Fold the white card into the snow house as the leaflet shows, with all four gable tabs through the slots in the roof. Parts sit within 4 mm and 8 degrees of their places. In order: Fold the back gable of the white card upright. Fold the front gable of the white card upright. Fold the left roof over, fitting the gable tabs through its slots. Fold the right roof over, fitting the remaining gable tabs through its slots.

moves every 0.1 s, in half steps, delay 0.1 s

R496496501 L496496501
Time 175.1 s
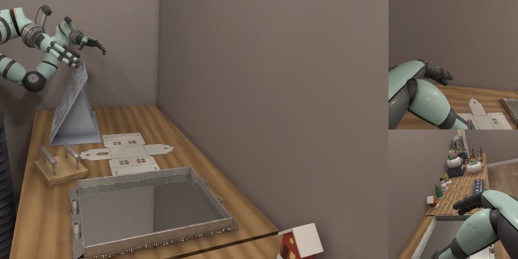C520 R419533470583549526528504404081t513490603i518589604m503590605e362528412 L390542597535538414410490459081t513510603i518411604m503411605e331578581

E490508
E466526
L498498500 E433551
E403574
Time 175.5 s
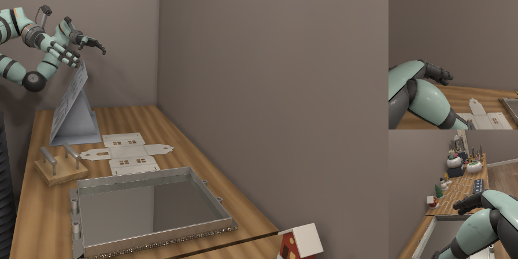C520 R419533470583549526528504404081t513490603i518589604m503590605e362528412 L390542597535538414410490458081t513510603i518411604m503411605e331578581

E386587
E387587
E406572
E439547
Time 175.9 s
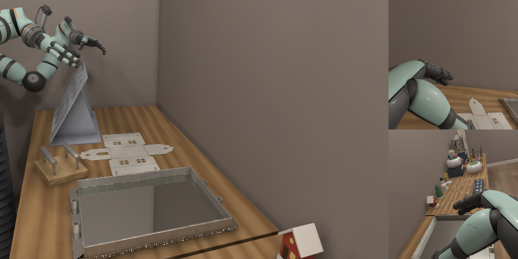C520 R419533470583549527528504404081t513490603i518589604m503590605e362528412 L390542597535538414410490459081t513510603i518411604m503411605e331578581

hold
hold
hold
hold
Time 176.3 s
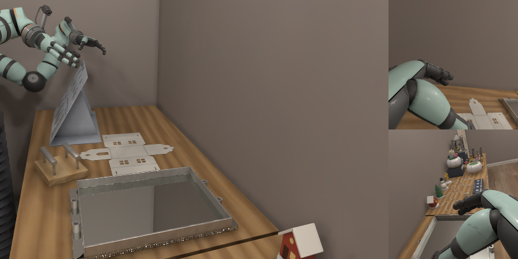C520 R419533470583549526528504404081t513490603i518589604m503590605e362528412 L390542597535538414410490459081t513510603i518411604m503411605e331578581

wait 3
Lm500503500
Li498500500m500520498
Li496500500m500543483
Li495500500m501548463
Lm502532462
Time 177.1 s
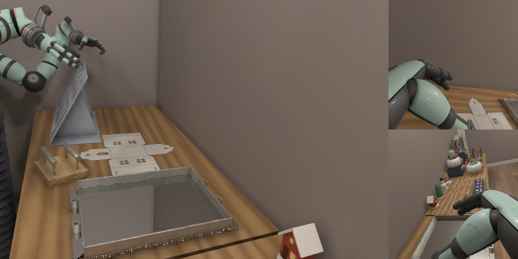C520 R419533470583549527528504404081t513490603i518589604m503590605e362528412 L390542597535538414410490459077t513510603i516411604m503431603e331578581

Lm502513475
hold
Lm500501495
hold
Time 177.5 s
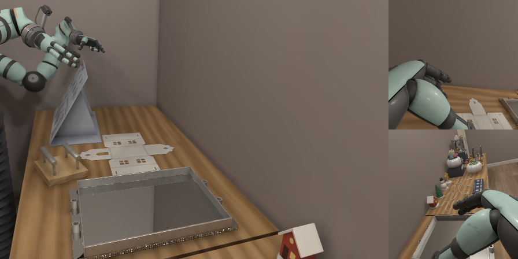C520 R419533470583549526528504404081t513490603i518589604m503590605e362528412 L390542597535538414410490459060t513510603i513413604m505463566e331578581

Rm500497500
Ri498500500m500480498
Ri496500500m501457483
Ri495500500m502452463
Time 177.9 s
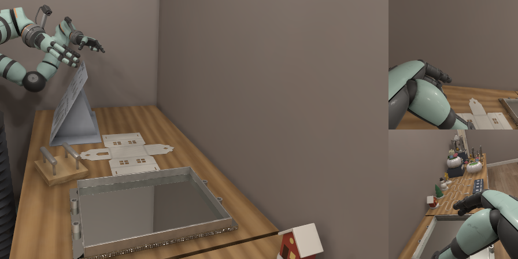C520 R419533470583549526528504404081t513490603i518589604m503584605e362528412 L390542597535538414410490459060t513510603i513413604m505464562e331578581

Rm501468462
Rm501487475
hold
Rm500499495
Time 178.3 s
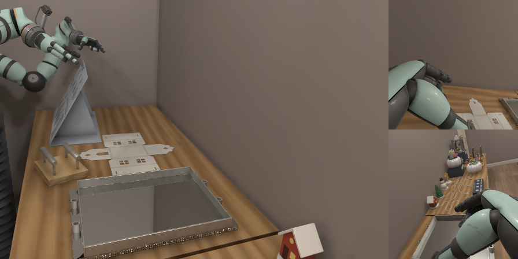C520 R419533470583549526528504404060t513490603i513587604m505538567e362528412 L390542597535538414410490459060t513510603i513413604m505464562e331578581

hold
Le496508512
Le488516526
R496496500 Le485520533
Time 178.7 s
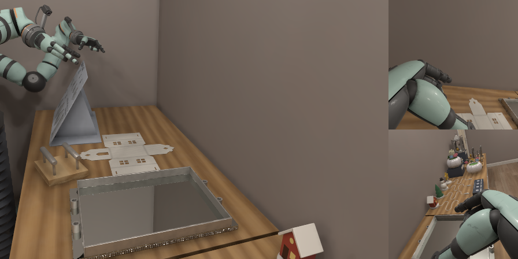C520 R419533470583549527528504404060t513490603i513587604m505537563e362528412 L390542597535538414410490459060t513510603i513413604m505464562e330579582

Le485518533
hold
hold
hold
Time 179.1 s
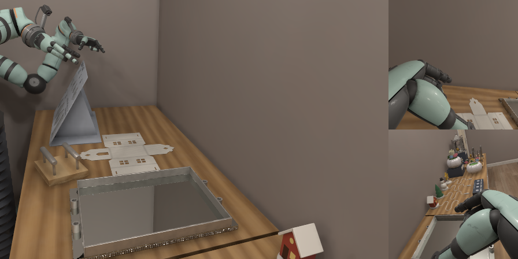C520 R419533470583549526528504404060t513490603i513587604m505537562e362528412 L390542597535538414410489458060t513510603i513413604m505464562e327582588

B500499500
B499493500
B498484500
B497474500
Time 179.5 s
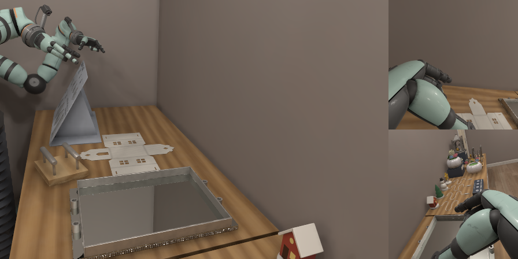C520 R419533470583549526528504404060t513490603i513587604m505537562e362528411 L390542597535537414410490459060t513510603i513413604m505464562e328582587

B495464500
B494455500
B493448500
B492443500
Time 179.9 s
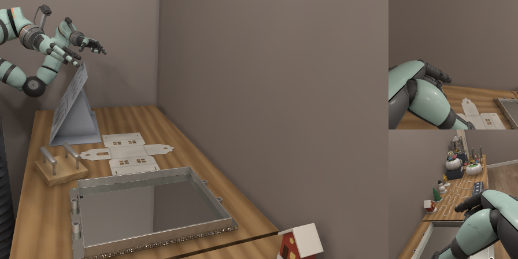C520 R424533458583549526528504404060t513490603i513587604m505537562e368528397 L395542585535537414410490459060t513510603i513413604m505464562e334582573

B492439499
B492436499
B492435500
B492435500
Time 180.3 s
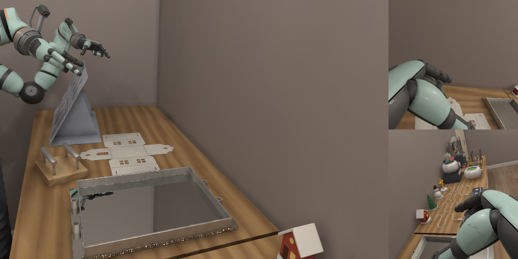C520 R435533430583549526528504404060t513490603i513587604m505537562e378528372 L407542557535538414410490459060t513510603i513413604m505464562e344582548

B492437500
B492442500
B493447500
B494453499
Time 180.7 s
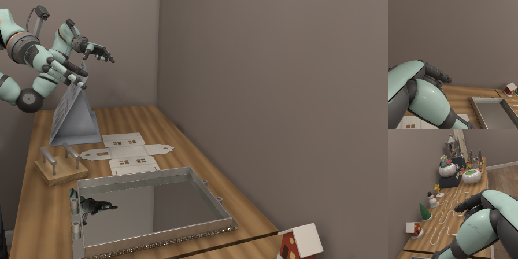C520 R447533403583550527528504404060t513490603i513587604m505537562e389528346 L418542530535538414410490459060t513510603i513413604m505464562e355582522

B495461499
L496498505 B496470500
B497480500
B499490500
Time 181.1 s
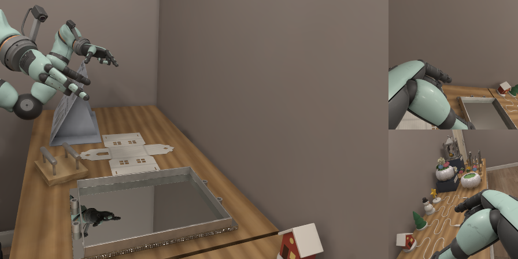C520 R453533386583550526528504404060t513490603i513587604m505537562e396527329 L425542513535538414410490459060t513510603i513413604m505464562e362582505

B500494499
B500489497
B500478494
B501466491
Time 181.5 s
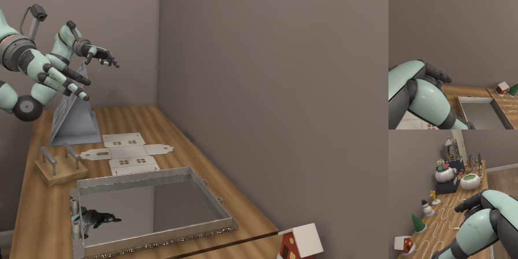C520 R454532384583549526528503404060t513490603i513587604m505537562e397527324 L426542511535537414409490459060t513510603i513413604m505464562e364582501

B501456489
B500448486
B500442484
B500439484
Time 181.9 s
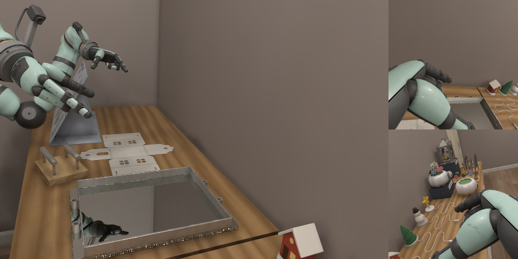C520 R462533361584550523524504403060t513490603i513587604m505537562e403528305 L439542489531538413408489462060t513510603i513413604m505464562e376582482

B500437483
B500437483
B501439484
B501444485
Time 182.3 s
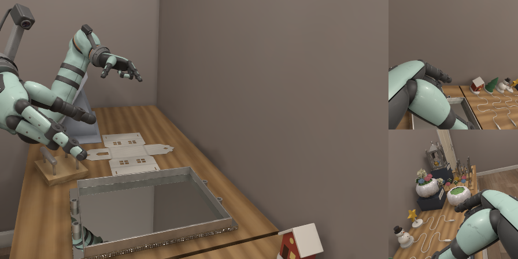C520 R472533328585549519519504402060t513490603i513587604m505537562e410528276 L455542458527538411406490467060t513510603i513413604m505464562e392582455

B500450486
B500458489
B500469492
B500480494
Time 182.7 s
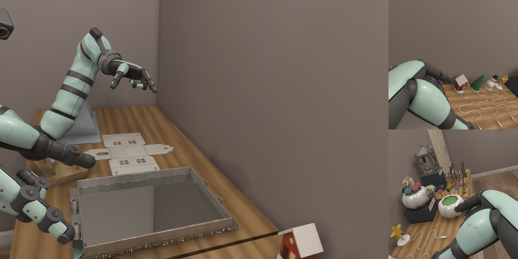C520 R479533301586550515515504401060t513490603i513587604m505537562e414527253 L468542431523538410405490471060t513510603i513413604m505464562e404582432

B500491497
hold
hold
hold
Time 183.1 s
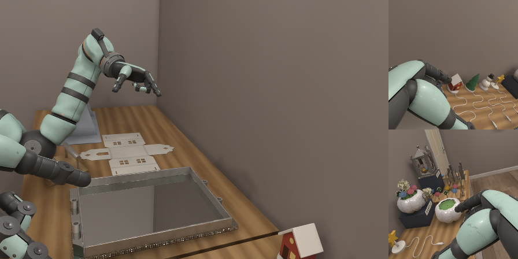C520 R480533296586549514514504401060t513490603i513587604m505537562e415526247 L470542426522538410405490472060t513510603i513413604m505464562e407582426

hold
hold
hold
hold
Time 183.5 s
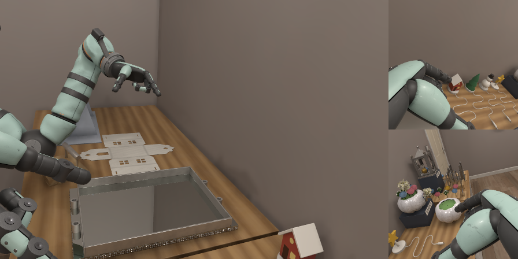C520 R480533296586549514514504401060t513490603i513587604m505537562e415528247 L470542425522538410405490472060t513510603i513413604m505464562e407582426

hold
E503499
E518494
E542486
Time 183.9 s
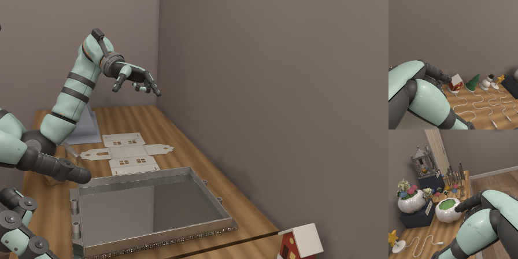C520 R480533296586549514514504401060t513490603i513587604m505537562e415528247 L470542426522538410405490472060t513510603i513413604m505464562e407582426

E570477
E598468
E623460
E643453
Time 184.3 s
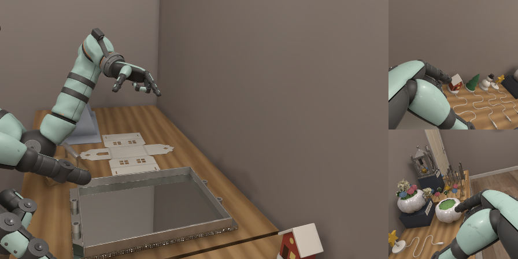C520 R480533296586549514514504401060t513490603i513587604m505537562e415528247 L470542426522538410405490472060t513510603i513413604m505464562e407582426

E657449
E664446
E663447
E655449
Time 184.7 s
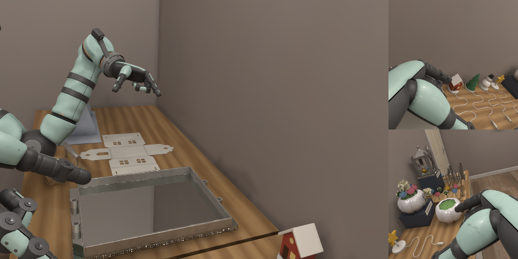C520 R480533296586549514514504401060t513490603i513587604m505537562e415528247 L470542426522538410405490472060t513510603i513413604m505464562e407582426

E641454
E621460
E596468
E567478
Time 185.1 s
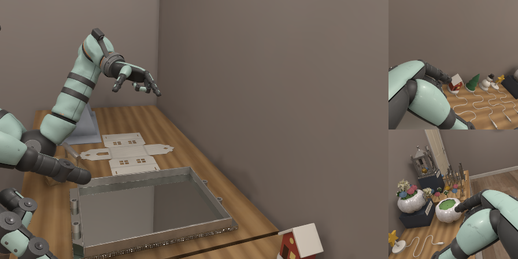C520 R480533296586549514514504401060t513490603i513587604m505537562e415528247 L470542426522538410405490472060t513510603i513413604m505464562e407582426

hold
hold
hold
hold
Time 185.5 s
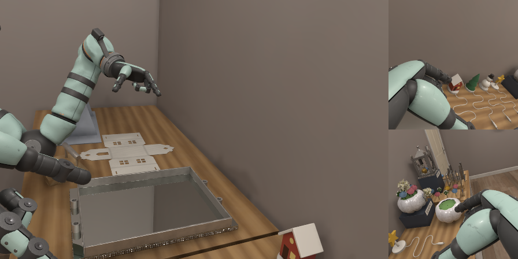C520 R480533296586549514514504401060t513490603i513587604m505537562e415528247 L470542426522538410405490472060t513510603i513413604m505464562e407582426

hold
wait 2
R502506495507504501500t500503501i500496501 L498490496512500496500t500497501i500504501e499498512
R507516487514510502500t500508501i500491498 L498484492525500492500t500492501i500509498e499498525
R513526482521516501500t500511497i500488492 L496478488537498488500t500489497i500512492e502496535
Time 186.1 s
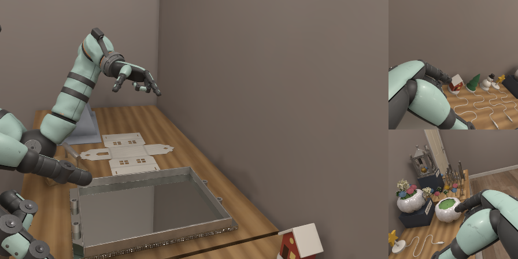C520 R480533296586549514514505401060t513490603i513587604m505537562e415528247 L470542426522539411404490472060t513510603i513413604m505464562e407582427

R518538479526520502500t500512493i500490490 L498476488545498486500t500488493i500510490e503490541
R521546476530522505500t500511487i500491487 L500476487553498484500t500489487i500509487e508484528
R518552475531524504500t500510488i501491492 L500478487556500482500t500490488i501509492e509480509
R515558477533526503500t500511492i501490496 L502482486558500481500t500489492i501510496e509484495
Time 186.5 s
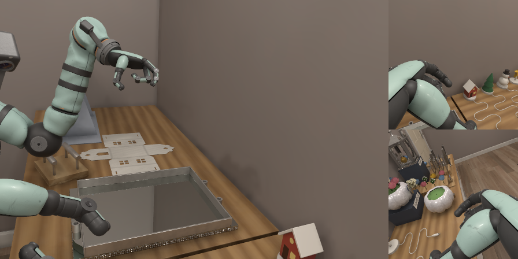C520 R485543290586549511498525403037t513504598i513571596m505537562e415531246 L471538423529566431405512471037t513496598i513429596m505464562e407579435

R510558481533526503500t501511497i501491499 L503484487561498482500t500489497i501509499e509486491
R504558487532526506500i501495500 L502490490561498482500t501492499i501505500
R501556493532528506500t500503500i500497500 L503492494561498482500t500497500i500503500
R496554500532528506500t500501500 L504494495560500485500t500499500
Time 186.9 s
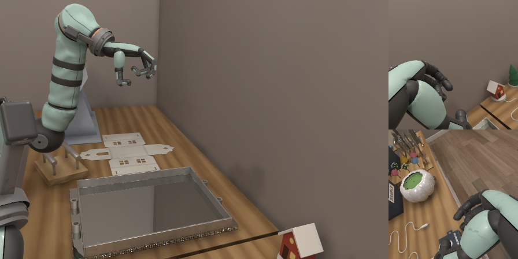C520 R488557286587549506478549415020t514516591i514560592m505537562e415533246 L472536421540585467409536481020t513484591i514440592m505464562e409577435

R489552506532528506500i500499500 L504498498560500485500i500501500e497500520
R483548511531528507500t500502500 L504500500561500484500t500498500
R480544517531526509500t500501499i500498499 L505500502560500485500t500500499i500502499
R478540523531526509500t501504498i501495498m500500498 L505502502561500487500t501496499i501505499m500500498e490510519
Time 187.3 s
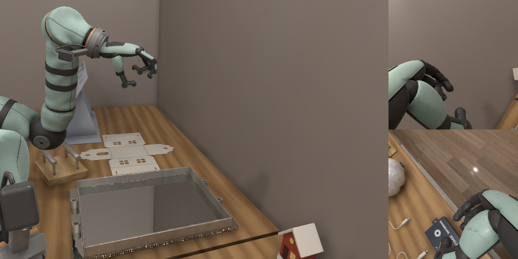C520 R487569286585553499459566437018t514518591i514559592m505537562e416531246 L474536422551586509414551502018t513482591i514441592m505464562e408577439

R474536529530528509500t500501500i500499500m501500500e515472515 L505506506561500487500t500499500i500501500m501500500
R471530535531528511500i500501500e516478514 L505506509561502487500t501496499i501503499m500500499e485514528
R469526541531530511500i499503501m500500501e518500509 L505508509561504487500t501500500i499497500m500500501e484512538
R468520543529530512500e523528506 L507508510561504487500e479512538
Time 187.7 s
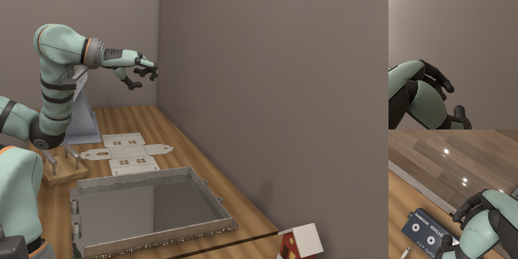C520 R483578292581558495445574460014t514520590i514557591m505536562e418526249 L476537424558570542419553524014t514480590i514443591m505464562e406579444

R468516546527530513500 L508508512560504489500t500501501i499497501e477514534
R465512550524530512500 L506510511560504489500e475516535
R467508553524532512500 L506512511562506488500e473516539
R469502557524532512500 L506514512562508488500e468512543
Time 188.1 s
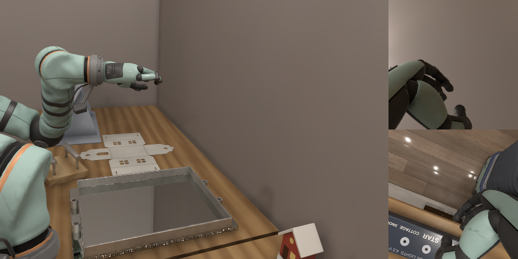C520 R475584303573568489432573495016t514519591i514559591m505536562e423533250 L479539427566533568425540553015t514480591i514441591m505464562e401582452

R470498560523534513500 L506514512560510489500e468506546
R471494562521534514500 L506516511561512491500e467502549
R474492563521536514500 L505516509561512491500e465486559
R477488564518536513500 L503518510561514491500e465478563
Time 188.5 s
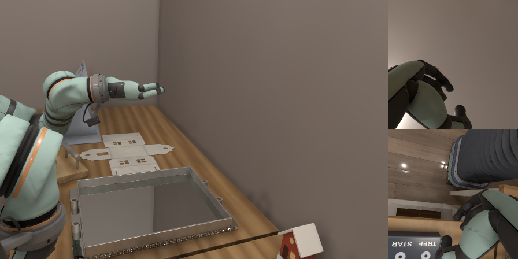C520 R468584316562577483427564526016t514519591i514559591m505536562e430539254 L481541429572493569432515572015t514480591i514441592m505464562e394583463

R478486566516536514500 L502520508559518492500e463478560
R479484569515538512500 L501524506557520493500e465476554
R483482572514538513500 L501524506559522492500
R484482574514538513500 L499526507559524492500
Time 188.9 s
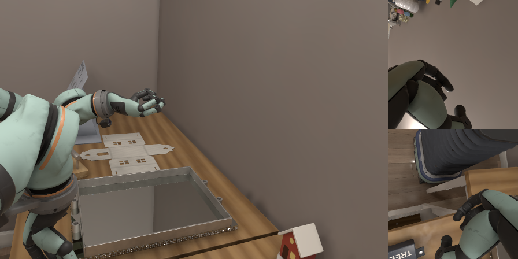C520 R463582330548585477433552553016t514519591i514559591m505536562e439543262 L482545430578460549442484580015t514480591i514441592m505464562e386578476

R485480575512540514500 L495528507558526495500
R485478575511540512500 L493530508556528496500e472442546
R486476577511540512500 L490530512555530497500e475436542
R488476581511540512500 L488530520555530498500e475448533
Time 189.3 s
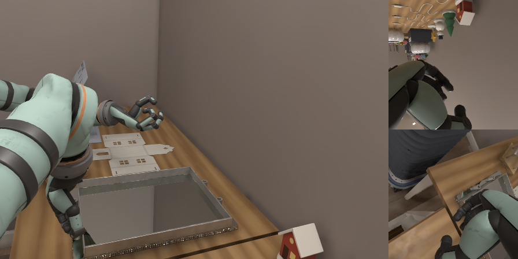C520 R460579347531591473448540575016t514519591i514559591m505536562e449544273 L482552430581443511455451575015t514480591i514441592m505464562e378569486

R487478583509540513500 L485532523556530500500
R487478583508540512500 L483530532556532500500
R488478585508540512500 L480528540555532501500
R485478589508540512500 L476528553555532503500
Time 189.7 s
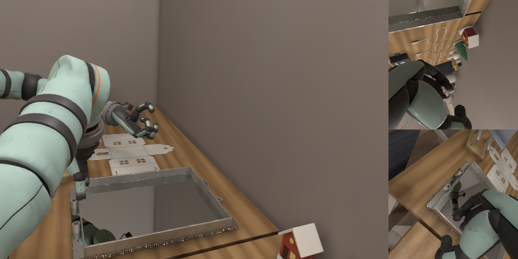C520 R457574366513595471471531590016t514519591i514559591m505536562e456542288 L479560434578447468470423556015t514480591i514441592m505464562e372560493

R485480589510540511500 L471526565556530505500
R483480590510540511500e514500571 L466520578557528506500
R483480590511540512500 L462516592557528506500
R483484592511542512500 L459512603557528506500
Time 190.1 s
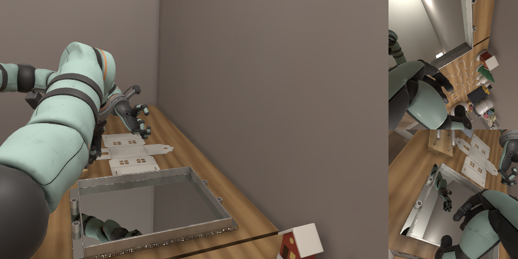C520 R453570386495597475497525597016t514519591i514559591m505536562e461540304 L473567448568471433483404523015t514480591i514441592m505464562e366553496

R482484595510542511500 L454510612558526508500
R480484596512540510500 L453504614560524507500
R479486594513540511500 L454500612560524507500
R477488595514540511500 L459496603560526507500
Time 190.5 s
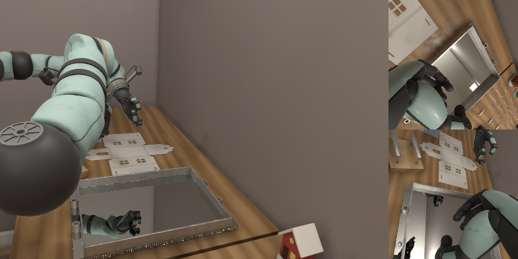C520 R449567405482597483522520595016t514519591i514559591m505536562e461537321 L464571469555504417488401488015t514480591i514441592m505464562e361544498

R477490595516540510500e486502577 L467492589557528506500
R475490596516540510500e481504577 L480486571556530505500
R474490597516540510500 L492484554556532505500
R470492599521540510500 L502478539556532505500
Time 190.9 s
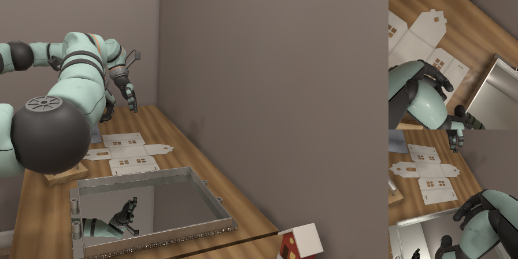C520 R443565431470595502552515584016t514519591i514559591m505536562e458535338 L455572494535547419485418445015t514480591i514441592m505464562e363537498

R467494598522538509500 L511472530556534505500
R464492595522536509500 L516470526556534505500
R462494596525536509500 L519470524556532505500
R458494596529534508500 L517470525556532505500
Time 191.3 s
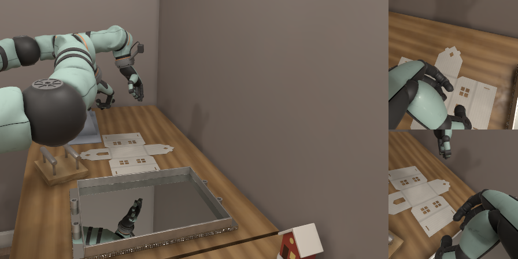C520 R437564451467592521571510570016t514519591i514559591m505536562e450534355 L455569503516575436472442424015t514480591i514441592m505464562e369533495

R455494591531532507500 L516470527555532505500e527482486
R455496579529526508500 L510472528550528506500
R460496566526520507500 L507476526541524506500
R467496549522516504500e460504536 L501482520531518504500
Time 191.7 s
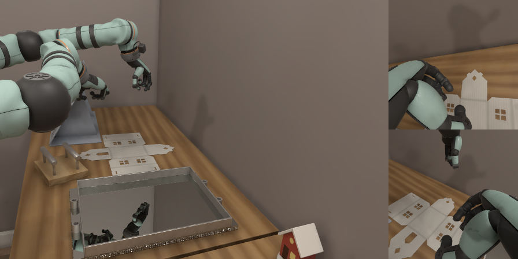C520 R426563476469582549586503550016t514519591i514559591m505536562e439536370 L458563513500597475453478415015t514480591i514441592m505464562e374529493

R476498533517510502500e472492524 L500486513522512502500
R488496515509506500500e483494511 L499490507512506501500
Re493500504
hold
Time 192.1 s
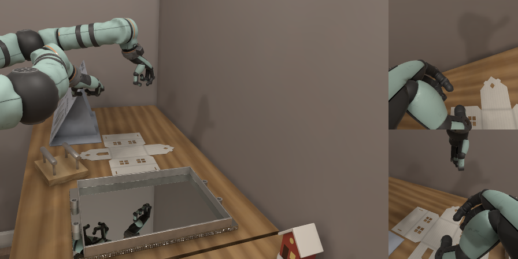C520 R420563485472575560590499543016t514519591i514559591m505536562e432535376 L459560518496600492444491417015t514480591i514441592m505464562e374528493

hold
hold
hold
R497496495 L497494495
R499494494 L496492493
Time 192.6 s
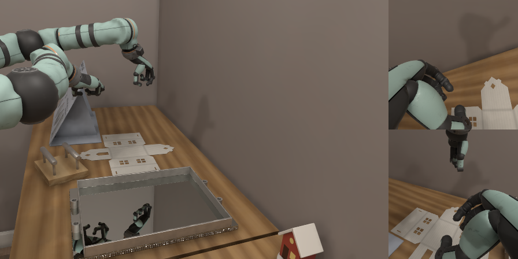C520 R421563485472575561590499543016t514519591i514559591m505536562e432535376 L459560517496600492445491417015t514480591i514441592m505464562e374528493

R499494494
hold
R498496496
hold
R498498496 L498498496
R498508496e502530504 L500508496e507518501
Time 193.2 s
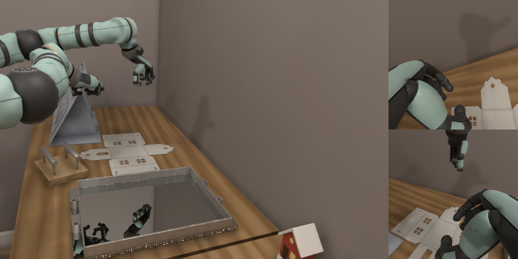C520 R421562484472575561591499543016t514519591i514559591m505536562e432535376 L459560517496600492445491417015t514480591i514441592m505464562e374528493

R501522497501500502500e505564506 L501524497501500502500e511540503
R504538498e507586510 L502540499e511556508
R502548499e506592511 L502550499e508558512
R501546497500500500500e506586511 L499548498498500501500e506556512
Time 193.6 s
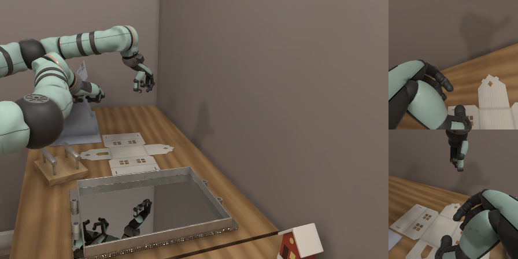C520 R421568484472574561590500543016t514519591i514559591m505536562e434546376 L459566517495600492445491417015t514480591i514441592m505464562e375535494

R498536496e506574511 L498536496e506550511
R496534497e506570511 L498530496e506548511
R496534497e505570513 L498532496e507550510
R498538496e503576514 L498536496e507552512
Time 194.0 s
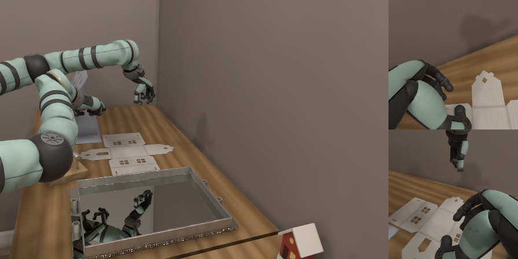C520 R421579484471574560590500543016t514519591i514559591m505536562e436564379 L459577517495599491445490417015t514480591i514441592m505464562e375547497

R501544497501500502500e502578512 L498538496e507552512
R504548500499500503500e506568511 L496534497e506548511
R507554501498500505500e510562510 L498528496e507546510
R510566501497500506500e514568509 L496528497e507548510
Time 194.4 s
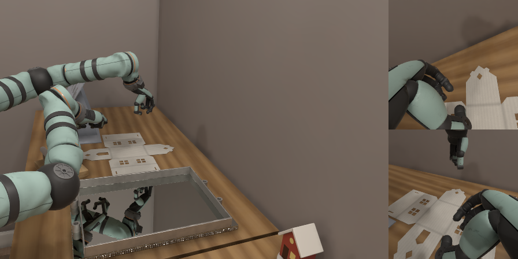C520 R422591485470574560590502543016t514519591i514559591m505536562e437581381 L459587517495599491445490417015t514480591i514441592m505464562e375557500

R512564501497500506500e515566510 L495522496502500499500e507548512
R507542501498500505500e514552508 L495508496e507540510
R502514499 L495494496
hold
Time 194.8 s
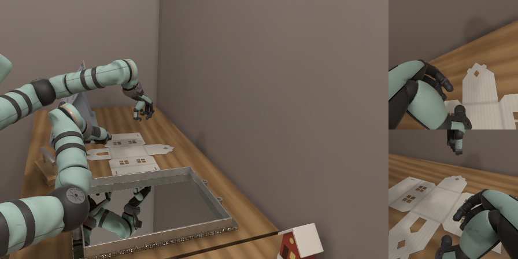C520 R424603486466574558590507543016t514519591i514559591m505536562e440595383 L459592517495600492445491417015t514480591i514441592m505464562e375567503

hold
L497500495500500500500
hold
L502502499
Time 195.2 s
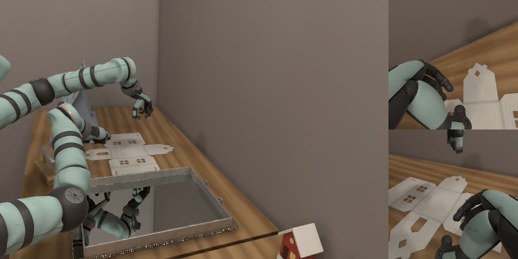C520 R424603485467574559590507543016t514519591i514559591m505536562e440595383 L458590517496600492445491417015t514480591i514441592m505464562e375567503

Re516476496
Re528450493
Re526440493
Re519440494
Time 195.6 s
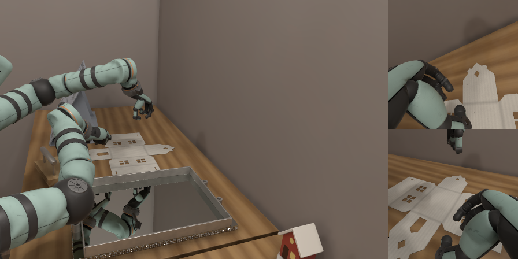C520 R424603486467574559590507543016t514519591i514559591m505536562e443589382 L458591517495600492445491417015t514480591i514441592m505464562e375567503

hold
Re502488499
hold
hold
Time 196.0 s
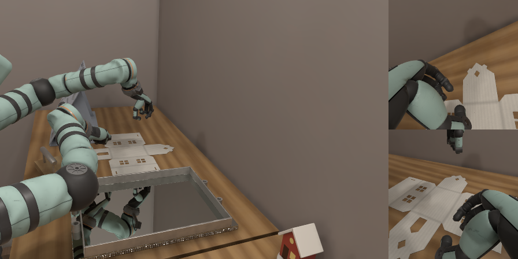C520 R424603486467574559590507543016t514519591i514559591m505536562e446581381 L459591517495600492445491417015t514480591i514441592m505464562e375567503

R501498497 L501498497
R509504500e502494499 L514502504
R518510504502500499500e505486497 L529508511
R529516507501500497500e504496498 L544518517
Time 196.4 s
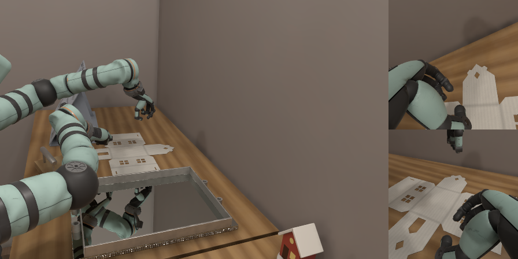C520 R426604486467574559590507543016t514519591i514559591m505536562e446580381 L461592518495600492445491417015t514480591i514441592m505464562e377567502

R537520509501500497500e502510499 L553526521
R538520511 L553530521
R537522509501498497500 L550534520
R534524508e497506499 L546540518
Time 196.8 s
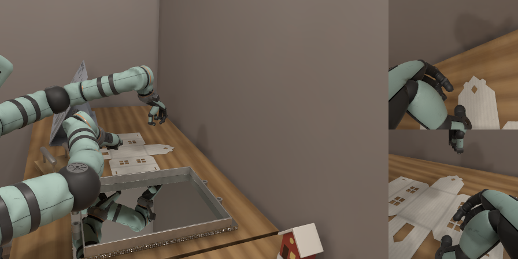C520 R434609489468574559590505543016t514519591i514559591m505536562e447580381 L472598523495599491445490417015t514480591i514441592m505464562e388572499

R534524508e495496503 L540546514502500499500
R532526508502500499500e493494504 L532552512
R529530507503500496500e492500507 L528558510500500500500
R526532506 L519562505
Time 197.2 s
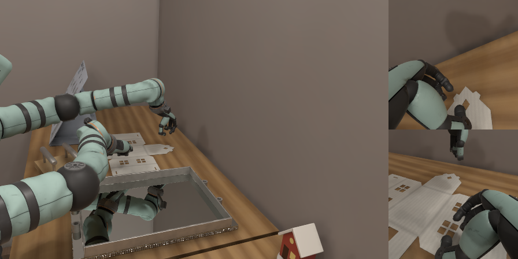C520 R442616492468574559590503544016t514519591i514559591m505536562e446580381 L481610527495599491445490417015t514480591i514441592m505464562e397576494

R523534504 L513562502
R513532502501500497500 L507552501
R506526499 L499538498
R501516497 L498522496
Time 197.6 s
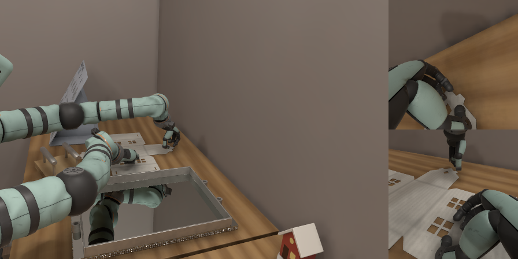C520 R446624493469574559590502544016t514519591i514559591m505536562e445583382 L484623528494599491445489417015t514480591i514441592m505464562e401582491

R498508496 L498510496
R497502495501500497500
hold
hold
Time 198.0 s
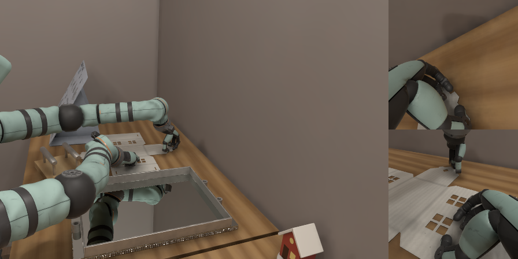C520 R446625493470574560590500544015t514520591i514559591m505536562e444585382 L484626528495599491445490417015t514480591i514441591m505464562e401584491

Ri500499501 L493498495
R498502496t499500500 L489496492i500500501
hold
L495496496
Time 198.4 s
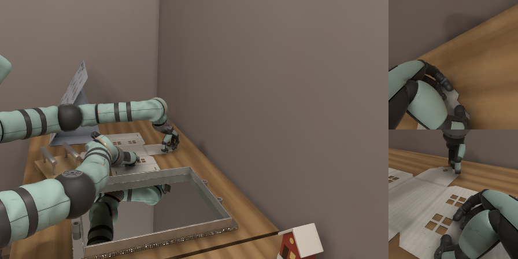C520 R446625493470574560590500544016t515520591i514559591m505536562e444585382 L483625528495599491445490417016t514480591i514440592m505464562e400584492

L495492496i500502500
Ri499500501 L495486496
L495476496
Rt498500500 L494468497i500504499
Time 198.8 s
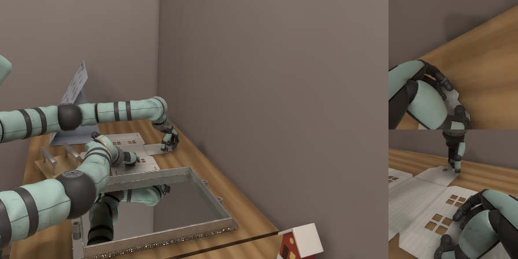C520 R447625493470574560590500544015t515520590i514558591m505536562e444585382 L483625528494599491444490417016t514480591i514439592m505464562e400584492

Ri499501501 L491462496
L487458493i500505499
Rt498501500 L483454489
L474450487i501505498
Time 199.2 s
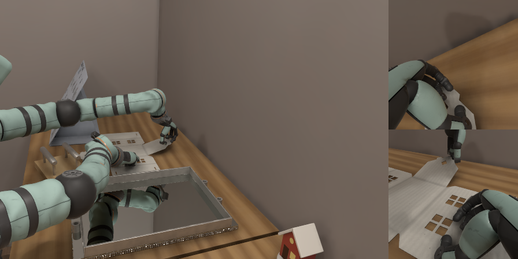C520 R446625493470574560590500544015t514519590i514558591m505536562e444585382 L481616527495599491445490417016t514480591i514439592m505464562e398581494

Ri499502501 L463448482
L450448480i501506498
L438458475e444476526
Rt498500500 L429468471
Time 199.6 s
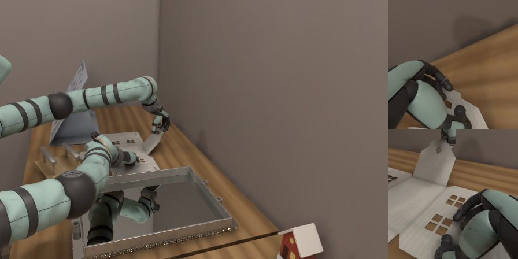C520 R446625493470574560590500544015t514520590i514558591m505536562e444585382 L473605524495600492445491417016t514480591i514440591m505464562e390577498

L423486467
Ri499503502 L423504467497500504500i500508500
R500504500 L424524469
Rt498499501 L433532473
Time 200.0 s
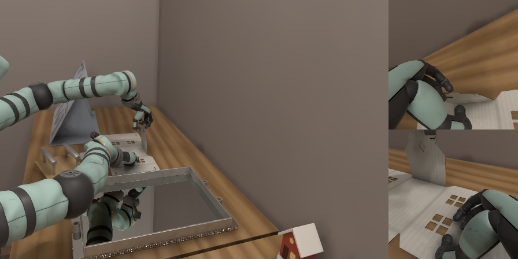C520 R446625493471574560590500544015t514520590i514559591m505536562e444585382 L456602517495600493445491417014t514480591i514444591m505464562e374571504

L441530476i499500500
L446534477i500498500
L458540482i499497500
L470546487i499497500
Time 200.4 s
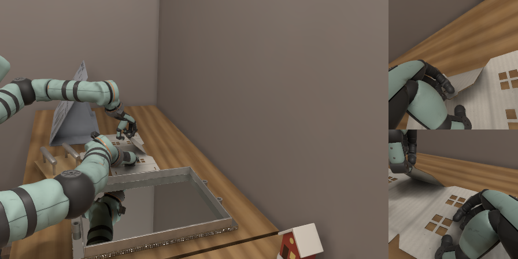C520 R446625493470574560590500544015t514520590i514558591m505536562e444585382 L444610512495600492445491417013t514480591i514444591m505464562e359568505

Ri499504502 L480546493
L488542495i499498500
L494530497
L496516497
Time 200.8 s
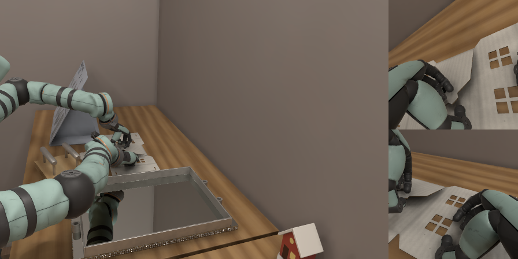C520 R446625493470574560590500544015t514520590i514558591m505536562e444585382 L440620511494599491445490417015t514480591i514442591m505464562e355569505

L499506498i500499500
Ri499505502
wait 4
Rt498499501
hold
hold
hold
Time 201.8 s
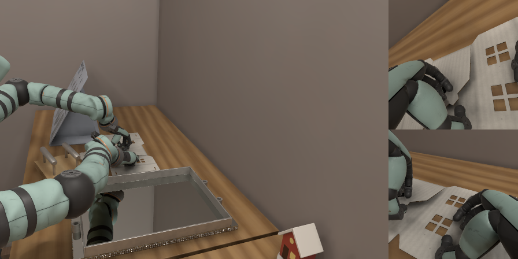C520 R446625493470574560590500544015t514520590i514559591m505536562e444585382 L440622511494599491445490417015t514480591i514441591m505464562e354569505

R499504498
Ri498505502
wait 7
Rt499499502
hold
hold
hold
L500500500
L501500502
Rt499498500
hold
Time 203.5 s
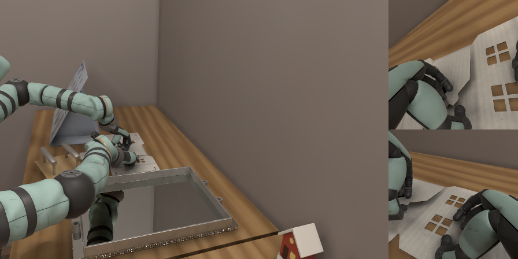C520 R446625493470574560590500544015t514520591i514559592m505536562e444585382 L440622511494599491445490417015t514480591i514441591m505464562e355570505

hold
Re496496505 L499484498
R499502498 L501468497
L506456499505500497500
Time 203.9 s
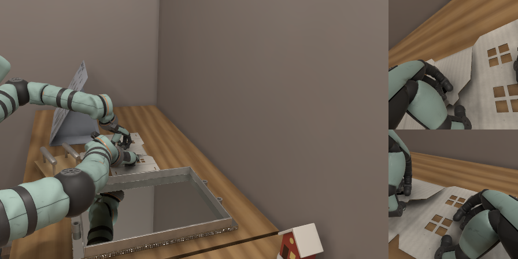C520 R446625493471574560590500544016t514520590i514559591m505536562e444584382 L440621511494599491445490417015t514480591i514441591m505464562e354569505

L515446506512500493500
L528440510513498491500
L538442515513498491500
L539458529511500494500
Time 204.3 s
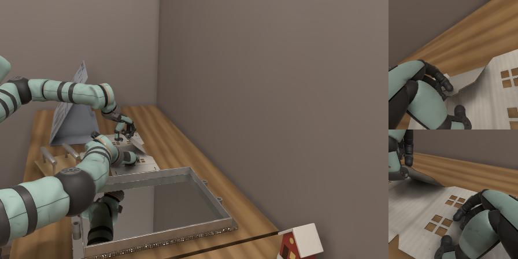C520 R446625493471574560590500544016t514519591i514559592m505536562e445584382 L445609513500600499445499416015t514480591i514441591m505464562e356568505

Ri499504501 L534472541505500497500
Rt499500500 L532478546504500498500
L531480544504500495500
L534488532508498493500
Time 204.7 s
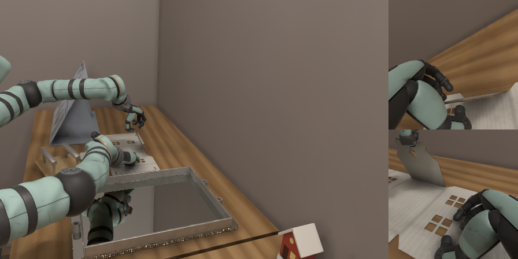C520 R446625493471574560590500544016t514519590i514560591m505536562e445584382 L453603522502600503445504417015t514480591i514441591m505464562e363570505

L536494519512498493500
L528496510
Rt499500501i499503502 L519498505
L511498503
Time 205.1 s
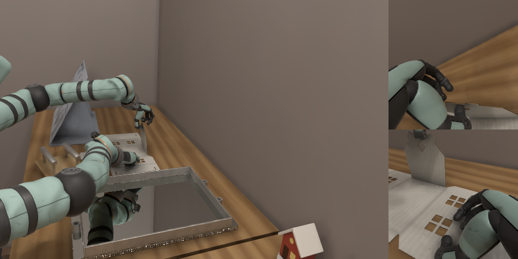C520 R446625493470574560590500544016t514519590i514560591m505536562e445584382 L459602527505600508446510416015t514480591i514441591m505464562e370573505

L507498501
hold
hold
hold
R497504499t499501500i499502501e493496504 L493488495
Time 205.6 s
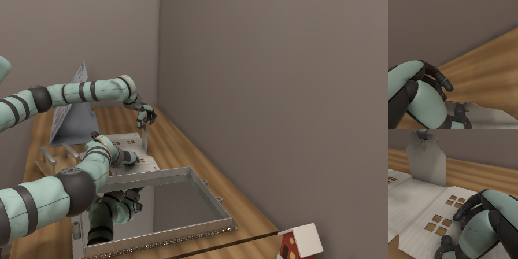C520 R446625493470574560590500544016t514519591i514560592m505536562e445584382 L461602528505599509446510416015t514480591i514441591m505464562e372574504

Re492494507 L487478493
L482466492500506500500
L474456489500510500500
Ri499502502 L452466483500512500500
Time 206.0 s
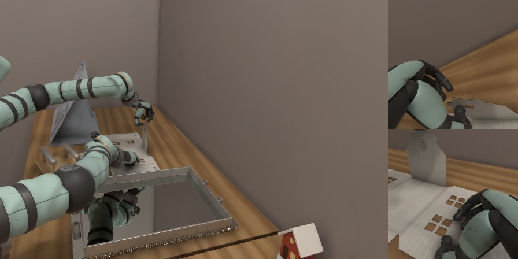C520 R446625493470574560590500544016t514520591i514560591m505536562e444582383 L458598527506599509444510418015t514480591i514441591m505464562e369572505

L427482476498512501500
L415500474498512501500
Ri499502502 L413514475498512501500
L415524474498512501500
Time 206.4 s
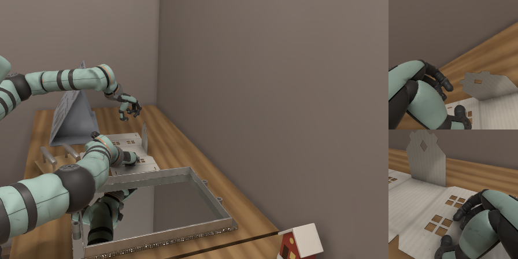C520 R446625493471574560590500544016t514520591i514559592m505536562e444582383 L444594522507599508437511423015t514480591i514441591m505464562e352564504

L417528473498514501500
L418534476496514502500e426434452
L419540478496512502500e436448451
L422546479498512501500
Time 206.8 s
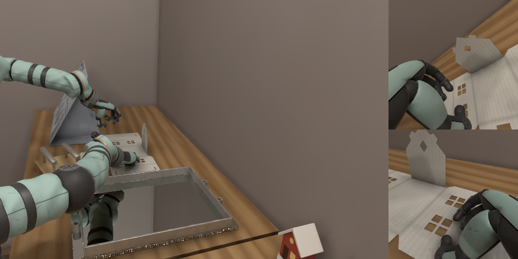C520 R446625493471574560590500544016t514520591i514559592m505536562e444582383 L426600517507599507430510430015t514480591i514441591m505464562e332548495

Ri499501501 L427552479499512503500
L437560482499512503500
L448566485498512501500
L466564489498512501500
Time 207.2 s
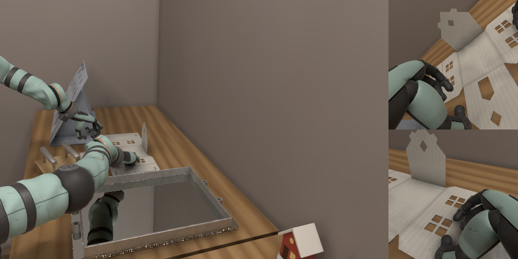C520 R446625493471574560590500544016t514520591i514559592m505536562e444582383 L410612512507600507423510436015t514480591i514441591m505464562e322540485

Rt499501499 L482554492498512501500
L493538495499510503500
L498522496501508502500
Rt499501500
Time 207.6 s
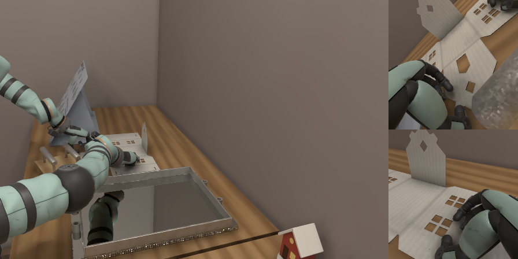C520 R447625493471574560590500544015t514520590i514559591m505536562e444582383 L405625511507600505418509443015t514480591i514441591m505464562e322542486

R496504497 L499502498500502500500
hold
Lt500501501
Rt499499501 Lt500502501
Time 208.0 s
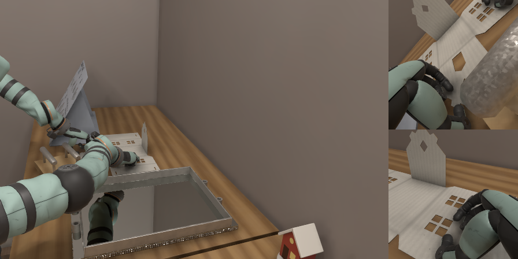C520 R446625493471574560590500544015t514521590i514559591m505536562e444582383 L405626510507600505416509446014t514479590i514441591m505464562e322542486

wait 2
Ri499500502 L506498503t501502502
L512496505i500501501
L509496504
Rt499498500
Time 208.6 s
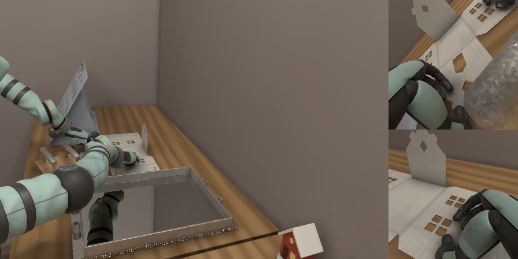C520 R447625493471574560590500544015t514521590i514559592m505536562e444582383 L406626511507600505417508446016t514481591i514441591m505464562e323542487

L503494501
Ri499500501 L503488501i500500499
Rt499499501 L505478502
Ri499501501 L505470502t501498499
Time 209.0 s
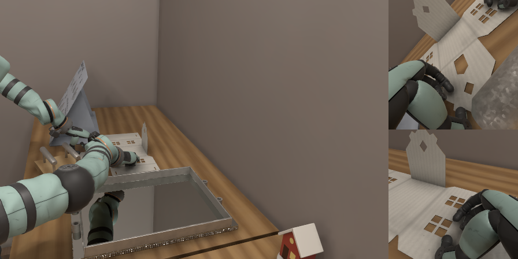C520 R447625493471574560590500544015t514520590i514558592m505536562e444582383 L407625511507600505416508446017t514482592i514442592m505464562e323542487

L507464501e497494495
L512458500t502497498
L518452504503500496500t502496498
L524448507504500491500
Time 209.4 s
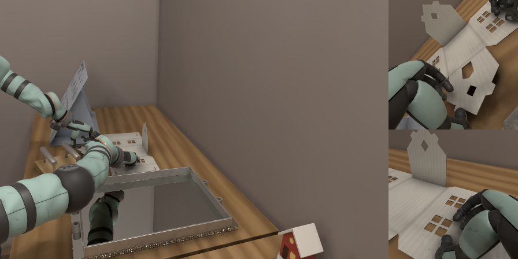C520 R447625493471575560590500544015t514520591i514559592m505536562e444582383 L408618512507600505416509446017t513482592i514441591m505464562e322539485

L535444513507500484500t503496498
L546444518513500479500
Ri499501501 L556450519517500477500
L565460523516498475500
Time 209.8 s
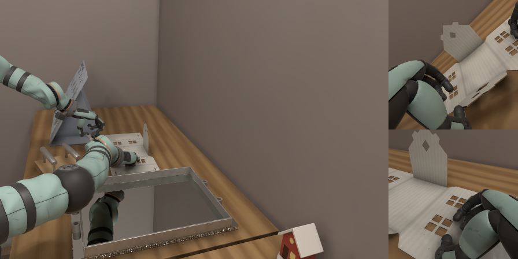C520 R447625493471574560590500544015t514520591i514559592m505536562e444582383 L414608514515598510417518447015t514480590i514441591m505464562e322539484

L575476527516498475500
L575490529516500475500t501499501
Rt499498500 L570506528513500482500t500500501
L564518524508500489500
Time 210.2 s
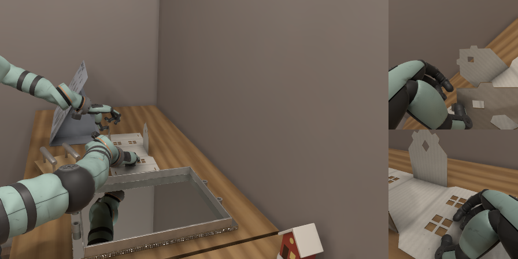C520 R447625493471574560590500544015t514520591i514559591m505536562e444582383 L430601520532592521423538450013t516479589i514441591m505464562e328548493

Ri499502501 L556530522505500493500t499501501
L546538518
L531544510t499501500
L517548506t499501500
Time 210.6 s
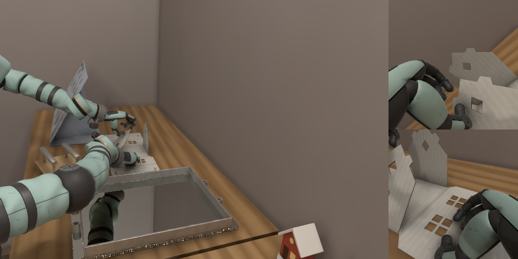C520 R447625493471575560590500544015t514520590i514559591m505536562e444582383 L445608527539588525426547452014t515479590i514441591m505464562e339557500

L505546502t499501500
L497540499t499502500
Rt499499500 L496526497
L496514497
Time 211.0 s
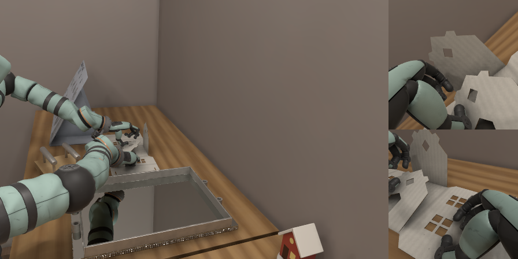C520 R447625493471575560590500544015t514520590i514559591m505536562e444582383 L447619528540588526426547452014t514480590i514441591m505464562e343562503

Ri499502502 L499506498t499501501
hold
Rt499500500i500499500
Rt500503500i500496499m500500498
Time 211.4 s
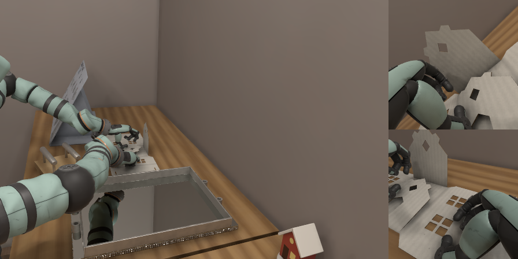C520 R447625493471574560590500544016t514519590i514559591m505536562e444582383 L446621527539588526426547452015t514480591i514441591m505464562e344562503

Rt500505499i501494498m500500497
L499500498500500500500
Rt500504500i500498500m500500497 Lt500501500
Rt500501501i500501501m500500497
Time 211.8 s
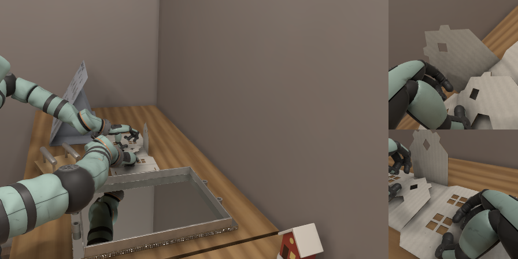C520 R446626493470574560590500544010t515523589i515554589m505536559e444583383 L446621527539588525426547452015t514480591i514441591m505464562e344562503

Rt499500501
Rt499498501i499503501m500500498 Lt500502500
hold
Rm500500501
Rt499498501i499503501m500500502
Rm500500503
hold
Rt499497501m500500502
Ri499503502 Lt500503500
hold
Rm500500501
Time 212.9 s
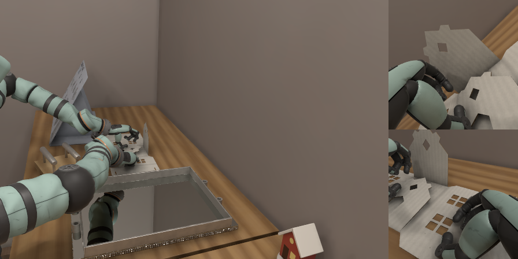C520 R446626493471574560590500544012t515522589i515556590m505536560e444583383 L446621527539588526426547452015t514480590i514441591m505464562e344562503

hold
Lt500503501
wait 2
L509486500
R499504498m500500501 L517472502500500500500
L512454500499500503500
L496442497495500507500t500499500
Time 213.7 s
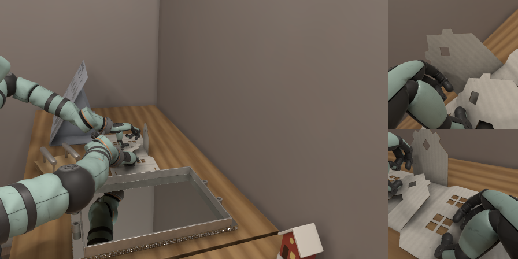C520 R446626493471574560590500544012t515521590i515556590m505536561e444583383 L448618528539589525426546452017t514482591i514441591m505464562e344562503

L480438493490500515500t500498500
L470442487487502521500
L462460473487504521500
L459480463489502517500
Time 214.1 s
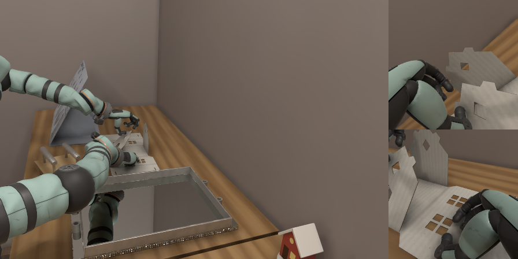C520 R446626493471574560590500544012t515521590i515556590m505536561e444583383 L444606526529594519421535449016t514481591i514441591m505464562e340557501

L458490461490500515500
L458492461490502515500
L459492470489502517500
L462492480488502520500
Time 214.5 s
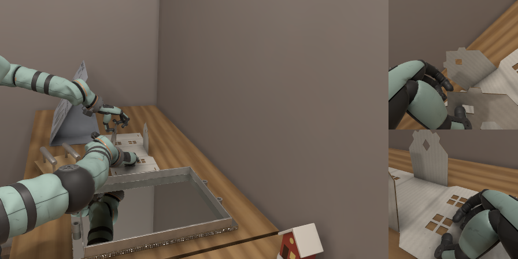C520 R446626493471574560590500544012t515521590i515556590m505536561e444583383 L436603519519597512418523448016t514481591i514441591m505464562e334552497

L470496487492502514500e492502498
L481498490496500505500
L488498495
L492498498
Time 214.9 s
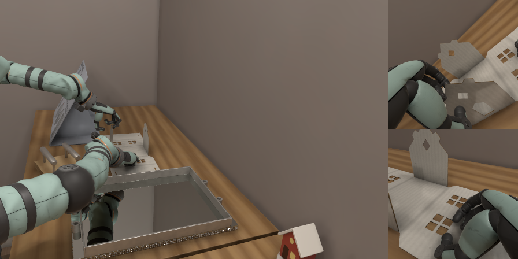C520 R446626493471574560590500544012t515521590i515556590m505536561e444583383 L428602515509599505415511448016t514481591i514441591m505464562e330551496

hold
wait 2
L499498498
L498498496
hold
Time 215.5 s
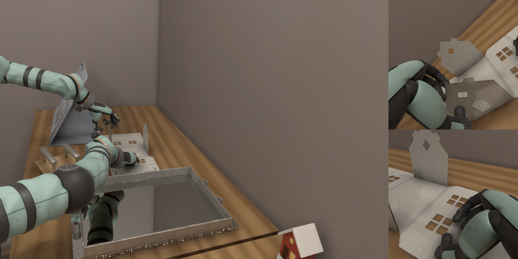C520 R446626493471574560590500544012t515521590i515556590m505536561e444583383 L427602515509599505415510448016t514481591i514441591m505464562e329551495

L499496498
hold
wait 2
L505488502
L513478502500498500500
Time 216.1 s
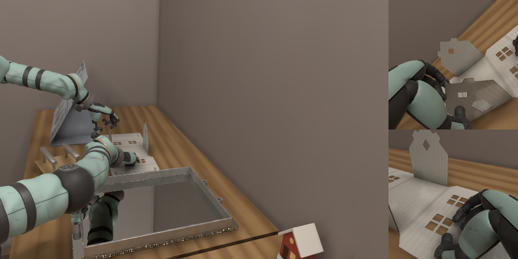C520 R446626493471574560590500544012t515521590i515556590m505536561e444583383 L427602514509599505415510448016t514481591i514441591m505464562e329551495

L515462498504486498500
L517448493505472497500
R498494496 L535442485505468497500
R498484496 L556446478505468497500
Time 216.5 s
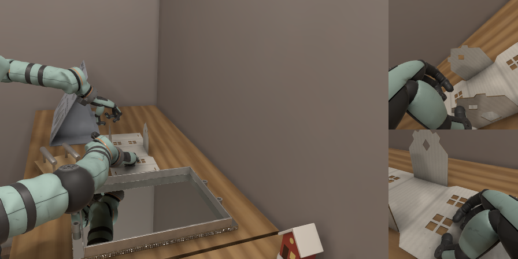C520 R446626493471574560590500544012t515521590i515556590m505536561e444583383 L430595514509599508422512439016t514481591i514441591m505464562e332552497

R501472493m500500501e507478496 L571458472505466497500
R501464486i500501500e512470493 L577470469505466497500
R505462479 L578480468506466499500
R505466477 L580488467508466498500
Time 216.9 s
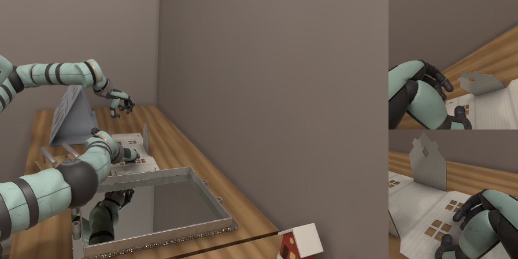C520 R447621492471575560590500544015t514520590i514559592m505536562e446578381 L445586510508599513440515422016t514481591i514441591m505464562e355559503

R503478480 L580496467507466496500
R501486486 L580500467507466496500e621504467
L580502467508468498500e613494456
L578504468507468496500e610498446
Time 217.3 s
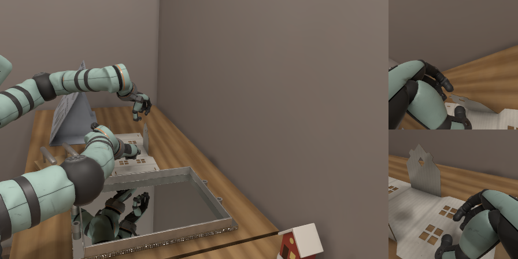C520 R448616489471575560590500544015t514520590i514559592m505536562e450575378 L463585503506598519462520409016t514481591i514441591m505464562e383561499

L570504473505466497500
R498496496 L558506477505468497500
L544506480505472497500
L529504486505476497500
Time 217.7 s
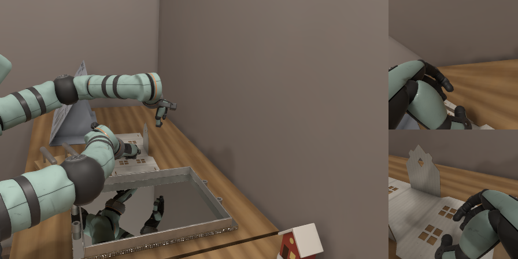C520 R448616488470575560590500544015t514520590i514559592m505536562e450574378 L479586497502597524486524404016t514481591i514441591m505464562e404560487

L514500492504486498500
hold
hold
hold
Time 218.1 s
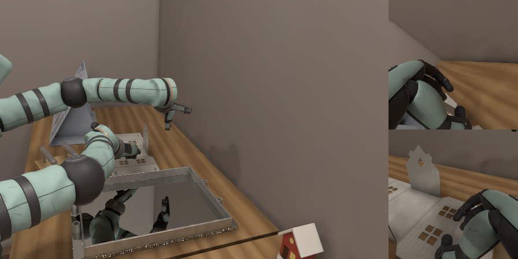C520 R448616488470574560590500544015t514520590i514559592m505536562e450574378 L484587496500597526497526403016t514481591i514441591m505464562e411559481

hold
hold
L495496496
L494496494
hold
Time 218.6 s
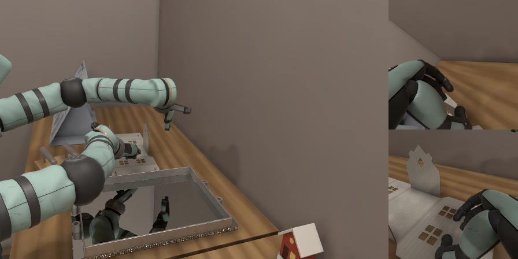C520 R448616488470574560590500544015t514520590i514559592m505536562e450574378 L484587496500597526497526403016t514481591i514441591m505464562e410559481

hold
hold
R498490496e497514499 L495488496
R496472497e493524495 L494470497501500497500e497472490
R495456496502498499500e481522495 L493452495e494450481
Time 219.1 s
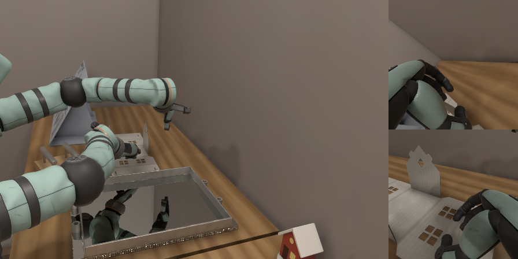C520 R448615489470574560590500544015t514520590i514559592m505536562e450575378 L484586495500597526497526403016t514481591i514441591m505464562e410559481

R494444494e468512495 L492440493e495446475
R494442494e459500500 L494440494e498452471
R498452496500502500500e456494503 L497450495e503462471
R502462499e459488504 L501464497e505472475
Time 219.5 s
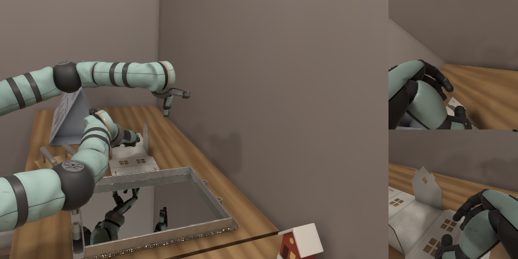C520 R447603488470574560589500545015t514520590i514559592m505536562e444577377 L483574495502596526498526404016t514481591i514441591m505464562e408546477

R504468498e459486504 L502470499e504480478
R501472497e454484504 L502474499e506486477
R498482496500500500500e454486506 L501484497500500500500e506494477
R498496496e465502507 L498498496e508510485
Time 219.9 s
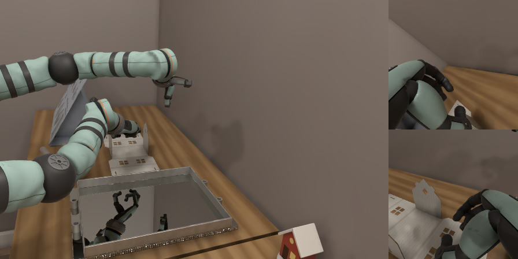C520 R448597488470575560590500544015t514520590i514559592m505536562e435573377 L483567495501597526497526403016t514481591i514441591m505464562e408540472

R501502497e485508506
hold
R501494497
hold
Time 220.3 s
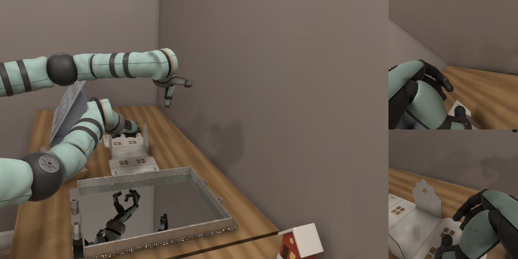C520 R448597488470575559589500545015t514520590i514559592m505536562e431574378 L483568495501597526497526403016t514481591i514441591m505464562e408541471

R495492494501500502500
R496494493 B500501500
R502496490 B500502501
R503496489 B500504501
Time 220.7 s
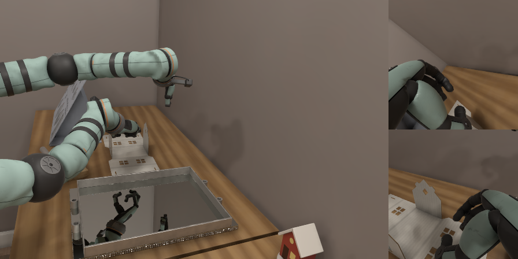C520 R448596488469574560590501545015t514520590i514559592m505536562e431575378 L484567496501597526498526403016t514481591i514441591m505464562e408541471

R506496486 B500505501
R507496483499502498500 B500506502
R507494478 B500508503
R508494476 B500509503
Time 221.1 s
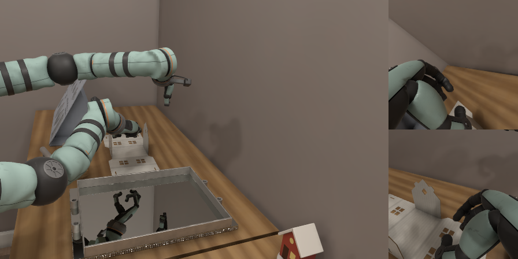C520 R449597488470574559590501545015t514520590i514559592m505536562e432577378 L483567498501597526498526403016t514481591i514441591m505464562e407541473

R511496474 B499510503
R512496471501502502500 B499511503
R513496469 B500512503
R515496468 B500513504
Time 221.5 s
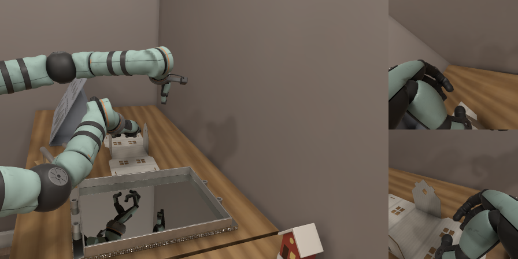C520 R448596488470574560590501544015t514520590i514559592m505536562e434580378 L479567504501597526499526403016t514481591i514441591m505464562e404541478

R519498466500502500500 B500514504
R516496465 B500515504
R515496463 B500515505
R516496461500502500500 B499516505
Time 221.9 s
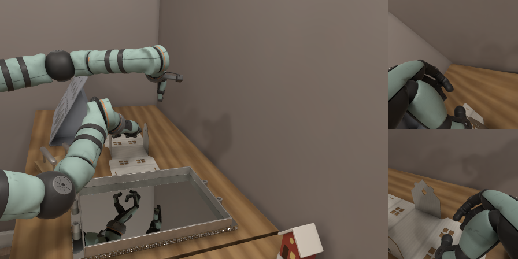C520 R448596488470574560590501544015t514520590i514559592m505536562e435585379 L475567511500597526500526403016t514481591i514441591m505464562e400541484

R518496460 B499516505
R518496460500502500500 B500516505
R520496459e520508468 B500516505
R521498459500502500500 B500516504
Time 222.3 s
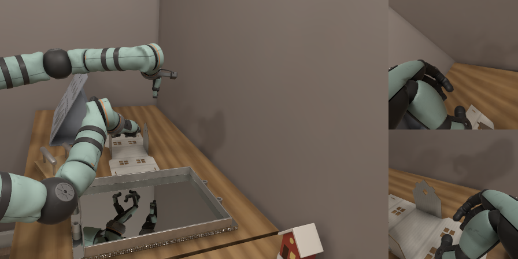C520 R448596488470574560590501544015t514520590i514559592m505536562e436589381 L470567518500597526501526403016t514481591i514441591m505464562e395540492

R517496461 B500516504
R517496461500502500500 B500516505
R518496463 B499516505
R517496464 B499515505
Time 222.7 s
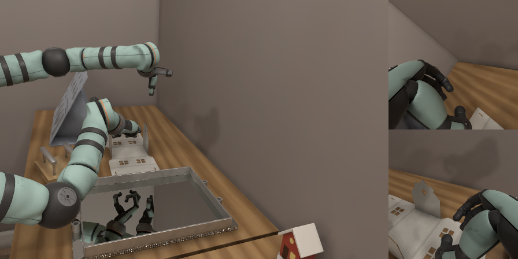C520 R448596488470574560590501544015t514520590i514559592m505536562e436592381 L466567527500597526503526403016t514481591i514441591m505464562e391540499

R515496465500502500500 B500515504
R518498466 B500514504
R517498469 B500513504
R513496470 B500512504
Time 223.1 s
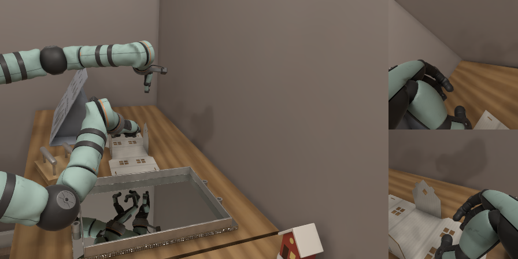C520 R448596488470574560590501544015t514520590i514559592m505536562e436594383 L460567536499597526504526403016t514481591i514441591m505464562e386540506

R512496473499502498500 B500511503
R511496476 B500510503
R509496476 B500509503
R508496479 B499507502
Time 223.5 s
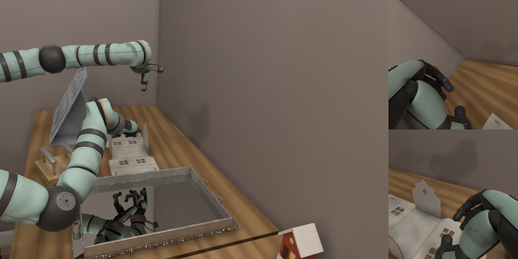C520 R448596488470575560590500544015t514520590i514559592m505536562e435595384 L457567541499597526505526404016t514481591i514441591m505464562e383540511

R506496484 B499506501
R505496485501502502500 B500505501
R504496490 B500504501
R502498495500500500500
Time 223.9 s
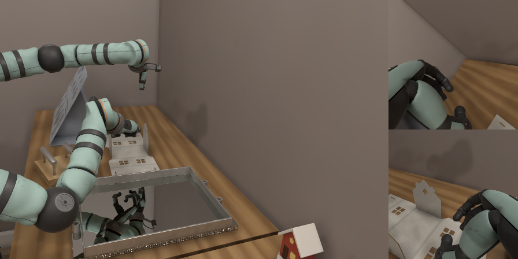C520 R448596488470574560589500545015t514520590i514559592m505536562e435596384 L454567544499597526506526404016t514481591i514441591m505464562e381540514

R500496496
hold
R498496496
hold
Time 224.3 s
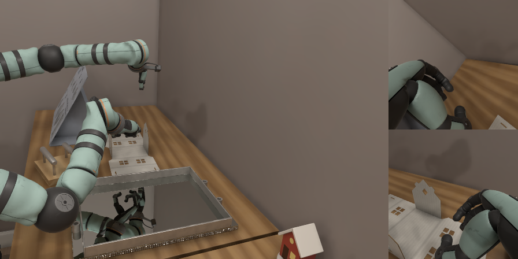C520 R448596488470574560590501544015t514520590i514559592m505536562e435596384 L454567545499597526506526404016t514481591i514441591m505464562e381540514

hold
hold
Le508528494
L498496494e514554492
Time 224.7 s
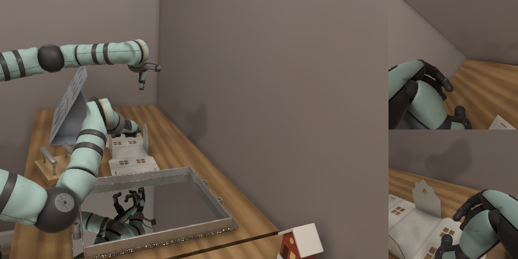C520 R448596488470574560590501544015t514520590i514559592m505536562e435596384 L454567545499597526506526404016t514481591i514441591m505464562e381540514

Le518560486
Le520558481
Le520552474
L495498498e520548470
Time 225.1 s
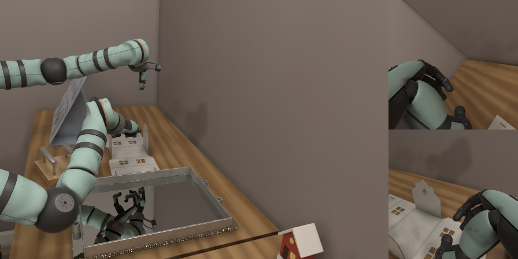C520 R448596488470574560590501544015t514520590i514559592m505536562e435596384 L454567545499597525506525403016t514481591i514441591m505464562e384552512

Le519540468
Le518536466
Le518530464
Le518522464
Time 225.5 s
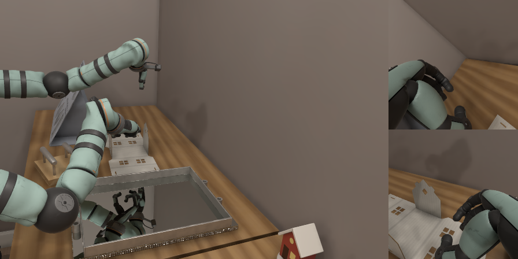C520 R448596488470574560590501544015t514520590i514559592m505536562e435596384 L454567545499597525506525403016t514481591i514441591m505464562e387562506

Le517518463
Le517514463
Le515508468
hold
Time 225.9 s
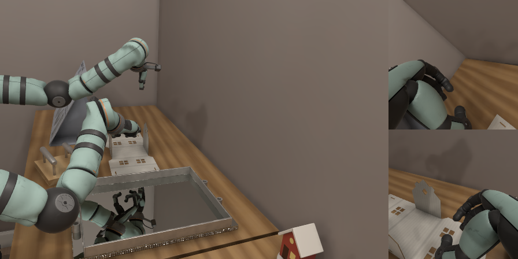C520 R448596488470574560590501544015t514520590i514559592m505536562e435596384 L454567545499597525506525403016t514481591i514441591m505464562e391567498

hold
L496496500
hold
hold
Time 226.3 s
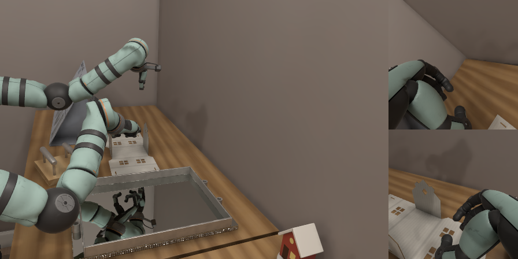C520 R448596488470574560590501544015t514520590i514559592m505536562e435596384 L454567545499597526506526404016t514481591i514441591m505464562e392568496

L496498500499500498500
L494506507496498495500e500500496
L488518518491496493500e502506490
L482536529484494492500e499512492
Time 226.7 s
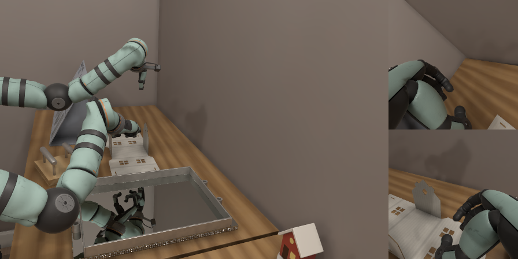C520 R448596488470574560590501544015t514520590i514559592m505536562e435596384 L454568546500597524507524403016t514481591i514441591m505464562e392568495

L473556539478490490500e500520494
L464574548476486490500e496524491
L452594551478484494500e495530489
L444606543478484499500e495532487
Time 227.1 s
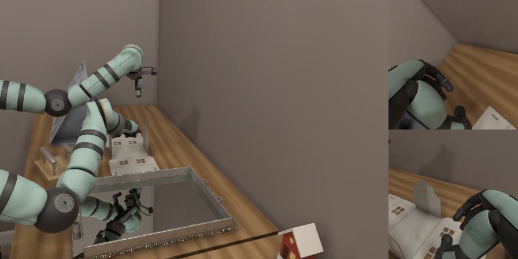C520 R448596488470574560590501544015t514520590i514559592m505536562e435596384 L448581554506599509515508401016t514481591i514441591m505464562e392573493

L441610531480486504500e495530489
L446600521483488507500e494524492
L455578512487492505500e495516493
L471546503493496503500e497510497
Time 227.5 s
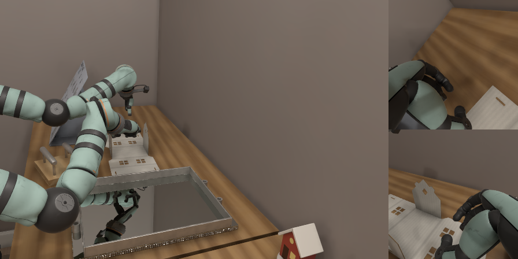C520 R448596488470574560590501544015t514520590i514559592m505536562e435596384 L436605562505600493526492404016t514481591i514441591m505464562e390581490

L487514499
L497500497501498502500
L498496496
hold
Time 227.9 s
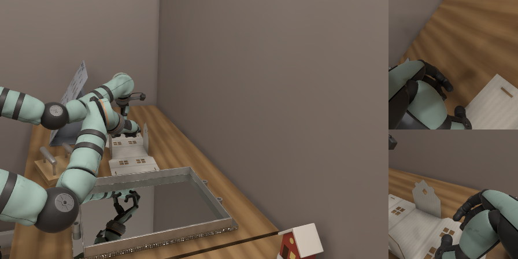C520 R448596488470574560590501544015t514520590i514559592m505536562e435596384 L433612563503599490528489405016t514481591i514441591m505464562e390582489

hold
hold
L497496499
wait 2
R501510513 L497504499
R503524529500498500500 L497514499
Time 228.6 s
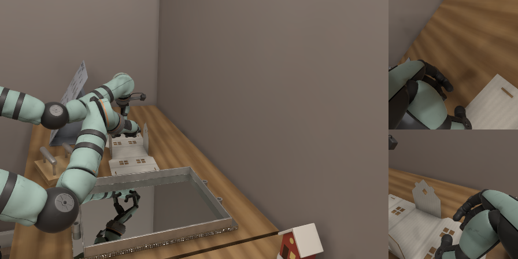C520 R448597488470574560590501544015t514520590i514559592m505536562e435596384 L433612563503599490529490405016t514481591i514441591m505464562e390582489

R504532542 L497518499
R500538548 L497518497
R499542548499498498500e494482533 L497518497
R498542546e499474533 L497518497
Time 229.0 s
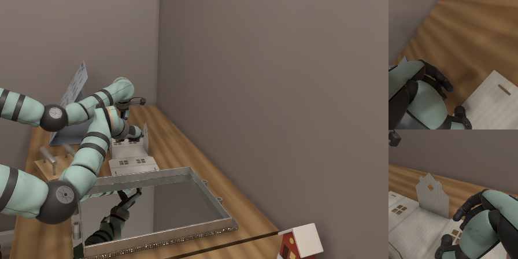C520 R449604497469574559589501546015t514520590i514559592m505536562e432596390 L433616563503599490529490405016t514481591i514441591m505464562e389584489

R497542545 L497518497
R495542545 L497518497
R491544545500498500500 L497518497
R490546539 L497518497
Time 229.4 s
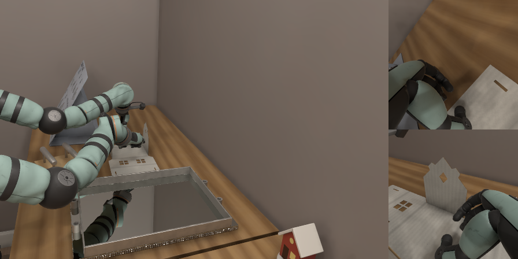C520 R448616509468575558588501547015t514520590i514559592m505536562e429592398 L432621563503599490529490405016t514481591i514441591m505464562e388587489

R490542528499500498500 L499514498
R492534516 L499510498
R496522506 L497504497
R498512501500498500500 L498500496
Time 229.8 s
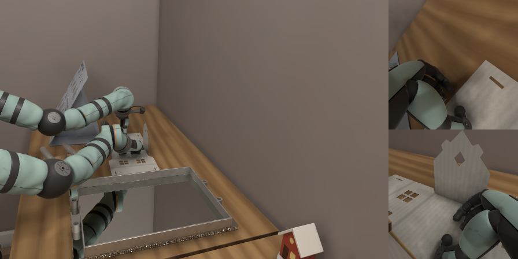C520 R447624515468576557588501548015t514520590i514559592m505536562e424591405 L432625563503599490529490405016t514481591i514441591m505464562e387588489

R497504499 L498498496
R497504497500500500500
hold
Rt499499501
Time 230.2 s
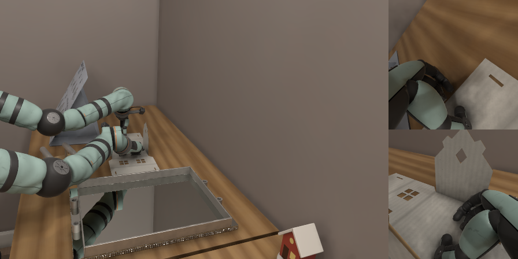C520 R447626516468575557588500548015t515520590i515559591m505536562e423591406 L432626563503599490528490405016t514481591i514441591m505464562e387589489

hold
hold
Ri499501502 L499498498
L499500498
Rt498499501
Li500499501
Ri499501502
Rt498498501
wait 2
L501498493
Ri499502502 L503498486
L504498488
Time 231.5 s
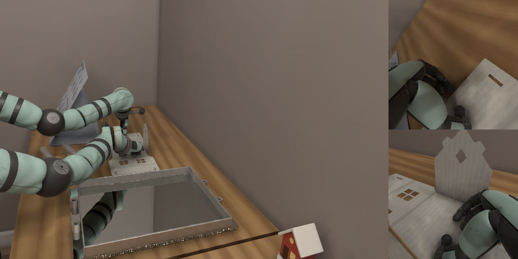C520 R447625516468575557588500548015t514520591i514558591m505536562e423591406 L432626562503599490529490405016t514480591i514441591m505464562e387589489

Li499500501
Rt498498501 L500494496
L498488496
Ri498502502 L498482496
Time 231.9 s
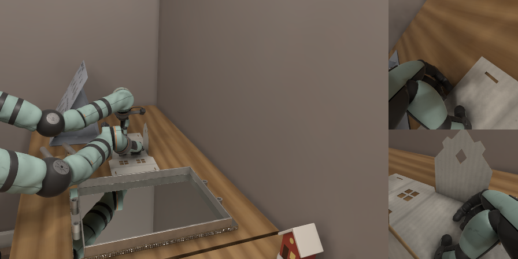C520 R447625516468575557588500548015t514520591i514558591m505536562e423591406 L433625561503599490529490405016t514480591i514439592m505464562e387589488

L500474496i500503500
L501468493i500503499
Rt497498500i498503501 L502466488i500504499
L505466485i501505498
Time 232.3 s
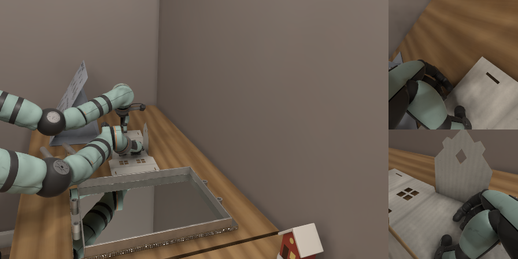C520 R447625516468575557588500548015t514520591i514558592m505536562e423591406 L433621560503599490529490405017t514481591i513438593m505464562e388587487

L506468482
L505480485i501506498
Li501506498
Rt498498501
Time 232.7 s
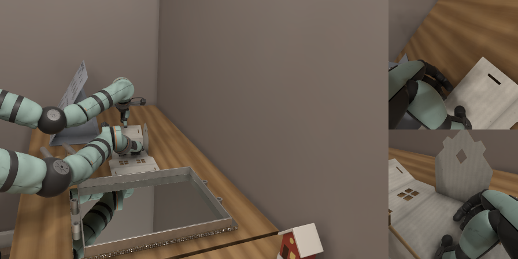C520 R447625516468575557588500548015t514520590i514559591m505536562e423591406 L434615558503599490529490405016t514481591i514440592m505464562e390585485

Ri498503502
hold
hold
L503494492
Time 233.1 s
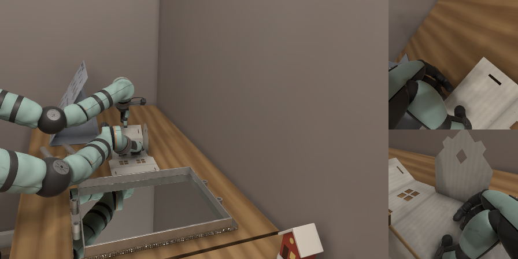C520 R447625516468575557588500548015t514520590i514559591m505536562e423591406 L434615558503599490529490405015t514480591i514442591m505464562e390585485

L505488487i500502499
L505490487
L503494492
Rt498498501 L498502501
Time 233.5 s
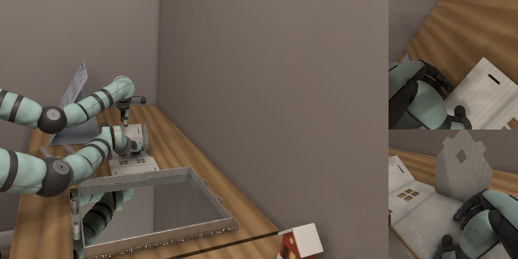C520 R447625516468575557588500548015t514520590i514559591m505536562e423591406 L434613556503599490529490405015t514480591i514442591m505464562e391584484

Rt498497502 L495510509497502499500i500501500
L495520513495502498500
L493524518495500498500i499498501
Ri498503502 L491524519493500499500
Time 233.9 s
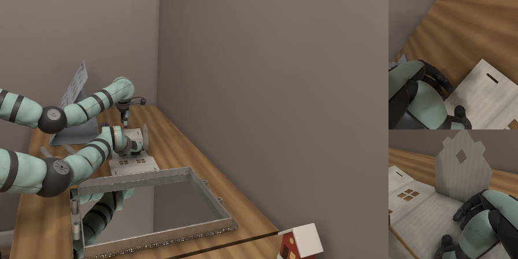C520 R447625515468575557588500548015t514520590i514559591m505536562e423591406 L434615557503599489528488405014t514480591i514443590m505464562e390585485

L493524518492500497500i500498501
Rt498497501 L494522516492500497500
L493520509493500499500
L495514504
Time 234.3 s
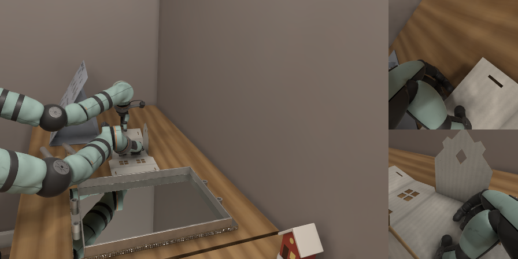C520 R447625515468575557588501548015t514520591i514559592m505536562e423591406 L433621562505598482528482406015t514480591i514441592m505464562e388585490

L498506501497500499500
Ri498504502 L499502498
Rt498498500
hold
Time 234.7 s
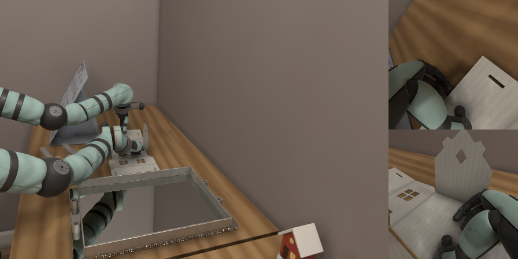C520 R447625515468575557588500548015t514520591i514559592m505536562e423591406 L432624562506598480527479406016t514480591i514441592m505464562e388585492

hold
hold
Rt499498500
L500498500
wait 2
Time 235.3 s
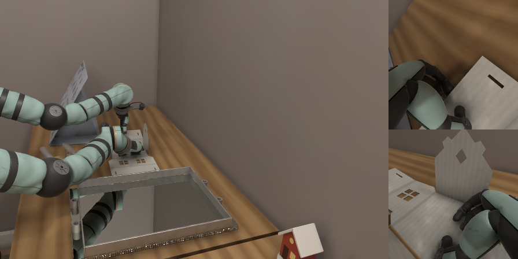C520 R447625515468575558588500548016t514519590i514559592m505536562e423591406 L432624563506598480528479406016t514481591i514441592m505464562e388585492

hold
Rt499498500 L504500488
L507500475
L507494480
L504486488
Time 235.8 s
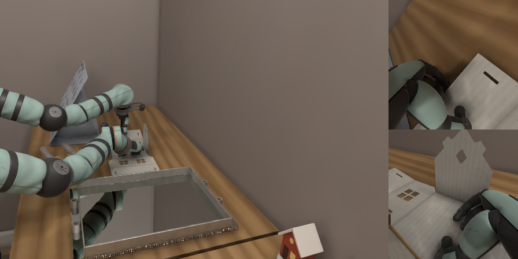C520 R447625516468575558588500548017t513518590i514559591m505536562e423591406 L433624560506598480528479406016t514481591i514441592m505464562e388585490

Ri498504502 L501476493
L501464491497502499500
L501452487495508498500
Rt499498500 L503442481490514498500
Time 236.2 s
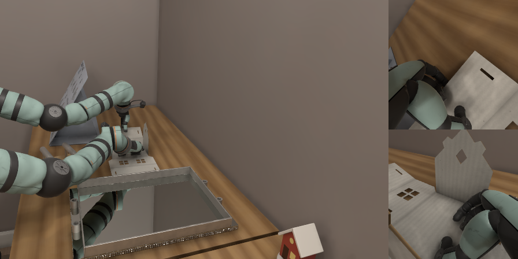C520 R447625516468575558588500548017t513518590i514559591m505536562e423591406 L434619558506598479527478406016t514481591i514441592m505464562e390584488

Rt500498500 L506436474486520497500
Ri498505502 L509434464482524494500
L511436454480526493500
L513442449481526495500
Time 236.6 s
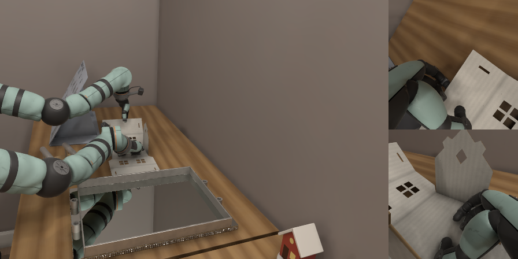C520 R447625516468575558588500548018t513517589i514559591m505536562e423591406 L435606552506595469512468406016t514481591i514441592m505464562e393577485

L515450448481526495500
L515458448478528494500
Rt500499501 L516470450478528494500
L518480449478528494500
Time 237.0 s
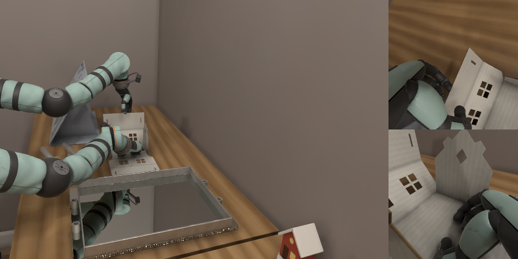C520 R447625515468575558588500548019t514516589i514559591m505536562e423591406 L439595540502589454491454412016t514481591i514441592m505464562e397568481

L517490452478530494500
Ri498504503 L515500457480530493500
L511504465480528493500
L508506473478528494500
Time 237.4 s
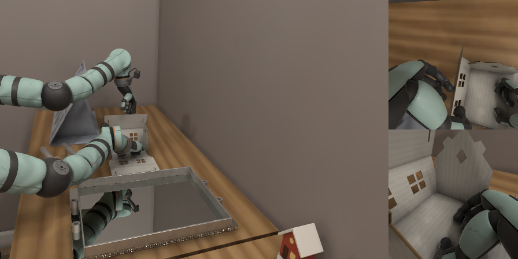C520 R447625515468575558588500548019t514516590i514559591m505536562e423591406 L442593529494580441470442425016t514481591i514441592m505464562e398563478

Rt499499500 L502510484478528494500
L496512495480524493500
L495518504490514496500
Rt499499500 L496526510
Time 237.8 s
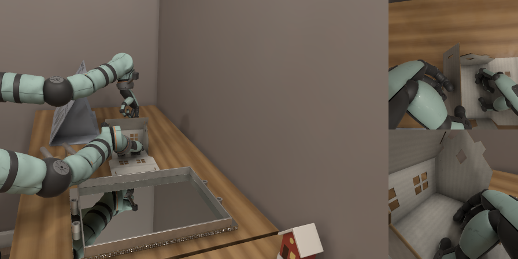C520 R447625515468575558588500548019t514516590i514559592m505536562e423591406 L443595525484570431453433443016t514481591i514441592m505464562e398560483

L497532514505500502500
L500532515510500504500
L499522509508500503500
L499506503i499500500
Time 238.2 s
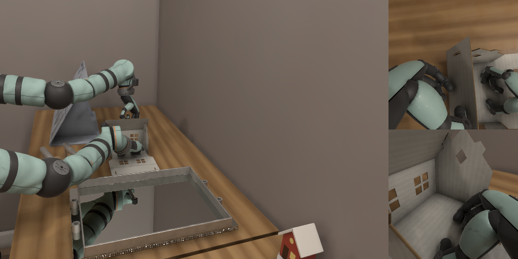C520 R447625515468575558588500548020t514515590i514559592m505536562e423591406 L442602528481572433452434442015t514481591i514441591m505464562e396564486

Rt500499500
hold
L499498498503500501500
Rt500501500 L500498496512500504500i499499501
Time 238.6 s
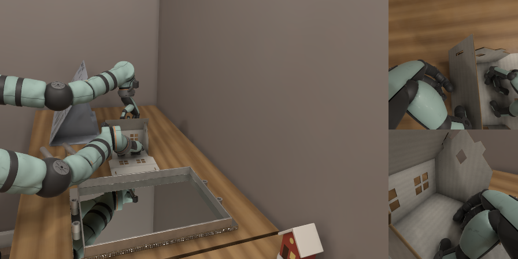C520 R447625515468575558588500548020t514515590i514559592m505536562e423591406 L442603529481573434453434441015t514481591i514442591m505464562e396565486

Rt500504500 L500498494520500507500
Rt500505500 L501500493526500511500
L501502493529500512500e499532481
Rt500503500 L501502491524500510500
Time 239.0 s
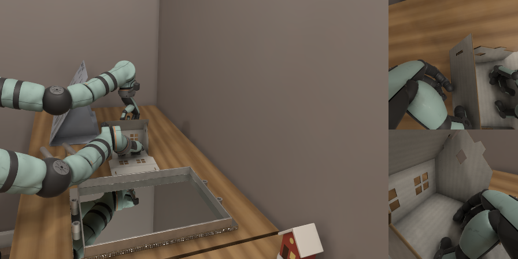C520 R447625515468575558588500548018t514517590i514559592m505536562e423591406 L442603529477580445456441433016t514481591i514441592m505464562e397568481

L501502491518500506500i500500499
L501502493510500502500t501500500e496516500
L501504493
hold
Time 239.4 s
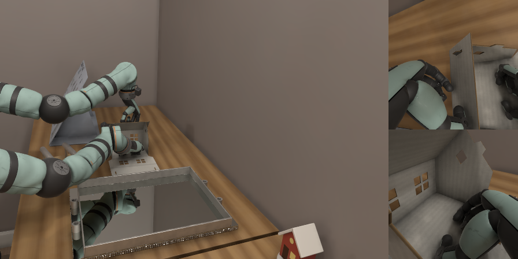C520 R447625515468575558588500548015t514520590i514559592m505536562e423591406 L443604528473586456459449425015t513480590i514441591m505464562e396574478

hold
Re508490503 Lt502501501
Re518476501 Lt503501501
Rt500499501e523464503 Lt503501502i500501501
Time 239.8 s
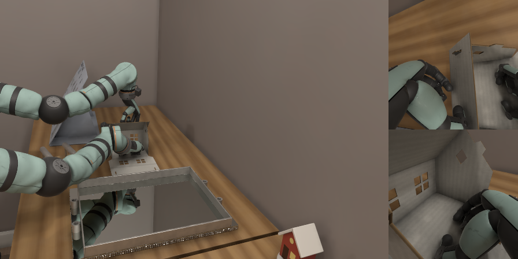C520 R447625515469575558588500548015t514520590i514559592m505536562e424590406 L442604528473586457459449425015t513480590i514440591m505464562e396574478

Re522460506
Re518458507
Ri499504502e514458512 Lt504501502
R497506499e510458513
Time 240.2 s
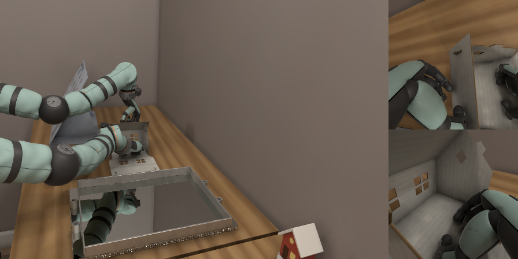C520 R447625515469575558588500548015t514520590i514559592m505536562e429581406 L443604528473586456459449425015t513480590i514441592m505464562e396574478

Re505472511 Li500501500
hold
hold
L501500497496500500500t504502502
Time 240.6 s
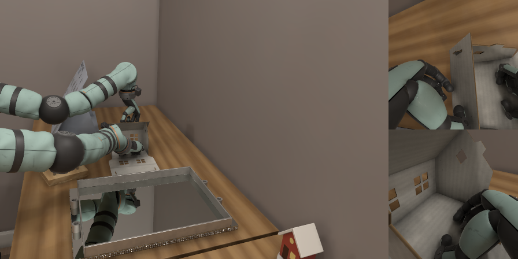C520 R447625516468575558588500548015t514520590i514559591m505536562e431575407 L442604528473586456459449425015t513480590i514441592m505464562e396574478

R497504499 L500498500493500499500e495498515
R497496497
R498486494497498499500t499499500 Li500499500
R505476481494490490500i499504502 L498498496
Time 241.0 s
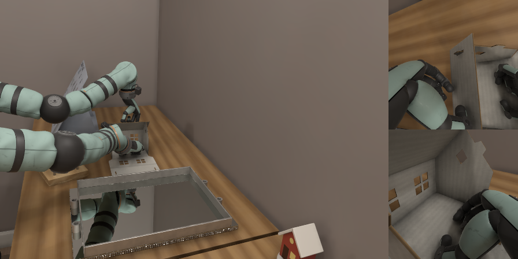C520 R447625516468576557588500548016t514520591i514560592m505536562e431575407 L443603528474585454458447426015t515481591i514442592m505464562e396574480

R511470463488480481500t500500499i500499500
R515468453484476478500t500501500i500497498 Lt498499499
R517470447484476478500i501496498
R519476447484474477500 L497498497t497499499
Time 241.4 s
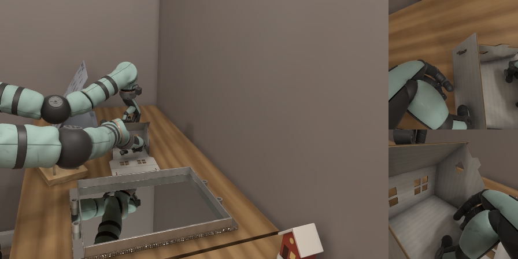C520 R449621511471582549582495557018t514519590i513562594m505536562e437568402 L443604528474585454458447426017t517482592i514441592m505464562e396574479

R522482445484474477500e525460468 L498500496
R522486445483476479500
R522490443482476477500
R520494444484476477500
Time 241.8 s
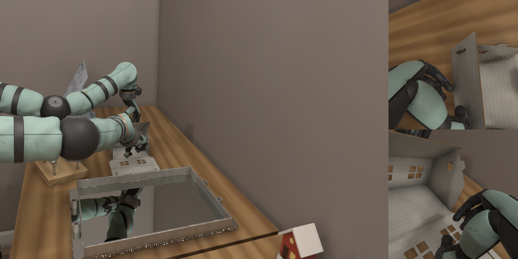C520 R455617499479592534568489572015t514520591i514559592m505536562e444560394 L443604528474585454458447426016t514481591i514441592m505464562e396574479

R521500446484476478500
R520506448484476478500
R516512454484476477500
R512518460485478480500
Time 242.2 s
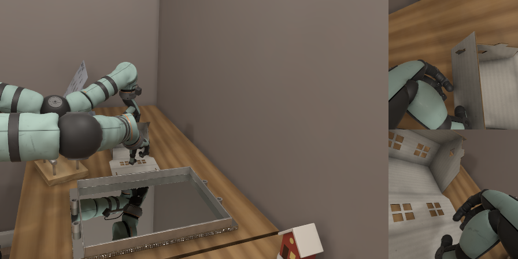C520 R461617485493598517549488586015t514520591i514559592m505536562e447555386 L443604528474585454458447426016t514481591i514441592m505464562e396574479

R508520466487482484500
R504524479
R501526491
R498520496500500500500
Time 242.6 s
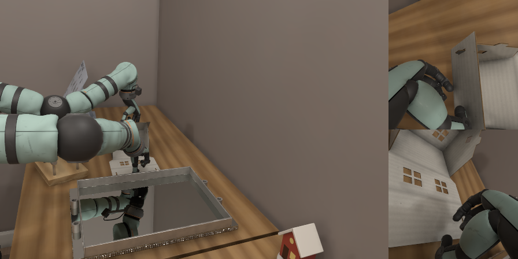C520 R464622478503600508537491593015t514520591i514559592m505536562e448556383 L443604528474585454458447426016t514481591i514441592m505464562e396574479

R497512497
hold
R497500499
hold
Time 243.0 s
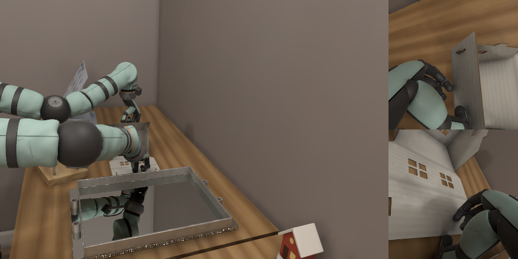C520 R464626477503600508537491593015t514520590i514559592m505536562e448558383 L443604528474585454458447426016t514481591i514441592m505464562e396574479

R497498499t501499500
hold
hold
R495498504
R494498507
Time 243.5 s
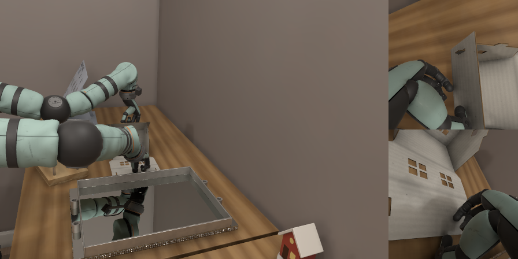C520 R464626477503600508537491593015t514520590i514559592m505536562e448558383 L443604528474585454458447426016t514481591i514441592m505464562e396574479

R494498507 L497498499
R494496507
R496496506
Rt501501500 Lt501499500
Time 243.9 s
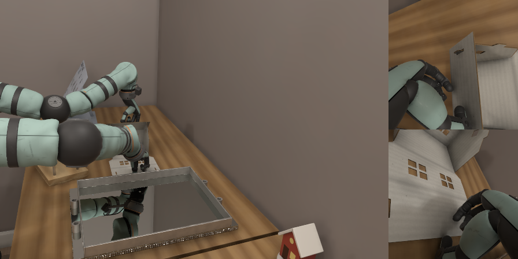C520 R464626479503600508537491593016t513519590i514559592m505536562e448558384 L443604528474585454458447426016t514481591i514441592m505464562e396574479

R496494502 L498500496
R494490502t502502500e499492507 Li500501500
R495482504
R495474504t502503499
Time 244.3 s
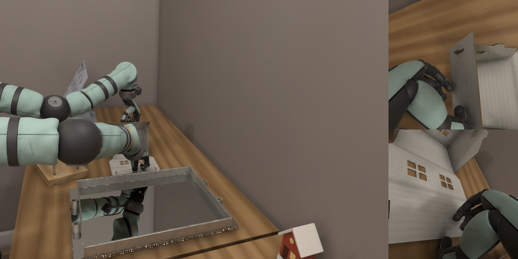C520 R463625479503600508537491593017t513518591i514559592m505536562e448557385 L443604528474585454458447426015t514480591i514441591m505464562e396574479

R494468507
R493464509502500499500t503504498 L498500496
R491464515504500498500
R490466517504500498500t503505498
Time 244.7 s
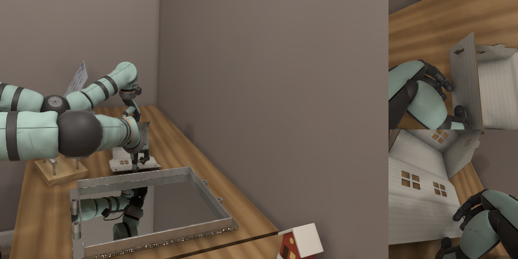C520 R463619480503600509536491593017t513518591i514559592m505536562e448553385 L443604528474585454458447426015t514480590i514441591m505464562e396574479

R490472517504500498500
R491480515506500498500t503504499
R494486511 Lt501500500
R496492506t502503500
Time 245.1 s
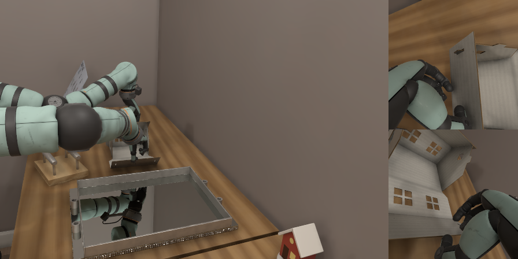C520 R462614484504599511536488592015t514520590i514559592m505536562e447551386 L443604528474585454458447426015t514480590i514441591m505464562e396574479

R498502496504500498500
R501510487506500498500t500502501 Li500500501
R505520481506500498500
R506526478t500501502
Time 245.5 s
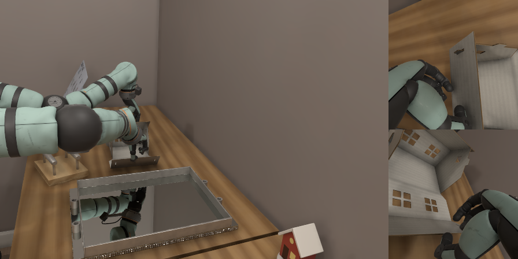C520 R462613483506599514536485592014t515521589i514559592m505536562e448552385 L443604528474585454458447426015t514480590i514441591m505464562e396574479

R506530478506500498500t500501501
R504530479506502498500
R502526484504502498500t500501500
R502520490504500498500
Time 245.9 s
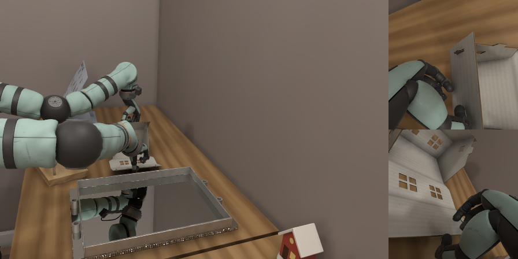C520 R463620479507598518536481591014t514521591i514559592m505536562e449558379 L443604528474585454458447426015t514480590i514441592m505464562e396574479

R500512496t500500501
R497506499t500499500
hold
R497498499
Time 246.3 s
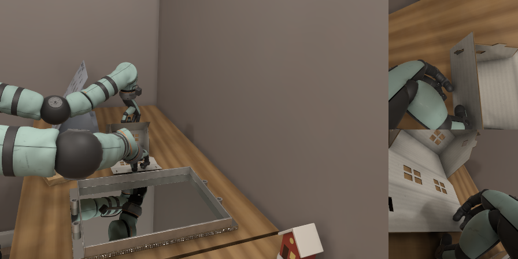C520 R464624478508598519536479591014t515521591i514559592m505536562e449561378 L443604528474585454458447426015t515480590i514441592m505464562e396574479

Lt499500500
hold
Li500500499
R497498499
hold
R496498500
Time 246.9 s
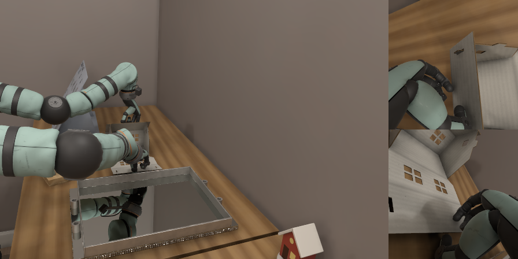C520 R464624478508598519536479591015t514520591i514559592m505536562e449561378 L443604528474585454458447426015t514480590i514441592m505464562e396574479

hold
hold
R497498499
hold
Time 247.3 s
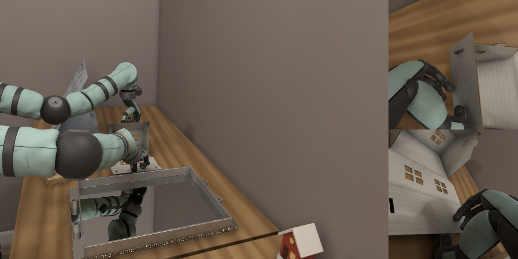C520 R464624478508598519536479591015t514520591i514559592m505536562e449561378 L443604528474585454458447426015t514480590i514441591m505464562e396574479

R496498502503500501500
R495498509508500503500
R494494511508500503500
R493490509
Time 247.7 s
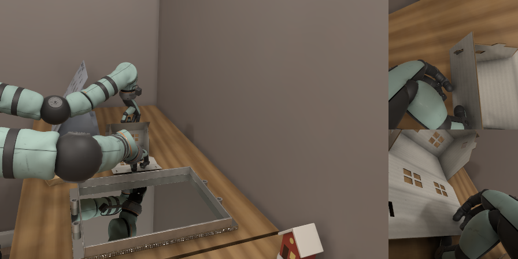C520 R464624479507597522536477590015t514520591i514559592m505536562e449563378 L443604528474585454458447426015t514480590i514441591m505464562e396574479

R492482508
R493470505e499478509
R494458507505500502500e502474504
R494446511510500504500e503478501
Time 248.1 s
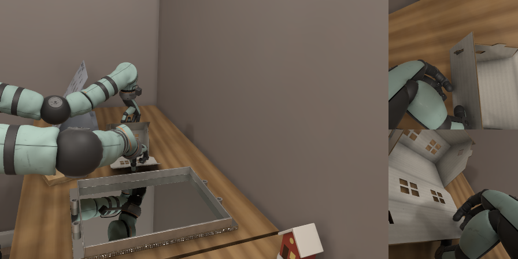C520 R463619482506597524536475590015t514520591i514559592m505536562e449561379 L443604528474585454458447426015t514480590i514441591m505464562e396574479

R491440519515500505500e500486500
R486434528520500507500e499492503
R482436536524500510500 Lt501500500
R481440543524500510500
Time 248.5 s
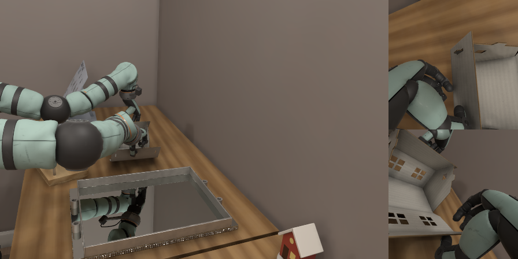C520 R460606488501593536538466586015t514520591i514559592m505536562e449557379 L443604528474585454458447426015t514480590i514441591m505464562e396574479

R479446548526500511500
R477456549528500510500t500500499
R477466549528502510500
R477476549528502510500
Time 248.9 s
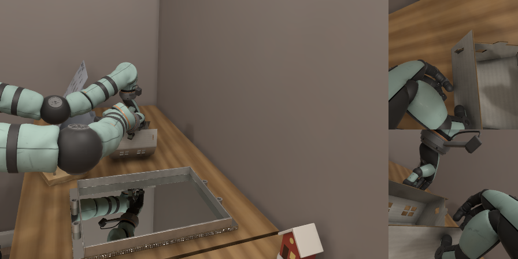C520 R456595499494584554541453578015t514520590i514559592m505536562e448561383 L443604528474585454458447426015t514480590i514441591m505464562e396574479

R479486548528500510500t499499500
R481496547528500510500 Lt500500501
R482502540528502510500
R487504531528502510500
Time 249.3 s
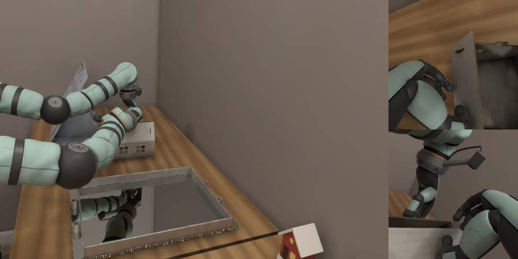C520 R451593511488571570546442567016t513519590i514559592m505536562e443574390 L443604528474585454458447426015t514480591i514441591m505464562e396574479

R491506521527500508500
R496510510525500509500 Lt500500499
R500516500520502507500t501501501
R502520490
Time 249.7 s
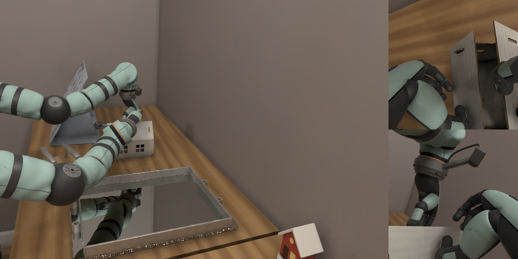C520 R450594515484557581550434556016t513519590i514559592m505536562e435587394 L443604528474585454458447426015t514480591i514441591m505464562e396574479

R501526487500500500500
R499532483492500497500
R499526483490500496500
hold
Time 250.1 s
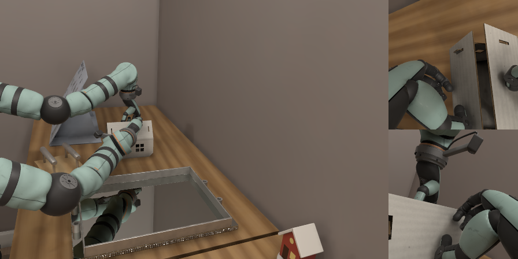C520 R451602512484556581550434556015t514520591i514559592m505536562e433592392 L443604528474585454458447426015t514480590i514441591m505464562e396574479

hold
Rt500500499
hold
Lt500500501
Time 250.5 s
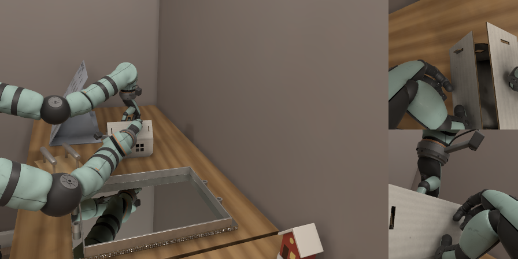C520 R451602512484558580550434557015t514520591i514559592m505536562e434592391 L443604528474585454458447426015t514480590i514441591m505464562e396574479

hold
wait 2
R497496499495500498500
R497498503482500493500
R496500506472500490500
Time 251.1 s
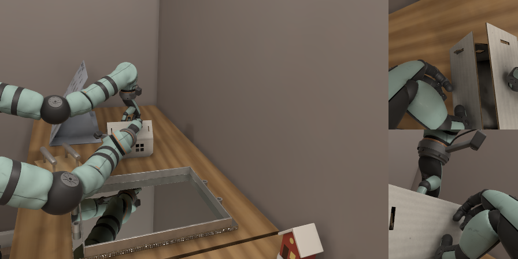C520 R451602512485561578549436559015t514520590i514559592m505536562e434591391 L443604528474585454458447426015t514480591i514441591m505464562e396574479

R495498504471500488500 Lt500501500
R495498504474500489500
R497500503480500493500e511440521
R496502502488500496500
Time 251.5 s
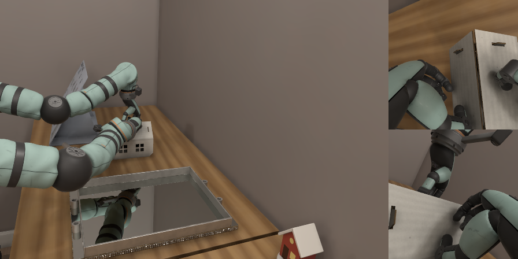C520 R451603513491576564544445571015t514520590i514559591m505536562e439578395 L443604528474585454458447426015t514480590i514441591m505464562e396574479

R496504502 Lt500501500
R496504502
hold
Ri499501501
Li500500501
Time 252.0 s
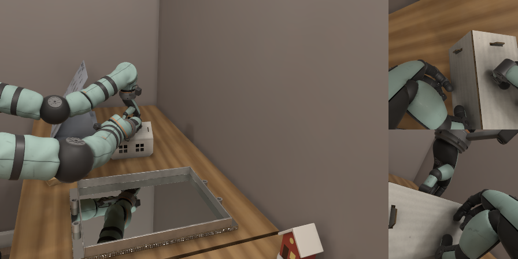C520 R451604513492578562544447573015t514520590i514559590m505536562e439574396 L443604528474585454458447426015t514480590i514441591m505464562e396574479

Rt500499501i499501502
R497494493t499492501i498507502 L495488504t499508501i499493500
R498478479t498485502i497515502 L490472513t499511501i498485501
R498458460t498484507i498519507 L484452520t499515507i499482507
R496442439t499485511i499517512 L480432519t500514511i500483513
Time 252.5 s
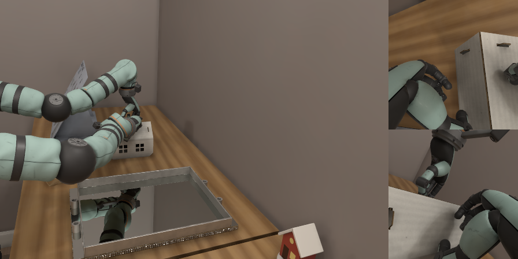C520 R451601511492578562544447573029t513511592i513568593m505536562e441573394 L442600530474585453458447426028t513488591i513432592m505464562e396572480

R493436427t500485511i501513511 L475420517t499516512i500487512
R487438423t503486506i502508505 L473418513t501515507i501491506
R487444427t501491502i501506500 L475424513i500494500
R488450436t500496500 L478432509t500505499
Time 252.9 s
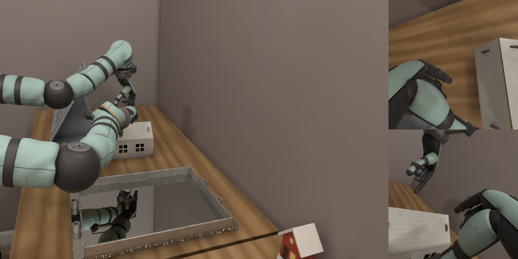C520 R450588495492578562544447573056t514493603i513586605m505536562e448568379 L437584534474585454458447426056t513507604i513414605m505464562e397562482

R488458446t499498500e512466452 L481442506e498466516
R488466455 L483452505i500497499
R491476469 L488468503
R496488486 L494484500t500501500
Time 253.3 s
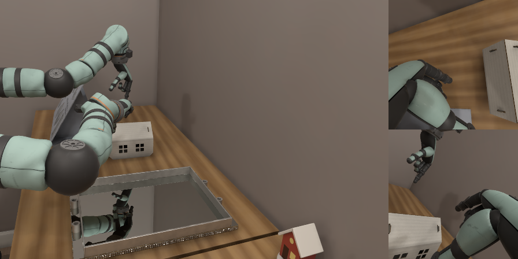C520 R448580484492578562544447573061t513490603i513589604m505536562e451562367 L433572536474585454458447426059t513510603i513413605m505464562e398554484

hold
hold
hold
hold
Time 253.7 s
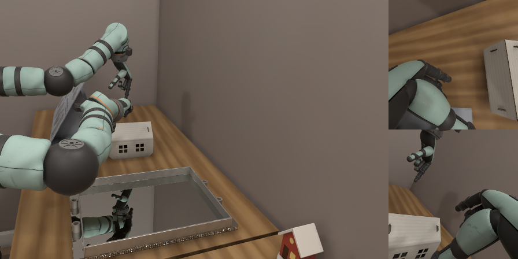C520 R448579483491578562544447573061t513490603i513589604m505536562e451561366 L433572536474585454458447426061t513511603i513411604m505464562e398553484

L497496497
L497496497
hold
hold
hold
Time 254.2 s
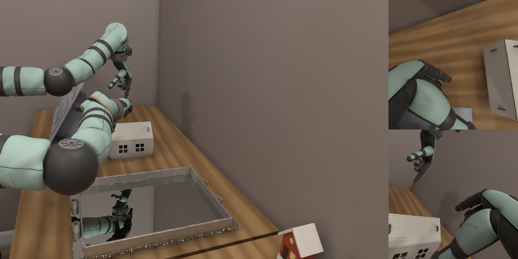C520 R448579483491578562544447573061t513490603i513589604m505536562e451561366 L433571536474585454458447426061t513511603i513411604m505464562e398553484

hold
hold
hold
hold
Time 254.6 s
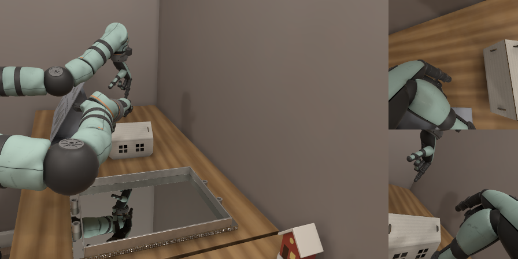C520 R448579483491578562544447573061t513490603i513589604m505536562e451561366 L433571536474585454458447426061t513511603i513411604m505464562e398553484

done
